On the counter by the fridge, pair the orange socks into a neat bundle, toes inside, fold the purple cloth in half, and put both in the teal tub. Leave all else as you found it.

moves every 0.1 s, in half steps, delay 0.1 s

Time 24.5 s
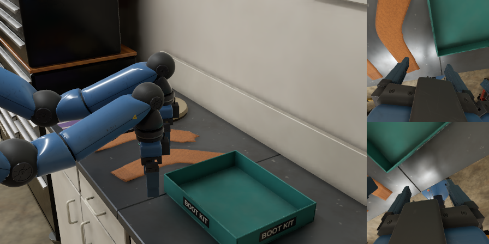C525 R481658496500600500514500401094e417615451 L487652536500600500514500401094e412618525

hold
B501500503
B503498510
L500500500 B506497519
B509495528
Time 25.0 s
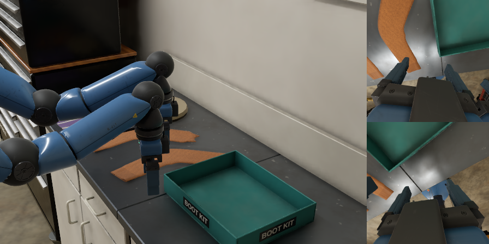C525 R481658498500600500516500401094e417615452 L486652539500600500516500401094e412618526

B513494537
B516493546
B518492554
B520491560
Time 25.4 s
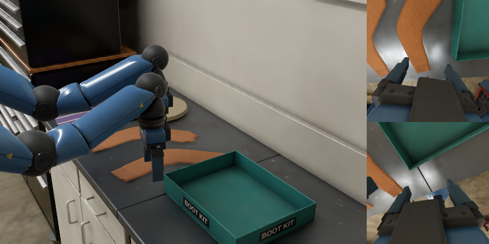C525 R482658515500600500529500404094e423615461 L482652556500600500528500404094e410618533

R498498501 B522490566
B524490571
B525489575
B526489578
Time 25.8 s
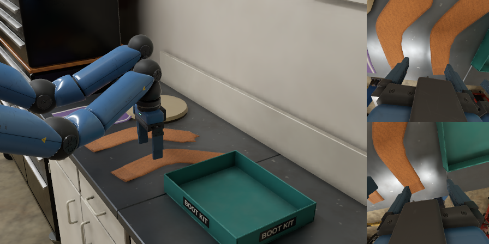C525 R477658544500600500548500412094e431615477 L469652584500600500548500412094e403618546

B526489580
B526489579
B526489578
B526489577
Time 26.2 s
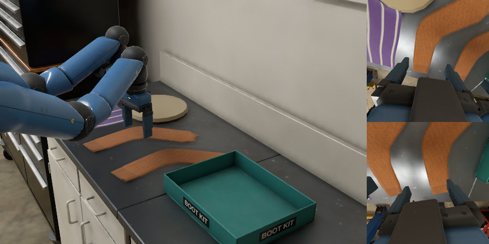C525 R464658575500600500568500426094e436615499 L447652612500600500567500426094e392618559

B525489573
B523489570
B521491564
B519492557
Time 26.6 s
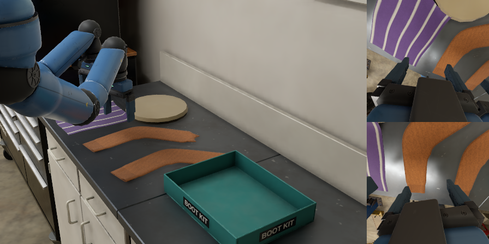C525 R447658600500600500582500443094e435615520 L421652632500600500582500443094e379618569

B517492551
L498498499 B514493543
B511495534
B508496524
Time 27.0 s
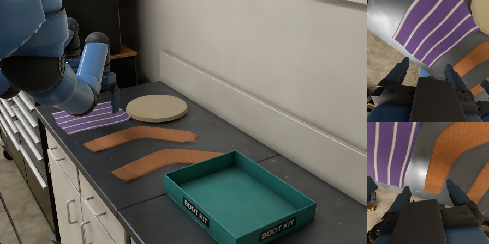C525 R432658615500600500590500456094e432615535 L402652643500600500590500456094e369618574

B505497515
B502499507
hold
hold
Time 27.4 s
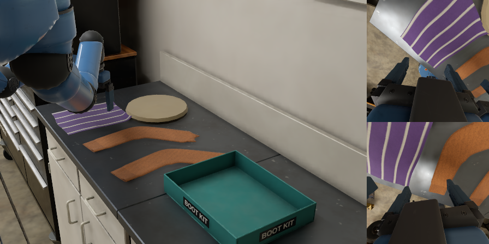C525 R427658618500600500591500459094e430615540 L396652645500600500591500459094e365618575

hold
hold
hold
R516496491504500499500 L509498487515508494500
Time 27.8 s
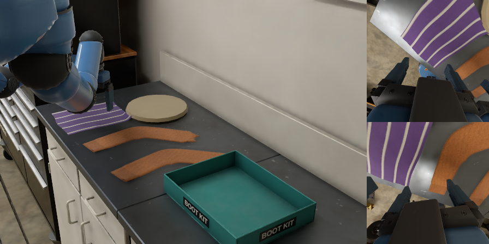C525 R427658618500600500591500459094e430615539 L396652644500600500591500459094e365618575

R536494481510498497500 L520496467530518487500
R565490467515496496500 L532492439532530489500
R589482454523496493500 L545486418529542492500
R605482447527496492500 L555486407526550495500
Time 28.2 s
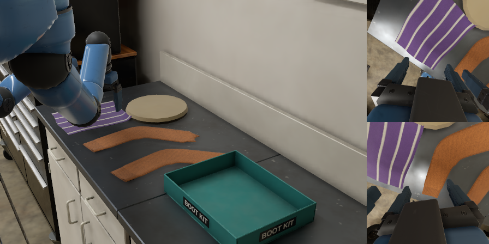C525 R438656613502600509592501461094e434623534 L402651636509598519583503444094e364630565

R609484446527494492489 L558486404524552497489
R610486448523494491500 L558490404522554498500
R610490448516496491477 L556496405522556498476
R610496448508496491500 L556502405519556501500
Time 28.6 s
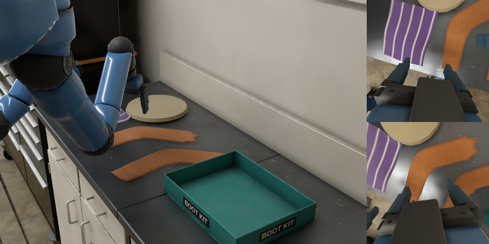C525 R462653601507596528594503465090e443637519 L414648615522593531555514417081e364642548

R609500446502498493476 L555506403514556504482
R611504445498498492500 L557510402510556507500
R612508447493498491496 L558512404510556507496
R610510448490498495500 L558514404507556510500
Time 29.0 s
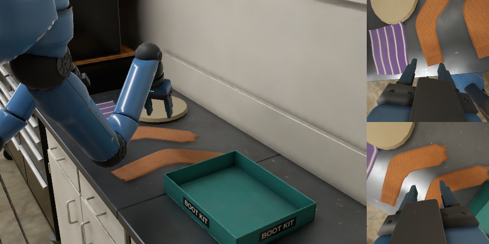C525 R487653590512595530595499468055e452641511 L427650593531590529515526405052e364647535

R610512448491500496500 L556518405503558512500
R608518448487498499500 L556524405497558511500
R608524448485496504500 L556530405491560513500
R608528448484496509500 L557532407489560512500
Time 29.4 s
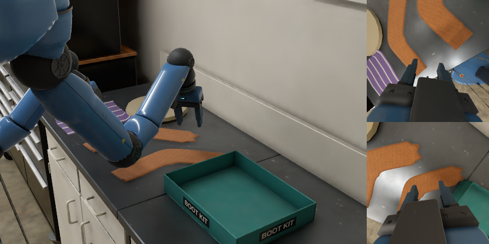C525 R511656578512597522595495470055e463639508 L440655572533593516470526408052e366649528

R606530449482496509500 L555534407488560510500
R602530450482498509500 L551536410486558510500
R593526455486498508500 L547532418488554510500
R571518465489498505500 L537522440491542507500
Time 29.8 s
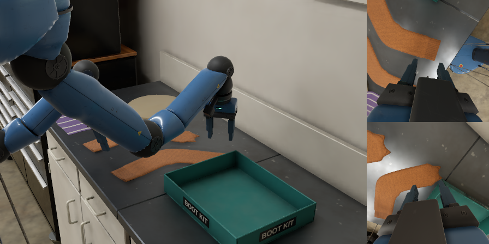C525 R534663567504600509596499473055e477632508 L452662552527596494431515429052e372647526

R543510477492498502500 L523514462495526504500
R518504489496498501500 L509506481496512501500
R504500499
hold
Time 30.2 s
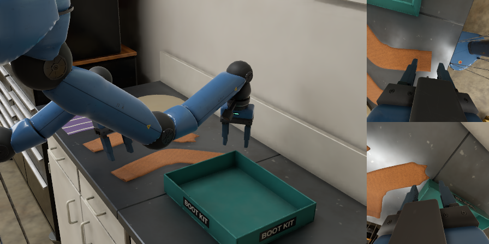C525 R543666563501600504597501474055e484626509 L456665545523596486419510442052e377644525

hold
hold
hold
R496508509502500499500 L499508502499498502500
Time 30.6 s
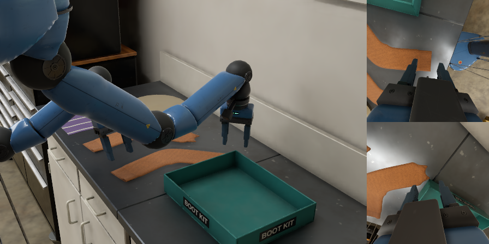C525 R543666563501600504597500474055e484626509 L456665545523596486419510442052e377644525

R494518523504498499500 L495518505498496507500
R494534529504496499500 L494536508497494511500
R494550531506496498500 L494550508496494516500
R495558520 L495558505495496512500
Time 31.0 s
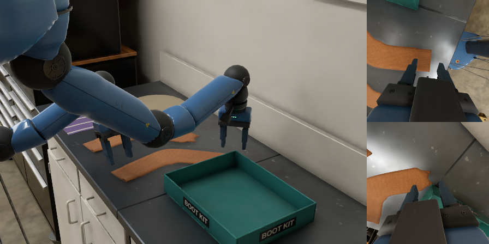C525 R542671568502600507597500476055e483626510 L455671546517597484421504439052e377644526

R498558507502498499500 L498558501497498505500
R500546500 L499546498
R499530498 L499532498
R499518498 L498520501
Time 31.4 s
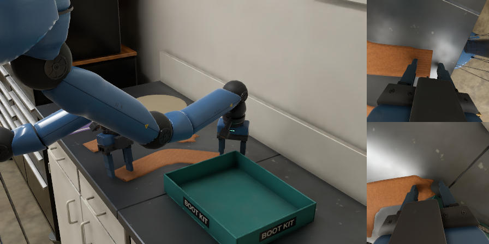C525 R541683570502600508597500477055e482627510 L455682546513598483422500438052e376645525

R500510500 L498510501
hold
hold
R496510501500500500474 L502508501499500502475
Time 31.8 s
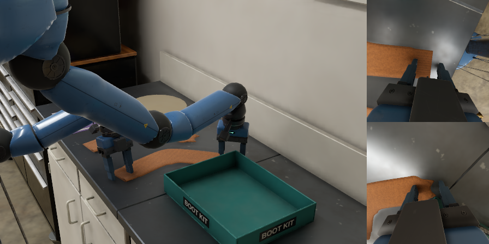C525 R541684570502600509597500477055e483626510 L455684546514598483422501438053e376645525

R490508501500500500460 L505508505499500502462
R482508503 L511506509
R479506506 L515506515
R483506505 L514504513
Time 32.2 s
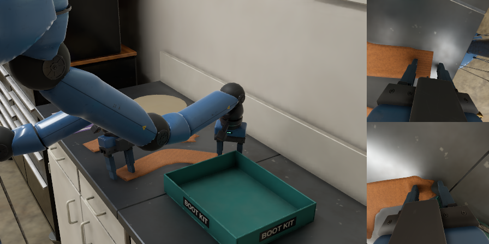C525 R538684570501600509597501477044e481628509 L457684548514598484421501438045e377644526

R490506503 L509504508
R494506502
hold
hold
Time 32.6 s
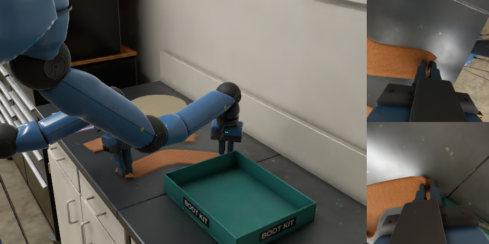C525 R536684571502600509597500477015e479629509 L458683549514598483421500438015e379643527

R499506498498500501493 L501504502500498500493
R499506498498500501493 L500504500500498500493
R500506500500500500493 L500504500499500502493
hold
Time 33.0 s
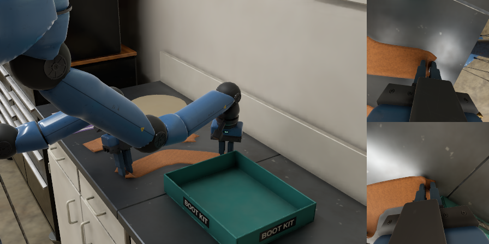C525 R536684571502600509597500477013e479629509 L458683549514598484422501437015e379643527

R499506498500500500495
L500504500500500500495
hold
hold
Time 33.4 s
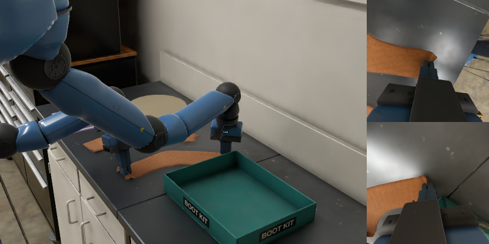C525 R536684571502600509597500478003e479629509 L458683549514598483422501438004e379643527

hold
hold
R497492503499500498500 L501492504504500499500
R491476507 L501476512507500496500
R483450513501502496500 L504450522514498492500
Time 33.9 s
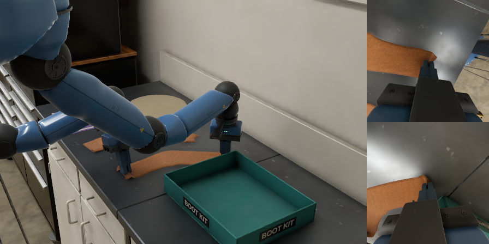C525 R536682572503600509597500477003e479630509 L459682550515598485422502438004e379643527

R472428518501502496500 L504430530522498490500
R467416522501500496500 L504418534526498488500
R468414526501500496500 L503416539525498487500
R466422535501502496500 L499422546523498487500
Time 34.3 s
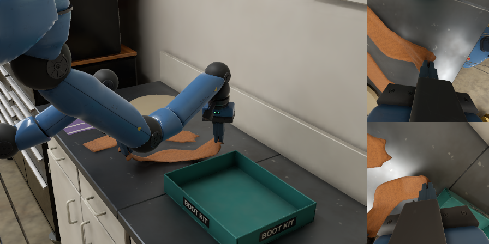C525 R530667576506599510597496477003e476630511 L459667557523597502424519438004e379643527

R463432544503502497500 L493432556520498490500
R458442556 L484444567518498491500
R454450565504500499500 L478452575514500492500
R451456570506502500500 L473456579512502492500
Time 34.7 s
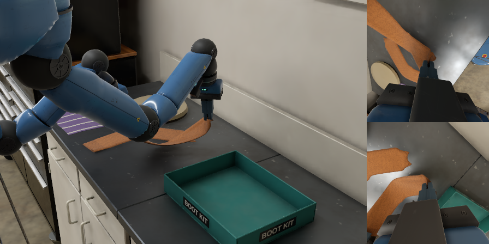C525 R521652586508599512597495475003e474626518 L457652570530594516426534441004e380642529

R451460570506502500500 L471458579511500495500
R452470572506502500500 L467470580510500497500
R454482573510502499500 L463484581507500502500
R455494575512502499500 L459494582504500507500
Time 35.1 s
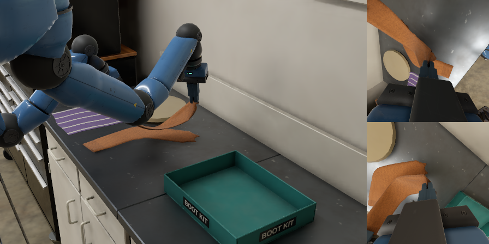C525 R511645602509598516596496473003e470619527 L450645588533592522427540445004e379640537

R456502577512502499500 L457502583501500510500
R454504580512500499500 L455506584501500510500
R456504577514500498500 L455504584501500512500
R456504573514502498500 L457504581501500512500
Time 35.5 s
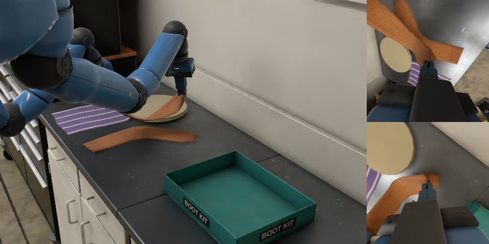C525 R500645619510596524596497472003e465613534 L440645606526594523424535445004e377636546

R461504567512502499500 L461504574501500510500
R471502552508500500500 L470502554500500506500
R480502533506500500500 L481500535501500504500
R492500515 L492500515
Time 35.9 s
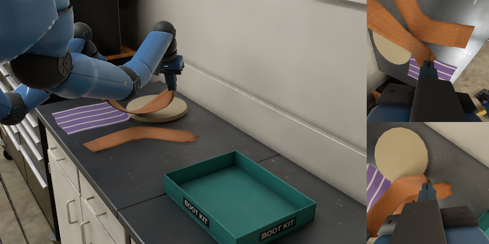C525 R493646633511594531596499471003e461607540 L433646621520595522422529445004e376631555

R499500502502500499500
L499498498
hold
hold
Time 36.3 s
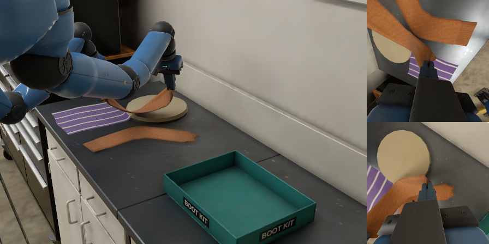C525 R492646634511594532596499471003e460606540 L432646622520595523422529445004e376631556

L500500500
hold
hold
hold
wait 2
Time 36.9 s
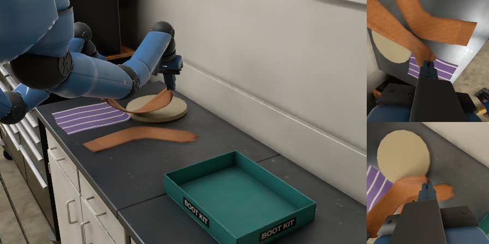C525 R492646634511594532596499471003e460606540 L432646622520595523422529445004e376631556

hold
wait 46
R501508496500502500500 L501510496497502503500
R503522489 L502522491493502506500
R507542481500504500500 L504540484488502510500
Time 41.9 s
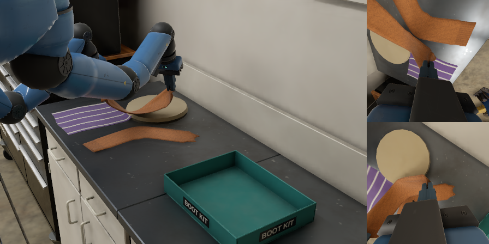C525 R492648633511594532595499470003e460606540 L432648621518596521421527445004e376631556

R512556476500504500500 L504556478485502513500
R516560468498504501500 L502560470487502512500
R519558463496504501500 L498558463489500512500
R522552460494502502500 L494552458492500509500
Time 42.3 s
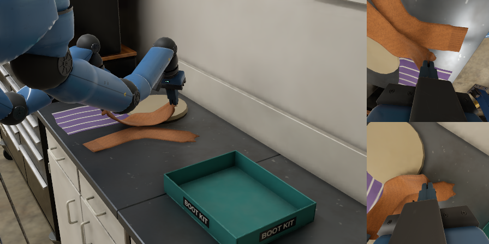C525 R495660627512594531595499467003e460614536 L433660616510599511418515444004e377631555

R522548460492500502500 L491548455493500504500
R522544460492500502500 L489542455495500504500
R521540465492500500500 L489540455495500504500
R520536469 L490536459497500503500
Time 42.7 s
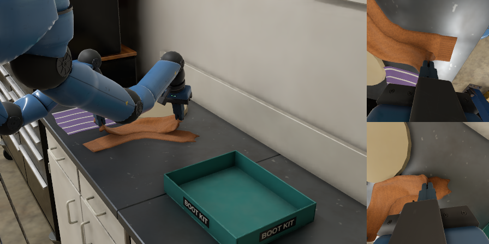C525 R500670619510596526594499467003e462619531 L431670606506600507418509444004e375636549

R519532474498502499500 L490534463497500503500
R518528476 L490530465497500503500
R515526479 L491526467497500503500
R512518484 L493518475497500503500
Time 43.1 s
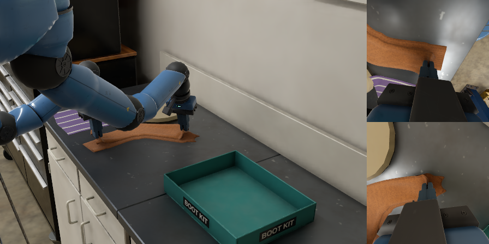C525 R504677614511597523594497467003e463623528 L429677599504600505418506443004e372641543

R507512488500500500527 L496510485498500501526
R503506495 L498506492
hold
hold
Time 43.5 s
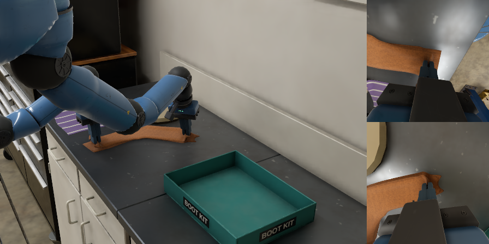C525 R506680611511597524594498467003e464624526 L428680595504600503418505443004e370643540

hold
hold
hold
hold
R500498500500500500504 L500498500500500500504
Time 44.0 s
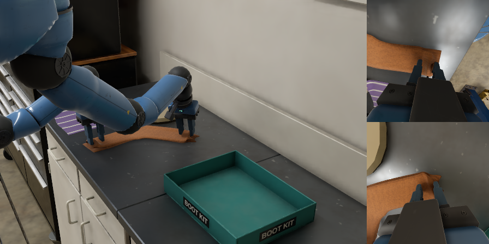C525 R506680611511597524594497467030e464624526 L428680595503600503418505443030e370643541

R500492500 L500494500
R499486498498500501521 L500486500502502501517
R505480496 L495480497509506508500
R509476493497500503518 L492476494518510513511
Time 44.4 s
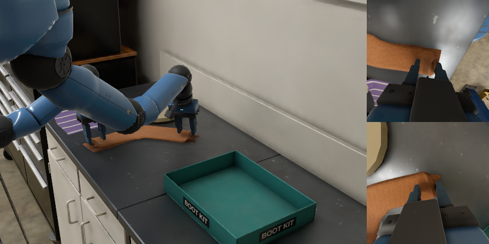C525 R506679611511597523594497467048e464624526 L428679596503600504417505444048e371642541

R514480490493500506500 L489478491526516519500
R518484489491500507500 L487482489532520524500
R516490489493500506500 L487488491527516521500
R509494493495500504500 L492492494518510513500
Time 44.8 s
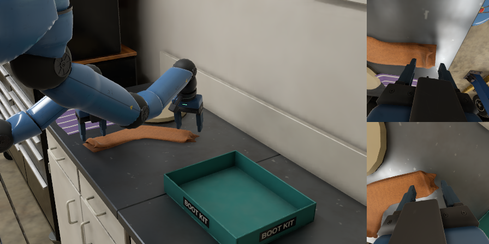C525 R509674610508598519594499467066e467620528 L426674594491597522411502454059e372644535

R503496497 L495496497510504505500
hold
hold
hold
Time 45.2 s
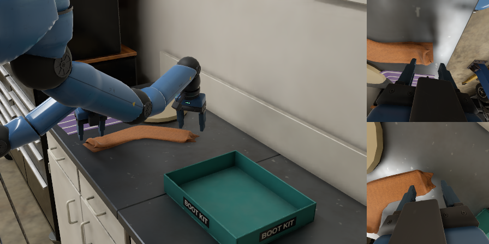C525 R510674609506598517594500467066e469618528 L425673593486594531409500458059e371645532

R500502500500498500500 L500502500493496496500
R498504501502498499500 L500506500485488492500
R498508501504498499500 L499514502477478484500
R498516501504496499500 L497520503469472478500
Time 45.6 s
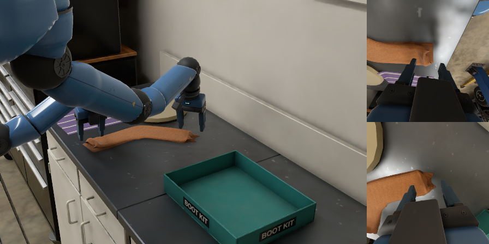C525 R510674609506598517595500468066e468619528 L425674593488596526411501454059e371645534

R498524501504496499500 L496528501469474480500
R498530501504498499500 L498534501473478487500
R500534500 L500536500483488492500
R502532499 L500532500
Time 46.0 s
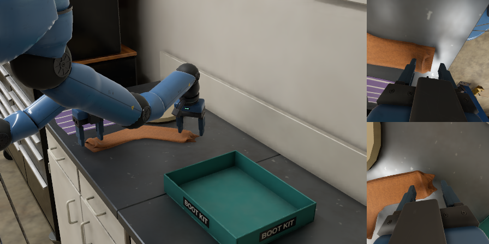C525 R509679609506598520595500470066e468621527 L424680594498600503422501438059e369644539

R500522500 L499524498
R498512499502500499466 L499512498500500500471
R496512499 L502514501
R490512503498500499460 L508512506499500502460
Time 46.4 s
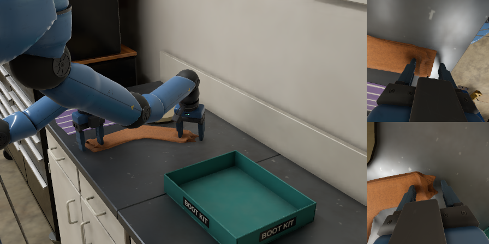C525 R509683609506597521595500470066e468621527 L424684594501600501423501437059e368644539

R481512507498498499460 L514512513497500503460
R474512510498498501460 L519512515497500503460
R479512508498500501467 L514512513499500502468
R488512503498500499490 L509512508499500502467
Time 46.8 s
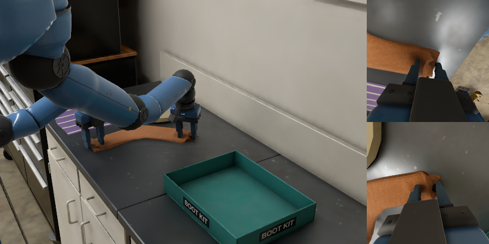C525 R505683610506597522596501471034e466622527 L427684596501600501423501436033e371642542

R496512499498500499491
R498512501498500499493
R500512500498500499493
R498512501500500500490
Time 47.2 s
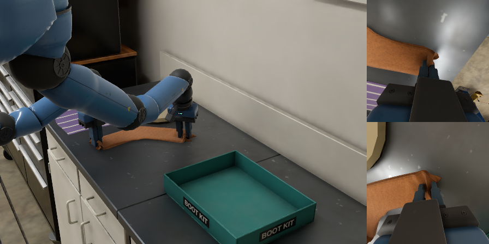C525 R504683611506598521596500470023e465622527 L428684597501600501423501436006e372641543

R498512501500500500490
R502512499498500499495
R502512499498500501495
R500512500498500501493
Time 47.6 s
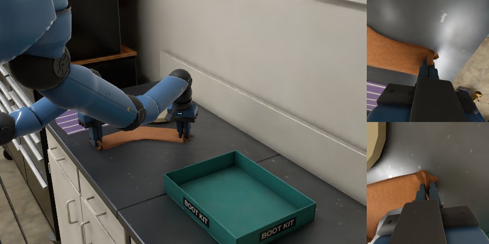C525 R504683611507598521596500470013e465622527 L428684597501600501423501436006e372641543

R500512500500500500493
R500512500500500500495
hold
hold
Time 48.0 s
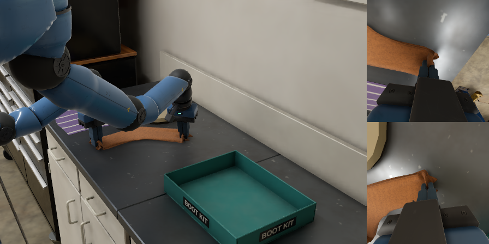C525 R503683611506597522596501470006e465623527 L428684597501600501423501436006e372641543

R500512500498500499500
R500512500498500499490
hold
hold
R494500502 L500510500
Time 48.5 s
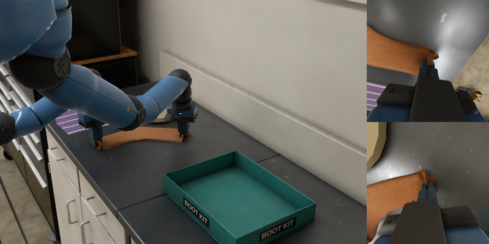C525 R503683611507597521595500470005e465622527 L428684597501600501423501436006e372641543

R485486504498498499500 L500508500
R470464511497496497500 L498502501
R455446517497494497500 L498498499
R441444519496492499500 L498496499
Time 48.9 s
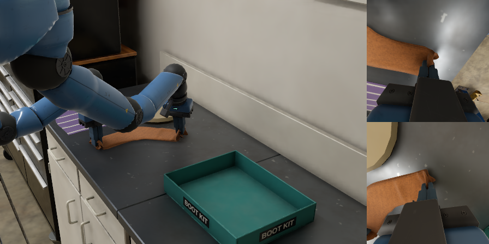C525 R499678612508598520596498472005e462624527 L428684597500600500423500436006e372641543

R433452521496490501500 L500496500
R427466521496488501500
R427478521496486501500
R430496518496486501500
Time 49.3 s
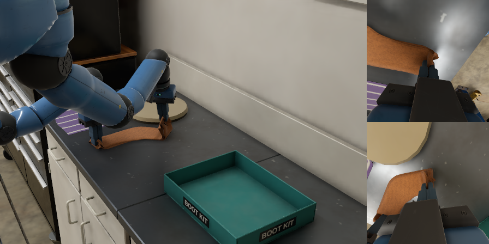C525 R483668617506598518598497480005e456622531 L428683597500600500423500436006e372641543

R435510514498486501500
R443522510501488502500 L500496500503500497500
R451528510501490502500 L499494498507500494500
R460532507500492500500 L499492498508500491500
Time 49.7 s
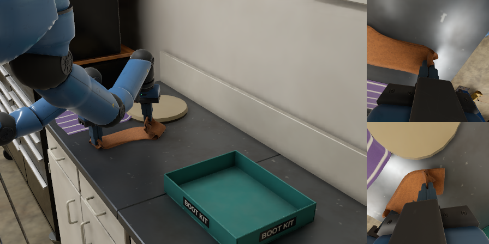C525 R470671620504598517599498489005e450622532 L428682597502600502423502436006e372641542

R470532504 L500490500509500489500
R482524503500498500500 L500492500509500489500
R488516501 L500494500507500494500
L500496500503500497500
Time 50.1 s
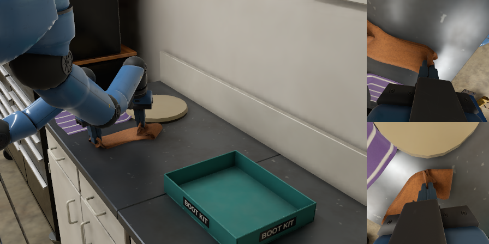C525 R465677621504599517600498492005e447623533 L428681597508599508423511437006e368644539

L500498500
R502500499
hold
R500500500500498500525
hold
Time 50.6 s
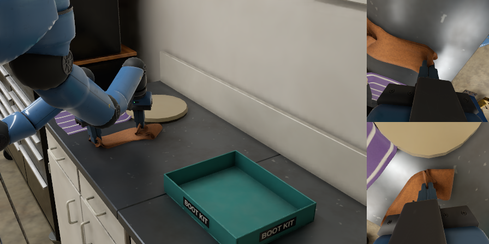C525 R464678621504599517600498492005e447623532 L428680597509599509424513437006e367645539

hold
hold
hold
hold
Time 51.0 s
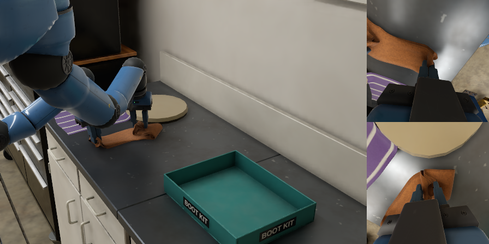C525 R464678621503599517600498493030e447623533 L428680597509599509424513437006e367645539

R498500501
R490498501 L500500500503500497500
R480494504 L500500500506500492500
R468482505 L499500498511500488500
R462468507501500502500 L500498500513500488500
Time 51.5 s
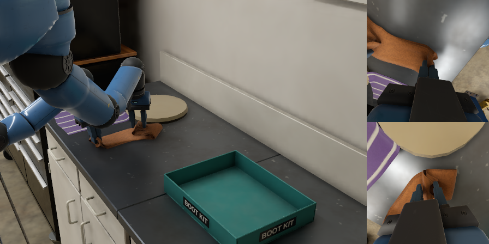C525 R462678621503599517600498493030e446623533 L428681597512599511424516437006e366646537

R475454501 L502494501
R500448492496500501500 L508488506500502500500
R535456477490500503500 L516478512495504505500
R569468464488500503500 L524468518491506511500
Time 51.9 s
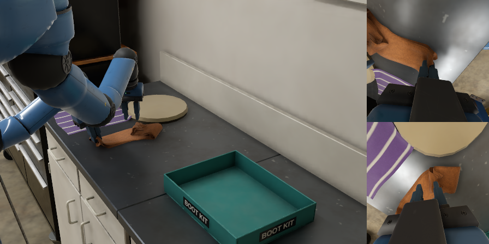C525 R457668621503599516600498493030e444622534 L429679598517597516425523439006e365647536

R587478456488500501500 L529460523489508513500
R593484453485500500500 L535458527491508511500
R591482455488500501500 L543456535496512507500
R585482455490500501500 L553456541499518504500
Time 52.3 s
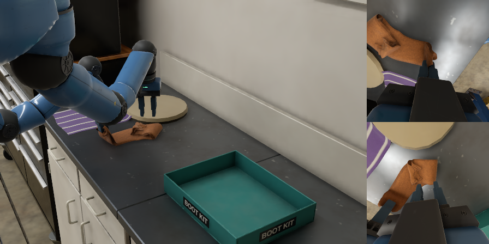C525 R475663613501600507600499493030e453621533 L435671603509599508420512441006e375638545

R582482458492500500500 L561458547504522501500
R576484461 L568464549507524496500
R563488467 L573476544512526492500
R547492474 L573492535516526489500
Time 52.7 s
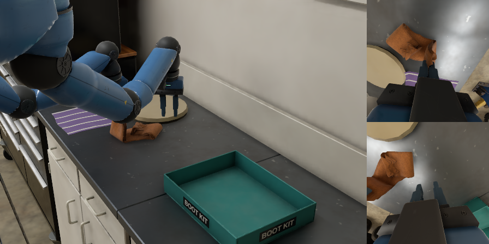C525 R493659604501600502600499493030e462619531 L448663613509599508412512455006e386624555

R530492483502502499500 L572508525518526484500
R519494488503502497500 L570520518522526481500
R512496492503500497500 L562528511520522484500
R507498496 L553534510516516485500
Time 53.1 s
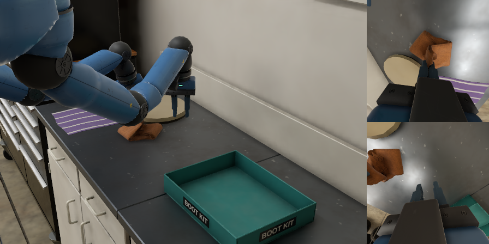C525 R501658600501600502600499493030e466620529 L462663619519597517407523472006e392617557

R504498499 L542538509513512488500
L531538506510508491500
L522528504508504491500
L513518502505502495500
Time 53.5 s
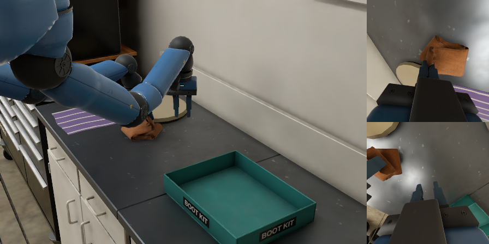C525 R502658599502600504600499493030e466620528 L474672621530592525407534487006e394615556

L504510499503502497500
L502502499
hold
hold
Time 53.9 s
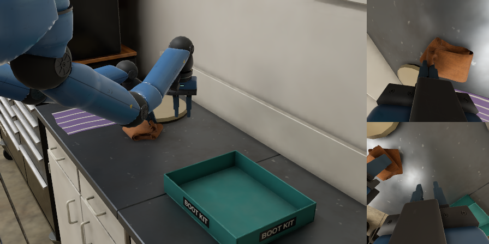C525 R502657599502600504600498493030e466620528 L475674622533591527408537489006e394615555

L499500498500500500524
hold
hold
hold
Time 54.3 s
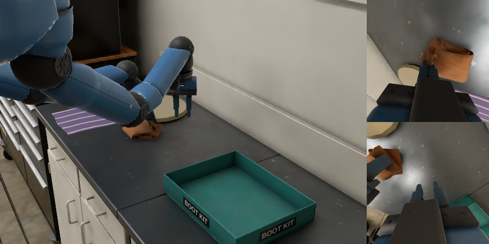C525 R502658599502600504600498493030e466620528 L475674622533591527408537489006e394615555

hold
hold
R500500500502500499500
R500500500511500495500 L504498501
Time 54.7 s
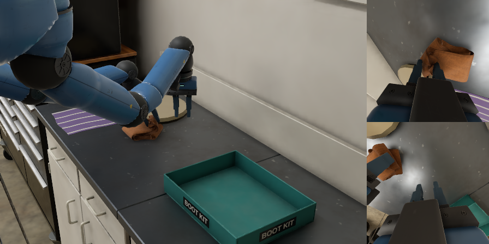C525 R502657599502600504600498493030e466620528 L475674622533590527408537489030e394615555

R499500498520500490500 L511496503
R499502498534500482500 L520494503
R500500500549500474500 L524494504
R499500498549500476500 L526488505508502491500
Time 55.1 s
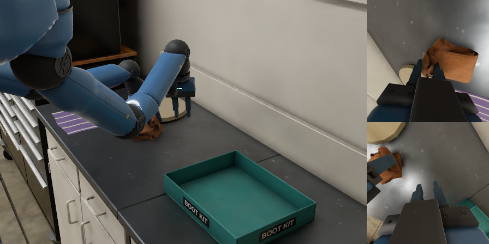C525 R502658599510598519599492492030e463629521 L478674622533591527408537489030e397611557

R499498498540500480500 L524480505515502481500
R499498498525500487500 L518478503521502473500
R498498501511500495500 L512474505527502465500
R496500501504500499500 L505474505531502462500
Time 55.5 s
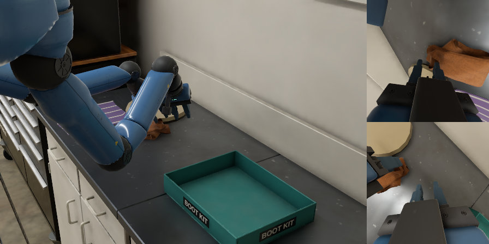C525 R502657599523585547597480488030e456642507 L483670623544583535413549494030e395616554

R488500503502498499500 L498468507527502465500
R474496505499494498500 L482466509517500479500
R453492509498490499500 L457470517497496503500
R435490514496486501500 L434476523477492527500
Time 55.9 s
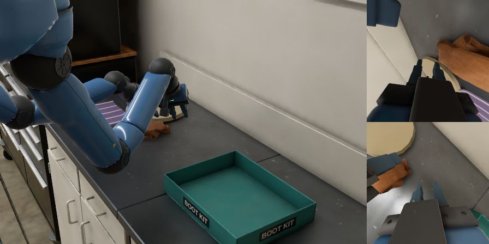C525 R499657599523584548597479489030e454643506 L482664625561563548426567506030e384631547

R424488518496482501500 L418480526463490544500
R418486519496482501503 L408482528456490550503
R414488520494482500500 L406484529456490550500
R412490521490480501507 L402482528461488545506
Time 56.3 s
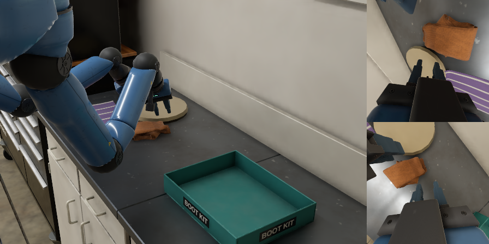C525 R483655603517586549598479502030e450643508 L466659630538586533411544487030e387622556

R408494520484478502500 L396484528470486534500
R404496519480478504508 L392488531477484523504
R400496520476478505500 L388492532484484515500
R398498523474478503500 L388492532488484510500
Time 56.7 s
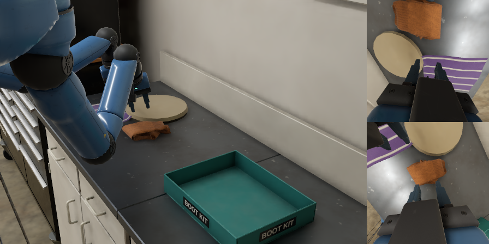C525 R463653607509591541596482520040e444640515 L444656637512598514406516470040e386610568

R398502523476478503500 L390498531491482507500
R400506522478478502500 L391502533491482507500
R402510520480478502500 L390504531493482506500
R402512520482478501500 L394506530495482504500
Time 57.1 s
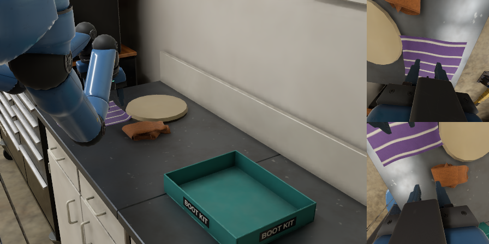C525 R441654612502597524592489538040e436632526 L419656644505600507410508457040e375614573

R406512519484478501500 L398508529497484503500
R418510517487482499500 L410506526497486503500
R439508513492488500500 L435504519499488502500
R465504508494492502500 L462502511499492502500
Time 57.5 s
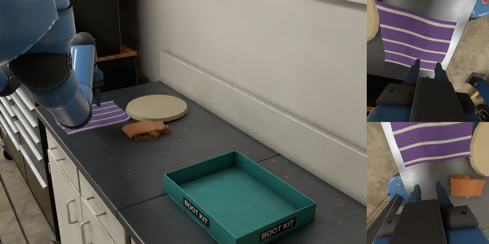C525 R420657616500599511584494553040e427623534 L397657650502600505416505446040e365617576

R488500501 L485500504
L500498500
hold
R500500500
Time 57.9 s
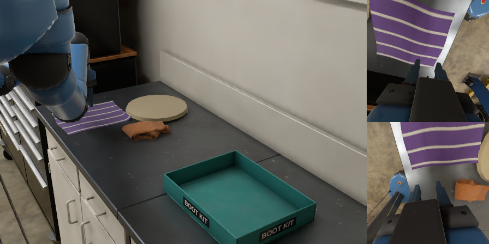C525 R416658617499600509582496556040e425620536 L392658652501600504418503443040e363617577

hold
hold
hold
R500498500
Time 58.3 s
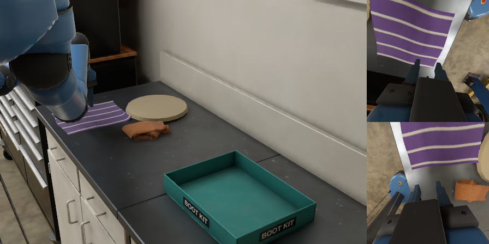C525 R416658617499600509582496556040e425620536 L392658652501600504418503443040e363617577

L499498498
R498498499
hold
hold
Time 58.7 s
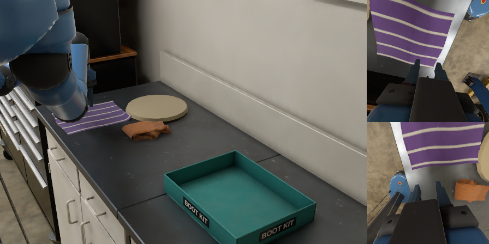C525 R415657617499600509583496556040e425620536 L392657651501600504418503443040e363617577

hold
B503503498
B508508493
R501500502 B515513487
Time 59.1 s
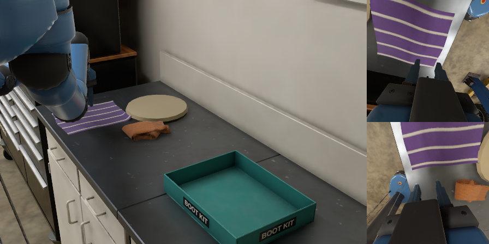C525 R416657618499600509583496556040e425620536 L393657652501600504417503444040e363617577

B520518483
B524521480
B525522479
B524521480
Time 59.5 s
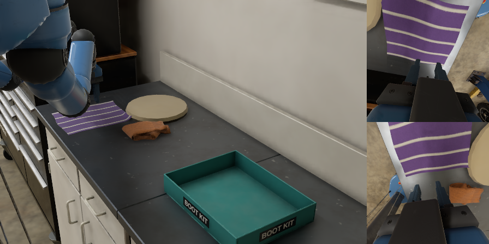C525 R420657628499600509586496551040e425620544 L399658663502600504414503448040e365617588

B520518482
B514512487
B508506493
L500494494
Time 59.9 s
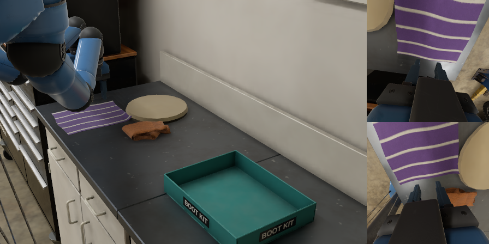C525 R425658636500600509588496547040e426620553 L405658673502600503412503452040e368617600

hold
hold
hold
hold
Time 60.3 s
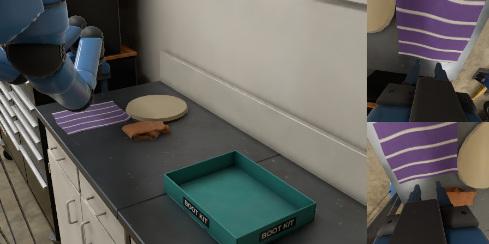C525 R425657635499600509588496547040e426620553 L406657672502600504412503453040e368617601

hold
hold
hold
hold
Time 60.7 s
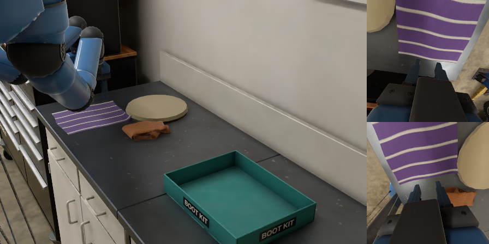C525 R425658636500600509588496547040e426620553 L406658672502600504412503453040e368617601

R498514501501500502500 L498514501502500501500
R495532505501498504500 L495534504503498503500
R494558508504498505500 L491558507504498507500
R494576508504498507500 L490576509505498509500
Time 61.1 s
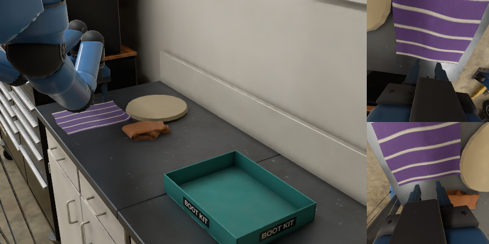C525 R424662636498599510588498548040e426621553 L405662673500600505412502452040e368618600

R495582505502498508500 L493582504
R499574502 L496574501502500501500
R500556500502500501500 L498556501
R499540498 L500540500
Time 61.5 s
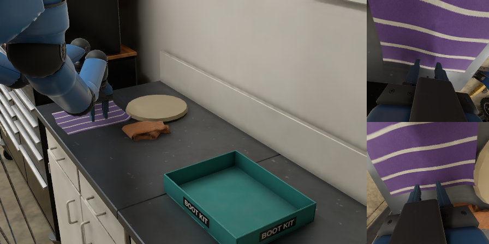C525 R424679637493599511587501549040e427623551 L403680674496600507413500451040e368620599

R499524498 L500522500
R499514498 L500512500
hold
hold
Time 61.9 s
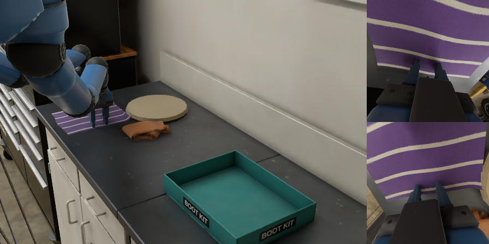C525 R424684637493599512587500549040e427623551 L403684674496600507413500451040e368619599

hold
R500504500
R500504500500500500490 L500502500500500500490
R500504500500500500490 L500502500500500500490
R500504500500500500490 L500502500500500500490
hold
R500504500500500500490 L500502500500500500490
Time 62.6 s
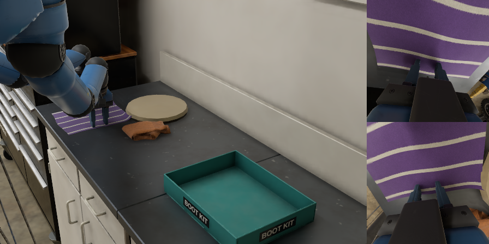C525 R424684637494599512587500549032e427623551 L403684674496600508413500451035e368620599

hold
L500502500500500500497
hold
hold
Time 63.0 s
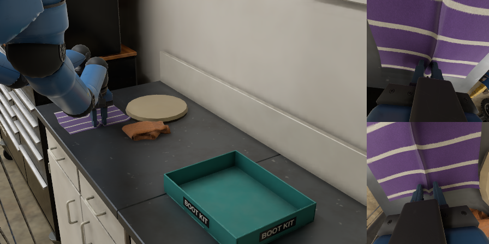C525 R424684638494599512587500549022e427623551 L403684674496600508413500451022e368620599

hold
R499504498498500501490 L501502502500500500490
R499504498498500501490 L501502502500500500490
R500502500500500500503 L500502500500500500503
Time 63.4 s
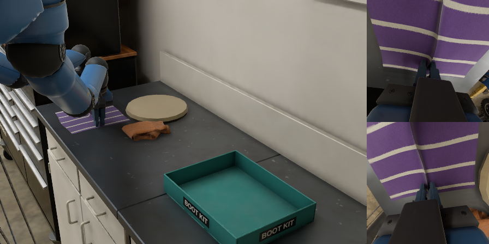C525 R424684637493599511587500549013e427623551 L403684674496600508413500451012e368620599

L500502500
hold
hold
R500502500500500500492 L500502500501500502493
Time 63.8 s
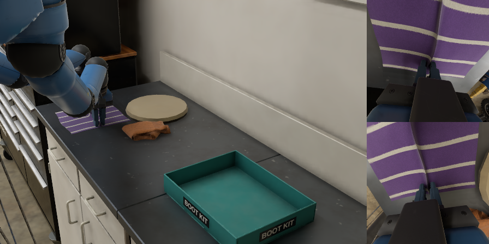C525 R424684637494599512587500549015e427623551 L403684674496600508413500452015e368620599

R500502500500500500492 L500502500501500502492
R500502500500500500492 L500502500500500500492
L500502500500500500492
R500502500500500500495
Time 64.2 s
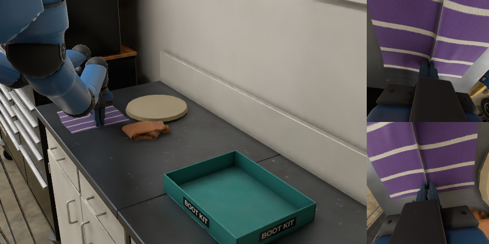C525 R424684638494599512587500549005e427623551 L404684674496600508413500452006e368620599

hold
hold
hold
hold
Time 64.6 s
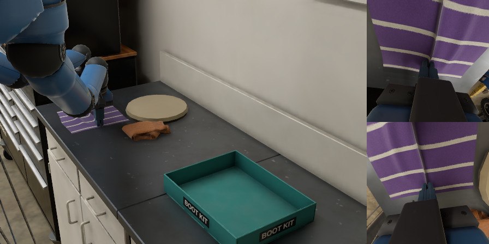C525 R424684638494599512587500549003e427623551 L404684674496600508413500452006e368620599

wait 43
R499492498 L500492500499500498500
R499478498499500498500 L500478500501500496500
R500456500501500496500 L499456502501500496495
R500440500500500494500 L498438501500500494500
R499430498502500493500 L499428498502500491500
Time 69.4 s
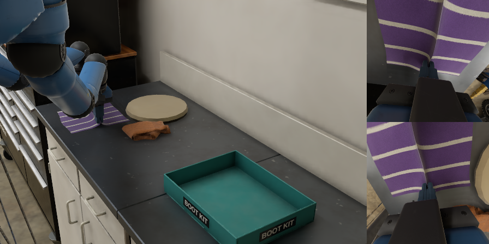C525 R424679638495599512587498549003e426624550 L403679674498600508413502451004e367621598

R498424501505502495500 L499424498504500491500
R500418500507502496500 L500418500507500490500
R500412500512500497500 L500412500512500490500
R499408498515500500500 L499408498518500491500
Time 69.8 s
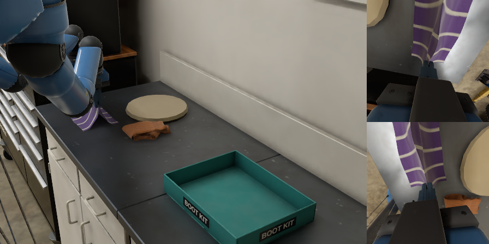C525 R424662638499599516588493548003e425623551 L404662674505599512413510452002e365623598

R499404498517500501500 L499404498522500490500
R502406499516500499500 L500406500521500488500
R500414500516500499500 L500414500519500488500
R500436500513500501500 L500436500514500492500
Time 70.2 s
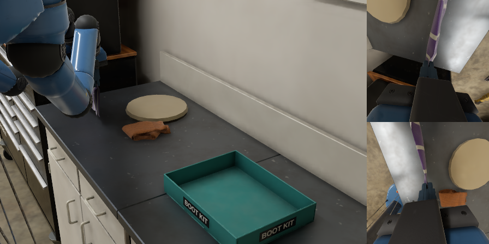C525 R424642637500596528588487546003e425623551 L403641674513595527414525454002e364625596

R500460500506500500500 L501460502509500495500
R501480502 L501482502506500498500
L500494500
hold
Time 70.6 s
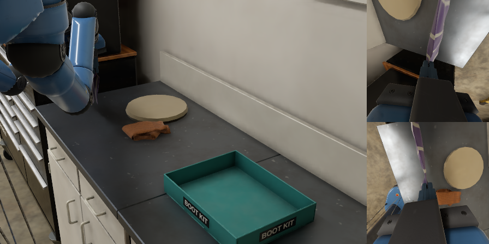C525 R424631637499594534588484546003e425622552 L403631674517592534416532457002e364625596

hold
hold
hold
R501500498
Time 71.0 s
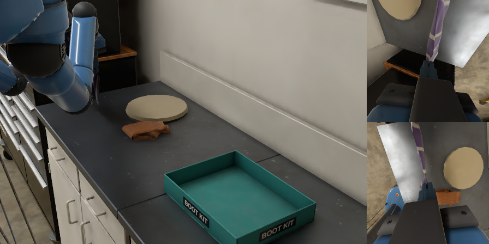C525 R424631638499594534588484546003e425622552 L403631674517592535416532457002e364625596

hold
hold
hold
hold
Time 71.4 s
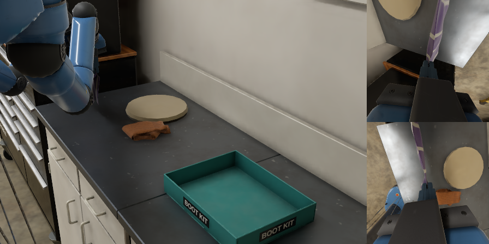C525 R424631637499594534588484546003e425622552 L403631674517592535416532457002e364625596

hold
hold
hold
R500500500502500499500
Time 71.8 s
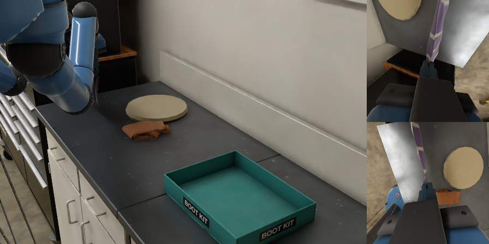C525 R424631637499594534588484546003e425622552 L403631674517592535416532457002e364625596

hold
hold
R499498498
hold
B500499498
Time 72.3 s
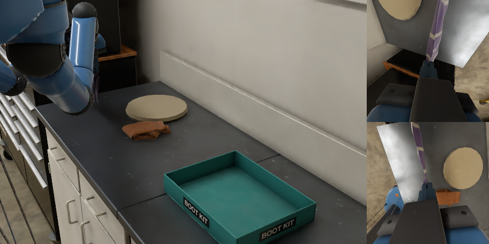C525 R424631637500594534588484545003e425622552 L403631674517592535416532457002e364625596

B497493487
B493483470
B490473455
B487467444
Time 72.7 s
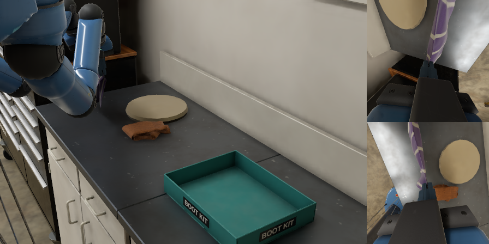C525 R434632631502594534590483540003e430622546 L416632669520592533413532462002e371625593

B486465440
B486467443
B489473452
B492482467
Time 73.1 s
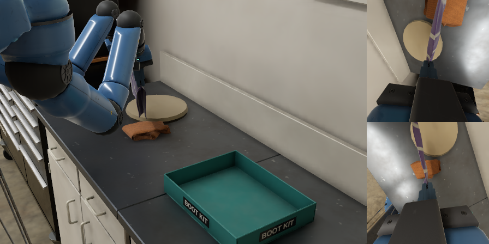C525 R470631602507594534596484524003e448622522 L459631642524592530408531478002e399625579

B497492484
B499494488
B500486476
B498475459
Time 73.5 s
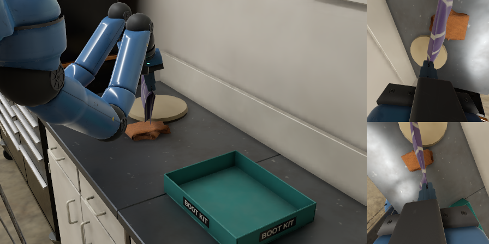C525 R478631593510594533597483518003e454622512 L469632634527592528407532483002e409625572

B497466446
B496462439
L508492483 B496462440
B497468448
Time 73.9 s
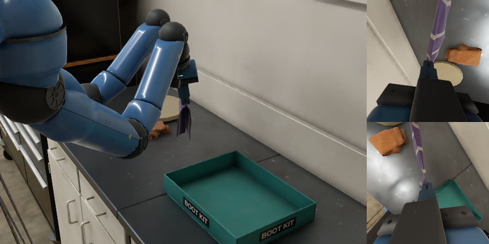C525 R504632568514594531599484503003e468622490 L501632609530592524405532497002e432625556

B498477461
B498488478
hold
hold
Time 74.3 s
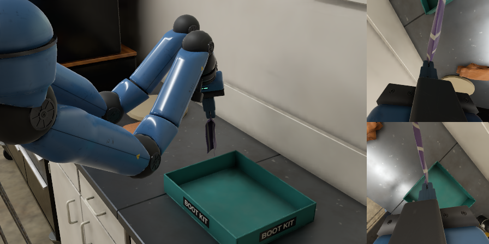C525 R521631542518594530598484491003e476622470 L524631584533592521406532509002e449625540

hold
hold
hold
hold
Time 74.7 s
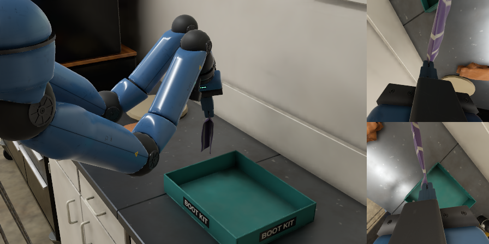C525 R521632544518594529598484491003e476622471 L523632586533592520406532509002e449625541

hold
hold
hold
hold
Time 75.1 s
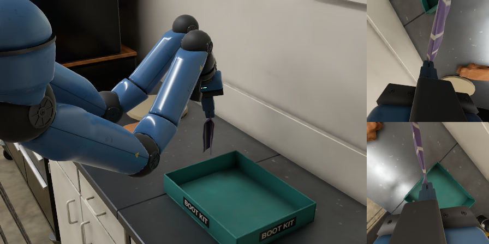C525 R521631543518594529598484491003e476622470 L523631585533592520406532509002e449625541

hold
hold
hold
hold
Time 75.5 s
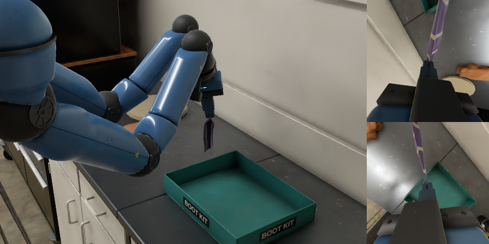C525 R521632543518594529598484491003e476622470 L523631585533592520406532509002e449625541

hold
hold
hold
hold
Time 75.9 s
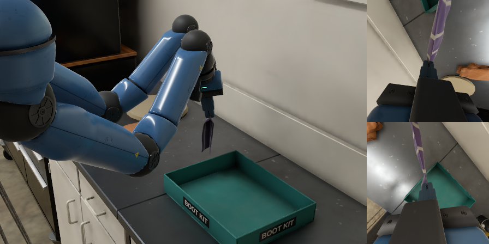C525 R521632544518594529598484491003e476622470 L523631585533592520406532509002e449625541

hold
hold
hold
hold
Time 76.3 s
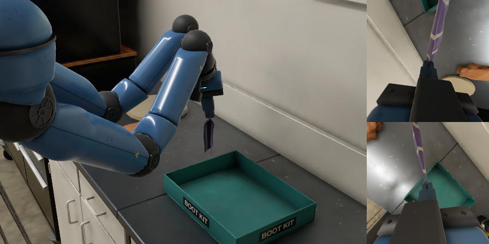C525 R521631543518594529598484491003e476622470 L523631585533592520406532509002e449625541

hold
hold
hold
R509500489498496499500 L505500488498496501500
R524500476497492497500 L513502473496492501500
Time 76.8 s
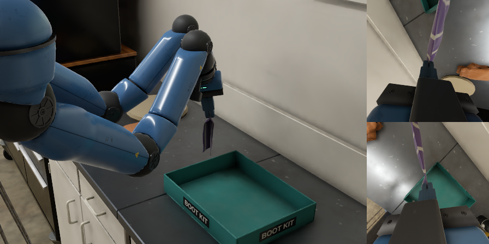C525 R521632543518594529598484492003e476622470 L523631585533592520406532508002e449625541

R545502460495488497500 L523502456493486504500
R559506446491482496500 L532504439491482505500
R569506436490478493500 L540504428489480505500
R572506433491478492500 L539506424487478506500
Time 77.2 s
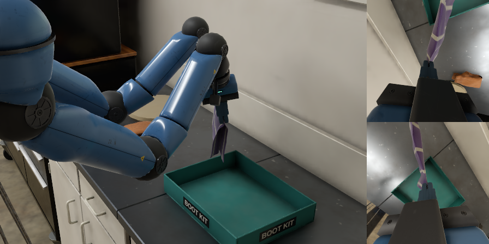C525 R532632534518595526598480504003e481623467 L529632574528594518405529495002e453623537

R572504433491478492500 L537504425487476506500
R571504434489478491500 L537504427487476504500
R571504436488478493500 L537504427487478504500
R571506436486476496500 L539504424487478506500
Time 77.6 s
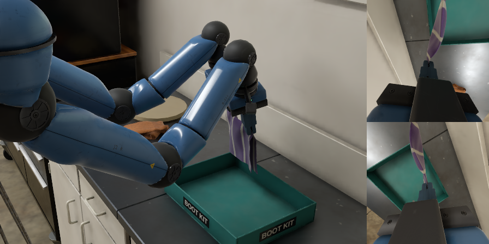C525 R548634519520595522594475522003e488623460 L538634558522597513406524476002e459619530

R573506435486476494500 L539506424487476506500
R572506433488478493500 L539506426487476504500
R569508435490480495500 L538508429487478504500
R562512441490480495500 L533512434489480505500
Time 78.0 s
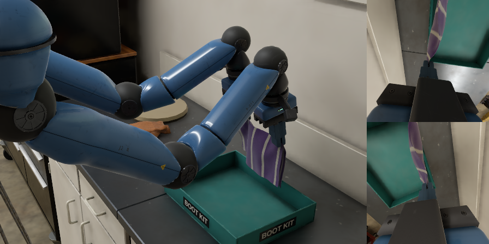C525 R564635505520597517588475541003e497620455 L547635542516599507411517457002e466612523

R546526456489484499500 L523526450490484503500
R527542471489490505500 L512542468494490502500
R509556487489496512500 L502556485
R496564495489500513500 L494564493
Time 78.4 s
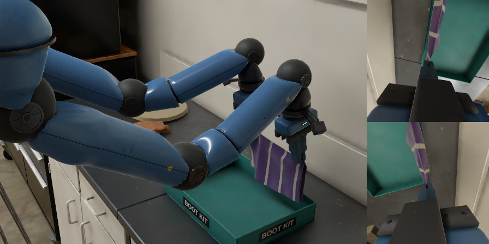C525 R573643496516598511583480552003e502617450 L551643531513599503416512448002e469608518

R486564494491500513500 L486566494498500501500
R475558486493500512500 L478558488
R464550477495500510500 L465550479499500502500
R457544473495500505500 L454546471499500504500
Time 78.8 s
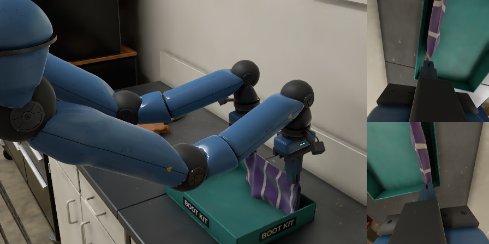C525 R570657494506600504585492553003e501618450 L548657530512599502416511447002e465616517

R452544470497500503500 L452544470499500504500
R452544470499500502500 L452544472499500504500
R452546472 L452546472
R455546473 L455546473
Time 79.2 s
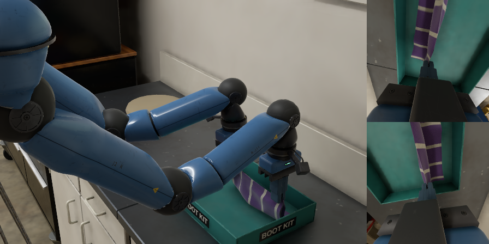C525 R559666488504600503585495553003e494629445 L538666523509600501415508447002e456627514

R460546476499500502500 L459544474
R462542477497500503500 L462542476
R467538480497500505500 L467540480
R470534484497500505500 L472536483
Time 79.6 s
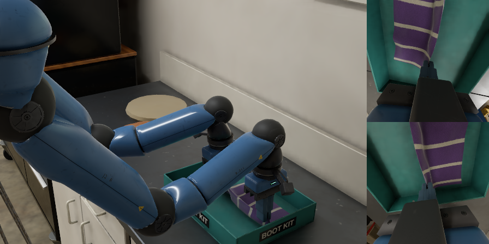C525 R551676482502600501585497553003e485638440 L529676517509600501415508447002e447636510

R480526487 L480526487
R487516491499500502500 L487516491
R493508496 L493506496498500501500
hold
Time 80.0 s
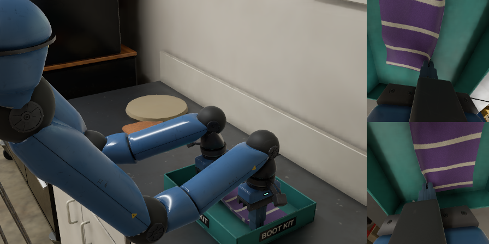C525 R547681480500600500585500553003e482641437 L525681515509600501415508447002e442640509

R500500500
hold
L500504500
hold
R500500500500500500522 L500504500500500500523
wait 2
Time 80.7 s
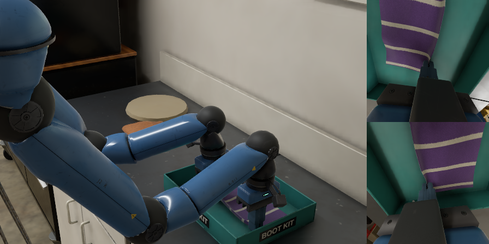C525 R546681480500600500585500553003e481641437 L525681515509600501415508447002e442640509

hold
hold
R500498500
hold
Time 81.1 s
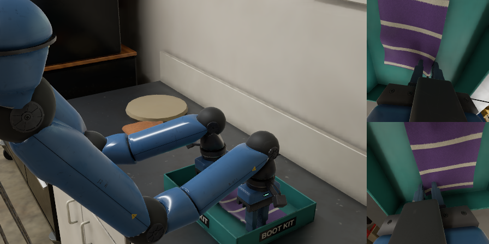C525 R547682480500600500585500553025e481641437 L525682515509600501415508447025e442640509

hold
R499496498501500498500 L498494499
R498488499504500493500 L496486499
R493472496509500487500 L493472496499500498500
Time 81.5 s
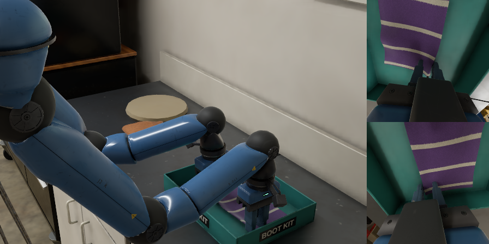C525 R547681480501600501585499553025e481642437 L525681515509600501415508447025e442640509

R488452493515500479500 L490454493501500496500
R485434492519500472500 L485434492501500487500
R485416492520500467500 L483416492501500475500
R487412489518500468500 L482414503502496470500
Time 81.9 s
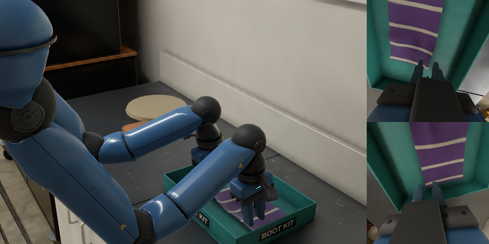C525 R545671479516598511583481552025e474647432 L523671514514599501416512447025e440641509

R488422489517500472500 L477426523502490470500
R490442486513500480500 L471448550501484475500
R491464482507500488500 L464472577501478481500
R493478481504500491500 L458488593501474487500
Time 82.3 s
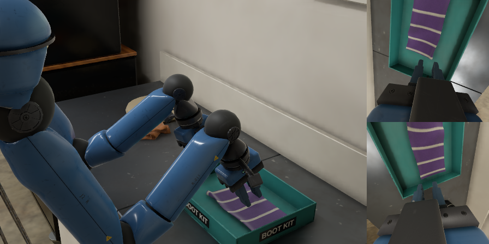C525 R542655476536590523577457548025e467650428 L517655518535594504424531442025e432646510

R492482479502500493500 L455492598499472490500
R491484477502500493500 L454494601499470490520
R491486477500500494500 L454496601500470494500
R490486478500500494500 L453498599499470496540
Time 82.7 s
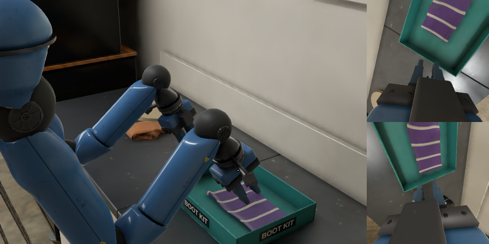C525 R540650471541588525574452547025e464652425 L508653540542590512441537428025e423650515

R490490478501500496500 L453500599498468501539
R492492479501502496500 L453502599497468503540
R494492479 L454504601495470505531
R491494477499500496500 L456504600493470506523
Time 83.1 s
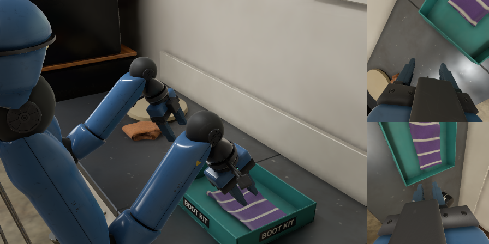C525 R538648466545586526572448546025e462653423 L497653562539590519460536415071e419650521

R491494477499500496500 L455504598493470504500
R492496479 L453504599490472503500
R490498480499500498500 L451506599484474501500
R490500478498502499500 L453506599479474498500
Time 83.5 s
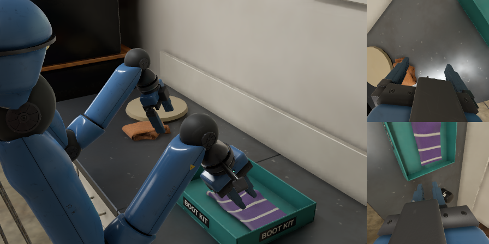C525 R536647461547585525571447546025e459654420 L487654584532593521479528406094e419648530

R491500477498502499500 L453508599477476494500
R492502479 L455508598477478494500
R493502481498500499500 L456508594476478495500
R493502483 L464506577480480495500
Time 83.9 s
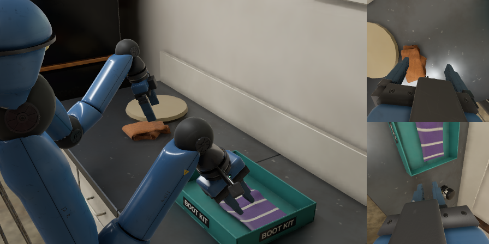C525 R534647457548584524571447546025e456655418 L477656605532594510497512401094e418643544

R494502487 L474504553488486495500
R498500492 L487502529493492498500
L495500510
R501500498500502500500
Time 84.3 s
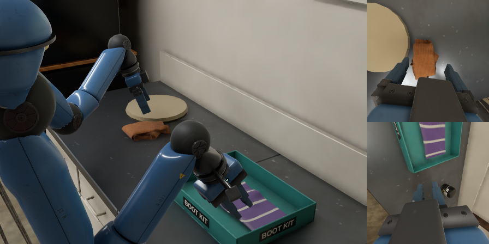C525 R533647454548584523571447547025e454655417 L470658618534594503509500400094e416638554

hold
hold
hold
hold
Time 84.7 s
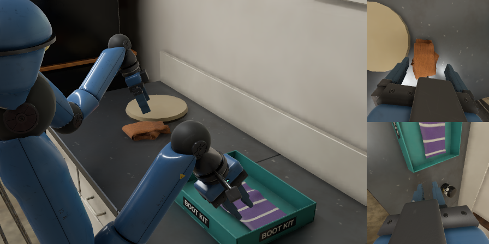C525 R534647454549584523571447546025e454655417 L470657618534594503509500400094e416638554

L501500498
hold
hold
L500498500
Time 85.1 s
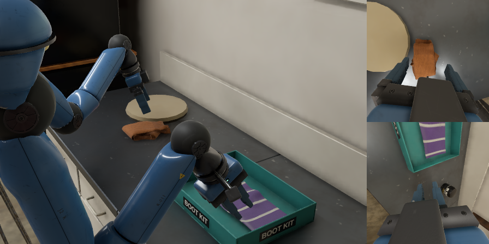C525 R533647454549584523571447546025e454655417 L471657618534594503509500400094e416638554

hold
L500500500
L498506501500496506500
L495516504496490516500
L493530506494482529500
L492542509495476539500
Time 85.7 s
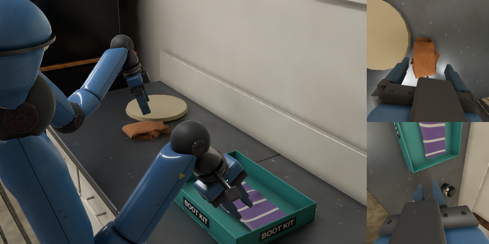C525 R533647454549584523571447546025e454655417 L470659618529596503512499401094e417637554

L492552509494478537500
L493558506496482528500
L495560504498490515500
L496560499500496506500
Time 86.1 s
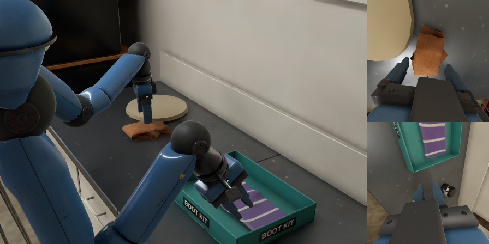C525 R534647454549584523571447546025e454655417 L469670620503600500528500404094e424633556

L498550499
L500538500
L500524500
L500516500
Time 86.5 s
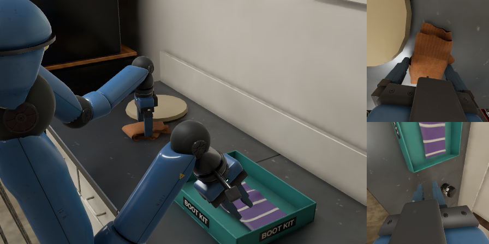C525 R533647454549584523571447546025e454655417 L468682620500600500530500405094e423634555

hold
hold
L498506501500500500500
hold
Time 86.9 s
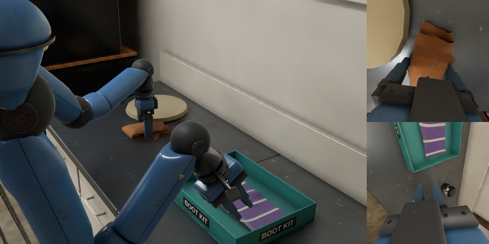C525 R533647454549584523571447546025e454655417 L468683620500600500530500405094e423634555

L500504500
L500504500501500502490
L500504500501500502490
L500504500500500500490
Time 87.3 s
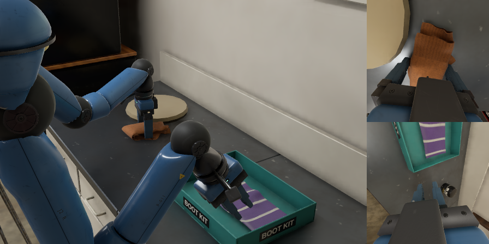C525 R533647454549584523571447546025e454655417 L468683620500600500530500405094e423634555

L498504501502500499490
L498504501502500501490
L498504501501500502490
L499504502500500500490
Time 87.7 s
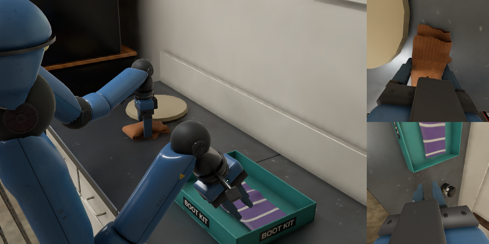C525 R533647454549584523571447546025e454655417 L468683620500600500530500405074e423634555

L499506502500500500490
L500506500501500502496
L500504500501500502503
hold
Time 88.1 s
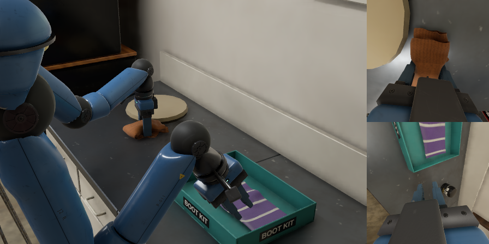C525 R533647454549584523571447546025e454655417 L468683620500600500530500405058e423634555

L498506501500500500490
L498504501500500500490
L500504500500500500490
hold
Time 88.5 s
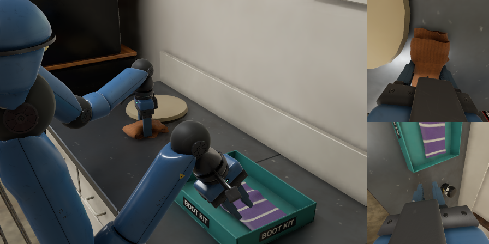C525 R533647454549584523571447546025e454655417 L468683620501600500530500405062e423634555

L500504500501500502490
L498504501501500502490
L498506501500500500490
hold
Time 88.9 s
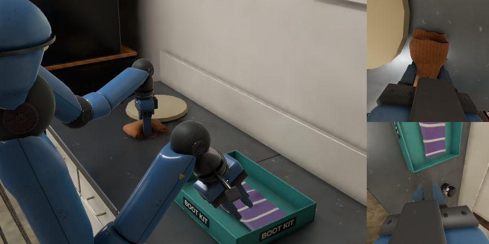C525 R533647454549584523571447546025e454655417 L468683620500600500530500405045e423634555

L498504501500500500503
hold
hold
L500506500501500502490
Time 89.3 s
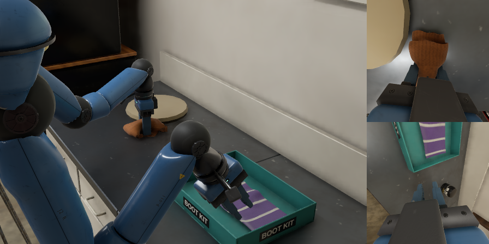C525 R533647454549584523571447546025e454655417 L468683620501600500530500404043e423634555

L500506500501500502490
L499504498500500500490
L499504498500500500490
hold
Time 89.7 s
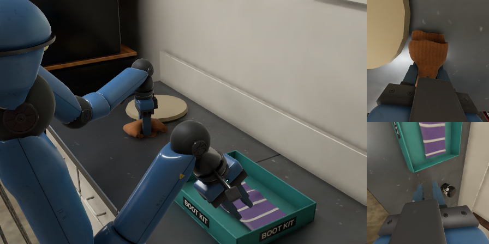C525 R533647454549584523571447546025e455655417 L468683620501600500530500405038e423634555

L498506501501500502490
L498506501500500500490
L498504501500500500490
hold
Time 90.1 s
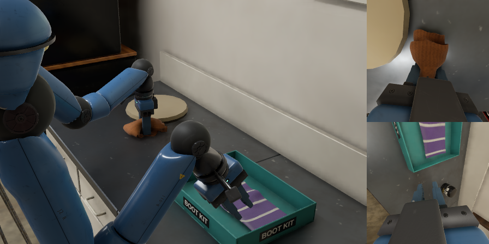C525 R533647454549584523571447546025e454655417 L468683620501600500530500404036e423634555

hold
L500502500
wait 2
L500500500
L500500500500500500503
hold
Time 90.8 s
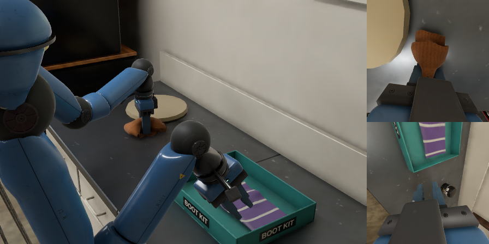C525 R533647454549584523571447546025e455655417 L468683620500600500530500404029e423634555

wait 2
L500502500500500500497
L500500500
L500492500
L500480500500500500496
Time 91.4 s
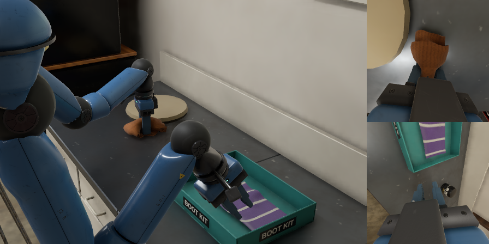C525 R533647454549584523571447546025e455655417 L468683620500600500530500404032e423634555

L500464500
L500448500502500499500
L500438500509500493500
L500432500516500489500
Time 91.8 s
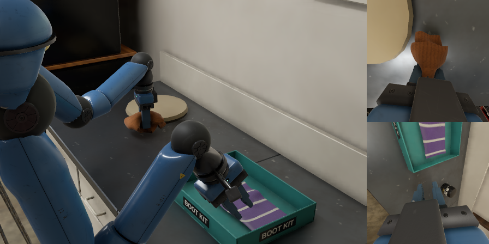C525 R533647454549584523571447546025e455655417 L468675620501600501530501404029e424634555

L500430500524500483500
L501432498527500480503
L499450498523500485500
L502468499516500489500
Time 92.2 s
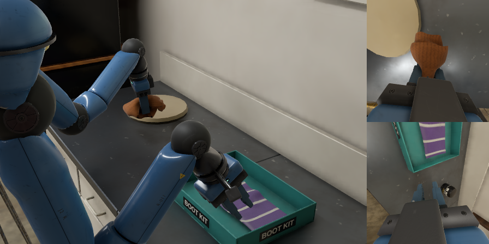C525 R533647454549584523571447546025e455655417 L468660620513598518531513406029e420638551

L502486501
hold
L500500500500500500497
hold
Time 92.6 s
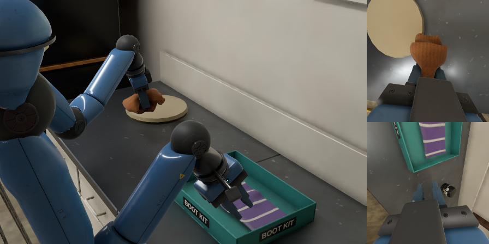C525 R533647454549584523571447546025e455655417 L469656620517595525531518407032e419640549

hold
hold
L498500501
hold
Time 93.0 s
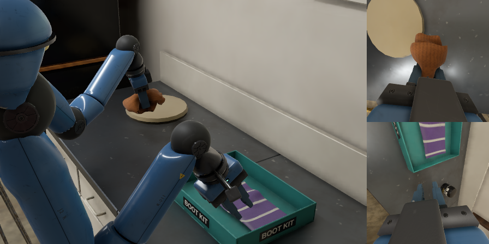C525 R533647454549584523571447546025e455655417 L469656620517595525531518407030e419640549

L500500500
hold
hold
hold
L506498486499498498500
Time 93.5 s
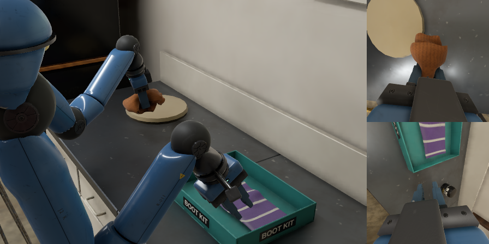C525 R533647454549584523571447546025e455655417 L469656620517595525531518407030e419640549

L515496466498498494500
L528496438499496490500
L540494416499494488500
L545492404498492486500
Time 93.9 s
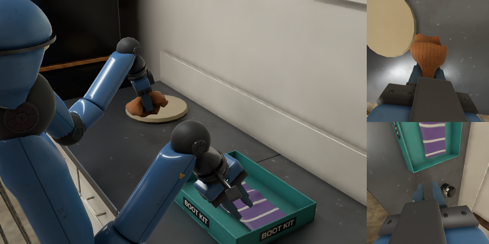C525 R533647454549584523571447546025e455655417 L473656610522594524535516408030e419642544

L548492399498492484500
L547494397498494484500
L547494397498494484500
L548494399496492485500
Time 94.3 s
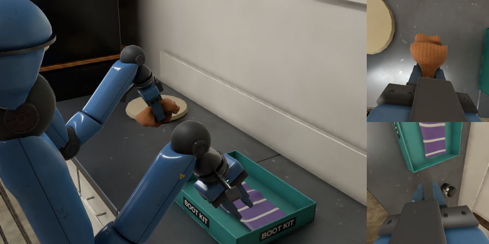C525 R533647454549584523571447546025e455655417 L483654591530592525541511409030e418648532

L548496399494492487500
L548500399491494492500
L549504396488496495500
L550506398485498500500
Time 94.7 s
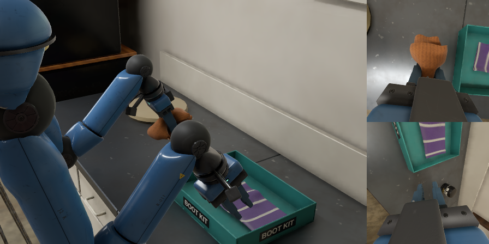C525 R533647454549584523571447546025e455655417 L495654566537590523547503412030e418650523

L548508399484498502500
L548508399484496502500
L548510399484496502500
L547510401486498502500
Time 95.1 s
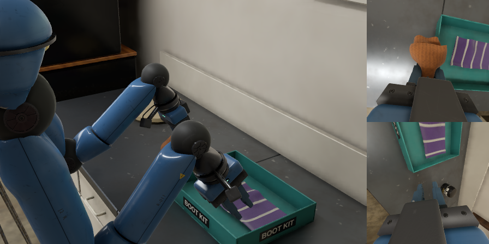C525 R533647454549584523571447546025e455655417 L506656543535593514550494413030e423649517

L542516407487498504500
L533532428491498511500
L522548454495498520500
L510564478499498525500
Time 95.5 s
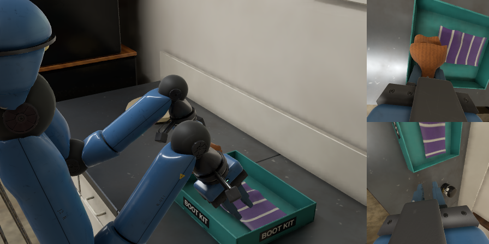C525 R533647454549584523571447546025e455655417 L514661525529596507552491415030e429647512

L502568493501498527500
L498560501496500524500
L498546501493500521500
L498532501494500514500
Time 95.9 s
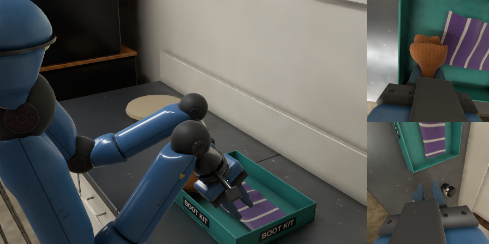C525 R534647454549584523571447546025e454655417 L515675524509599505554499416030e434645511

L500518500494500508500
hold
L500500500
L500498500500500500500
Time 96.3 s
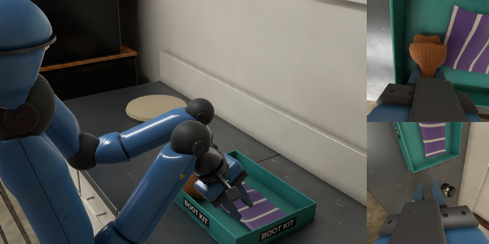C525 R533647454549584523571447546025e454655417 L515679524504600502554500416030e437643512

hold
hold
L500500500500500500528
hold
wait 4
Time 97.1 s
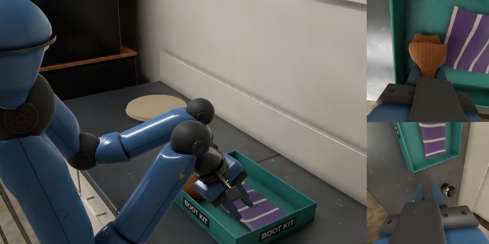C525 R533647454549584523571447546025e454655417 L515679524504600502554500416041e437643512

L500500500500500500510
L500494500501500498500
L500488500503500495504
L498478499506500492500
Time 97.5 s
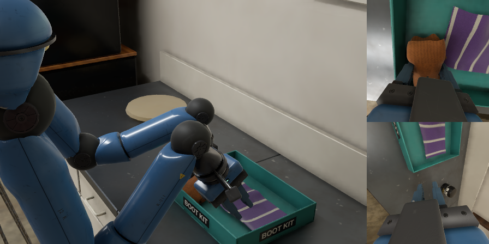C525 R533647454549584523571447546025e454655417 L515678524505600503554500416065e437643512

L498464499509500487500
L500450500512500482500
R500500500500500500527 L500440500513500480510
L493434496512500476500
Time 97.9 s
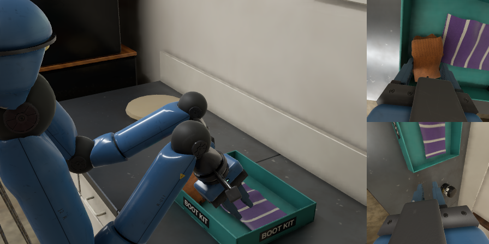C525 R533647454549584523571447546025e455655417 L515671524514599509554500416069e434645510

R500498500500500500540 L485430490509502473510
R498498501500500500540 L470432482502502472500
R498498499500500500540 L450438471494502471504
R498500499500500500534 L439442461489504468500
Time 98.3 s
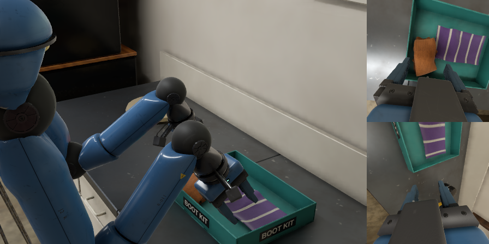C525 R534647454548584523571447546061e455655417 L512656521533593515553494415089e427648508

L437446460487506468500
L444456466487504477500
L464472477489502484500
L482486487495502491500
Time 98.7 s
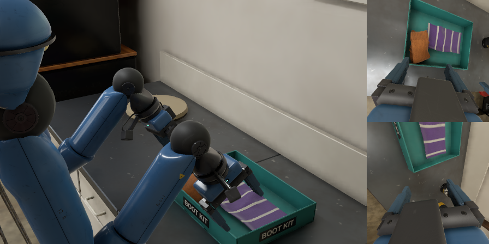C525 R533647454549584523571447546094e454655417 L498644513554584506547476415093e413654507

R502500501
hold
L500500500498500501500
hold
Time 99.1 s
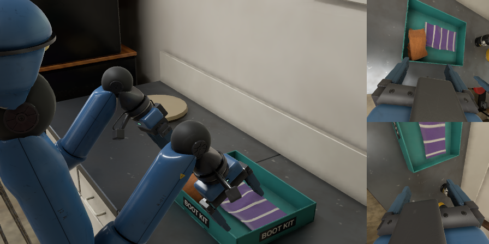C525 R534647454548584523571447546094e455655417 L496642512557582504545472415093e410654507

hold
hold
hold
hold
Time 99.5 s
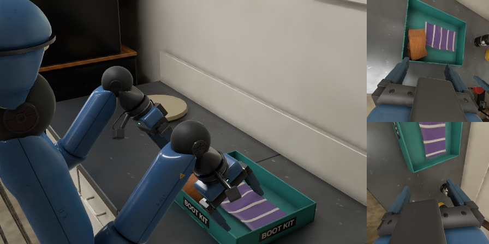C525 R533647454548584523571447546094e455655417 L496642512557582503545472415093e410654507

hold
hold
hold
hold
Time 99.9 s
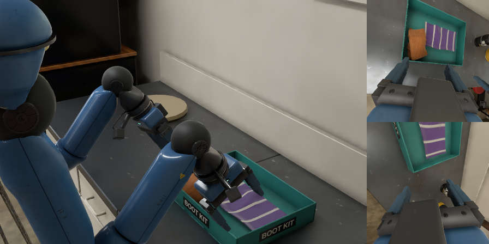C525 R533647454548584523571447546094e455655417 L496642512557582503545472415093e410654507

hold
hold
hold
hold
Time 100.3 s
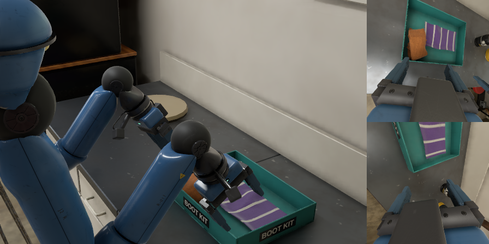C525 R533647454548584523571447546094e455655417 L496642512557582503545472415093e410654507

done
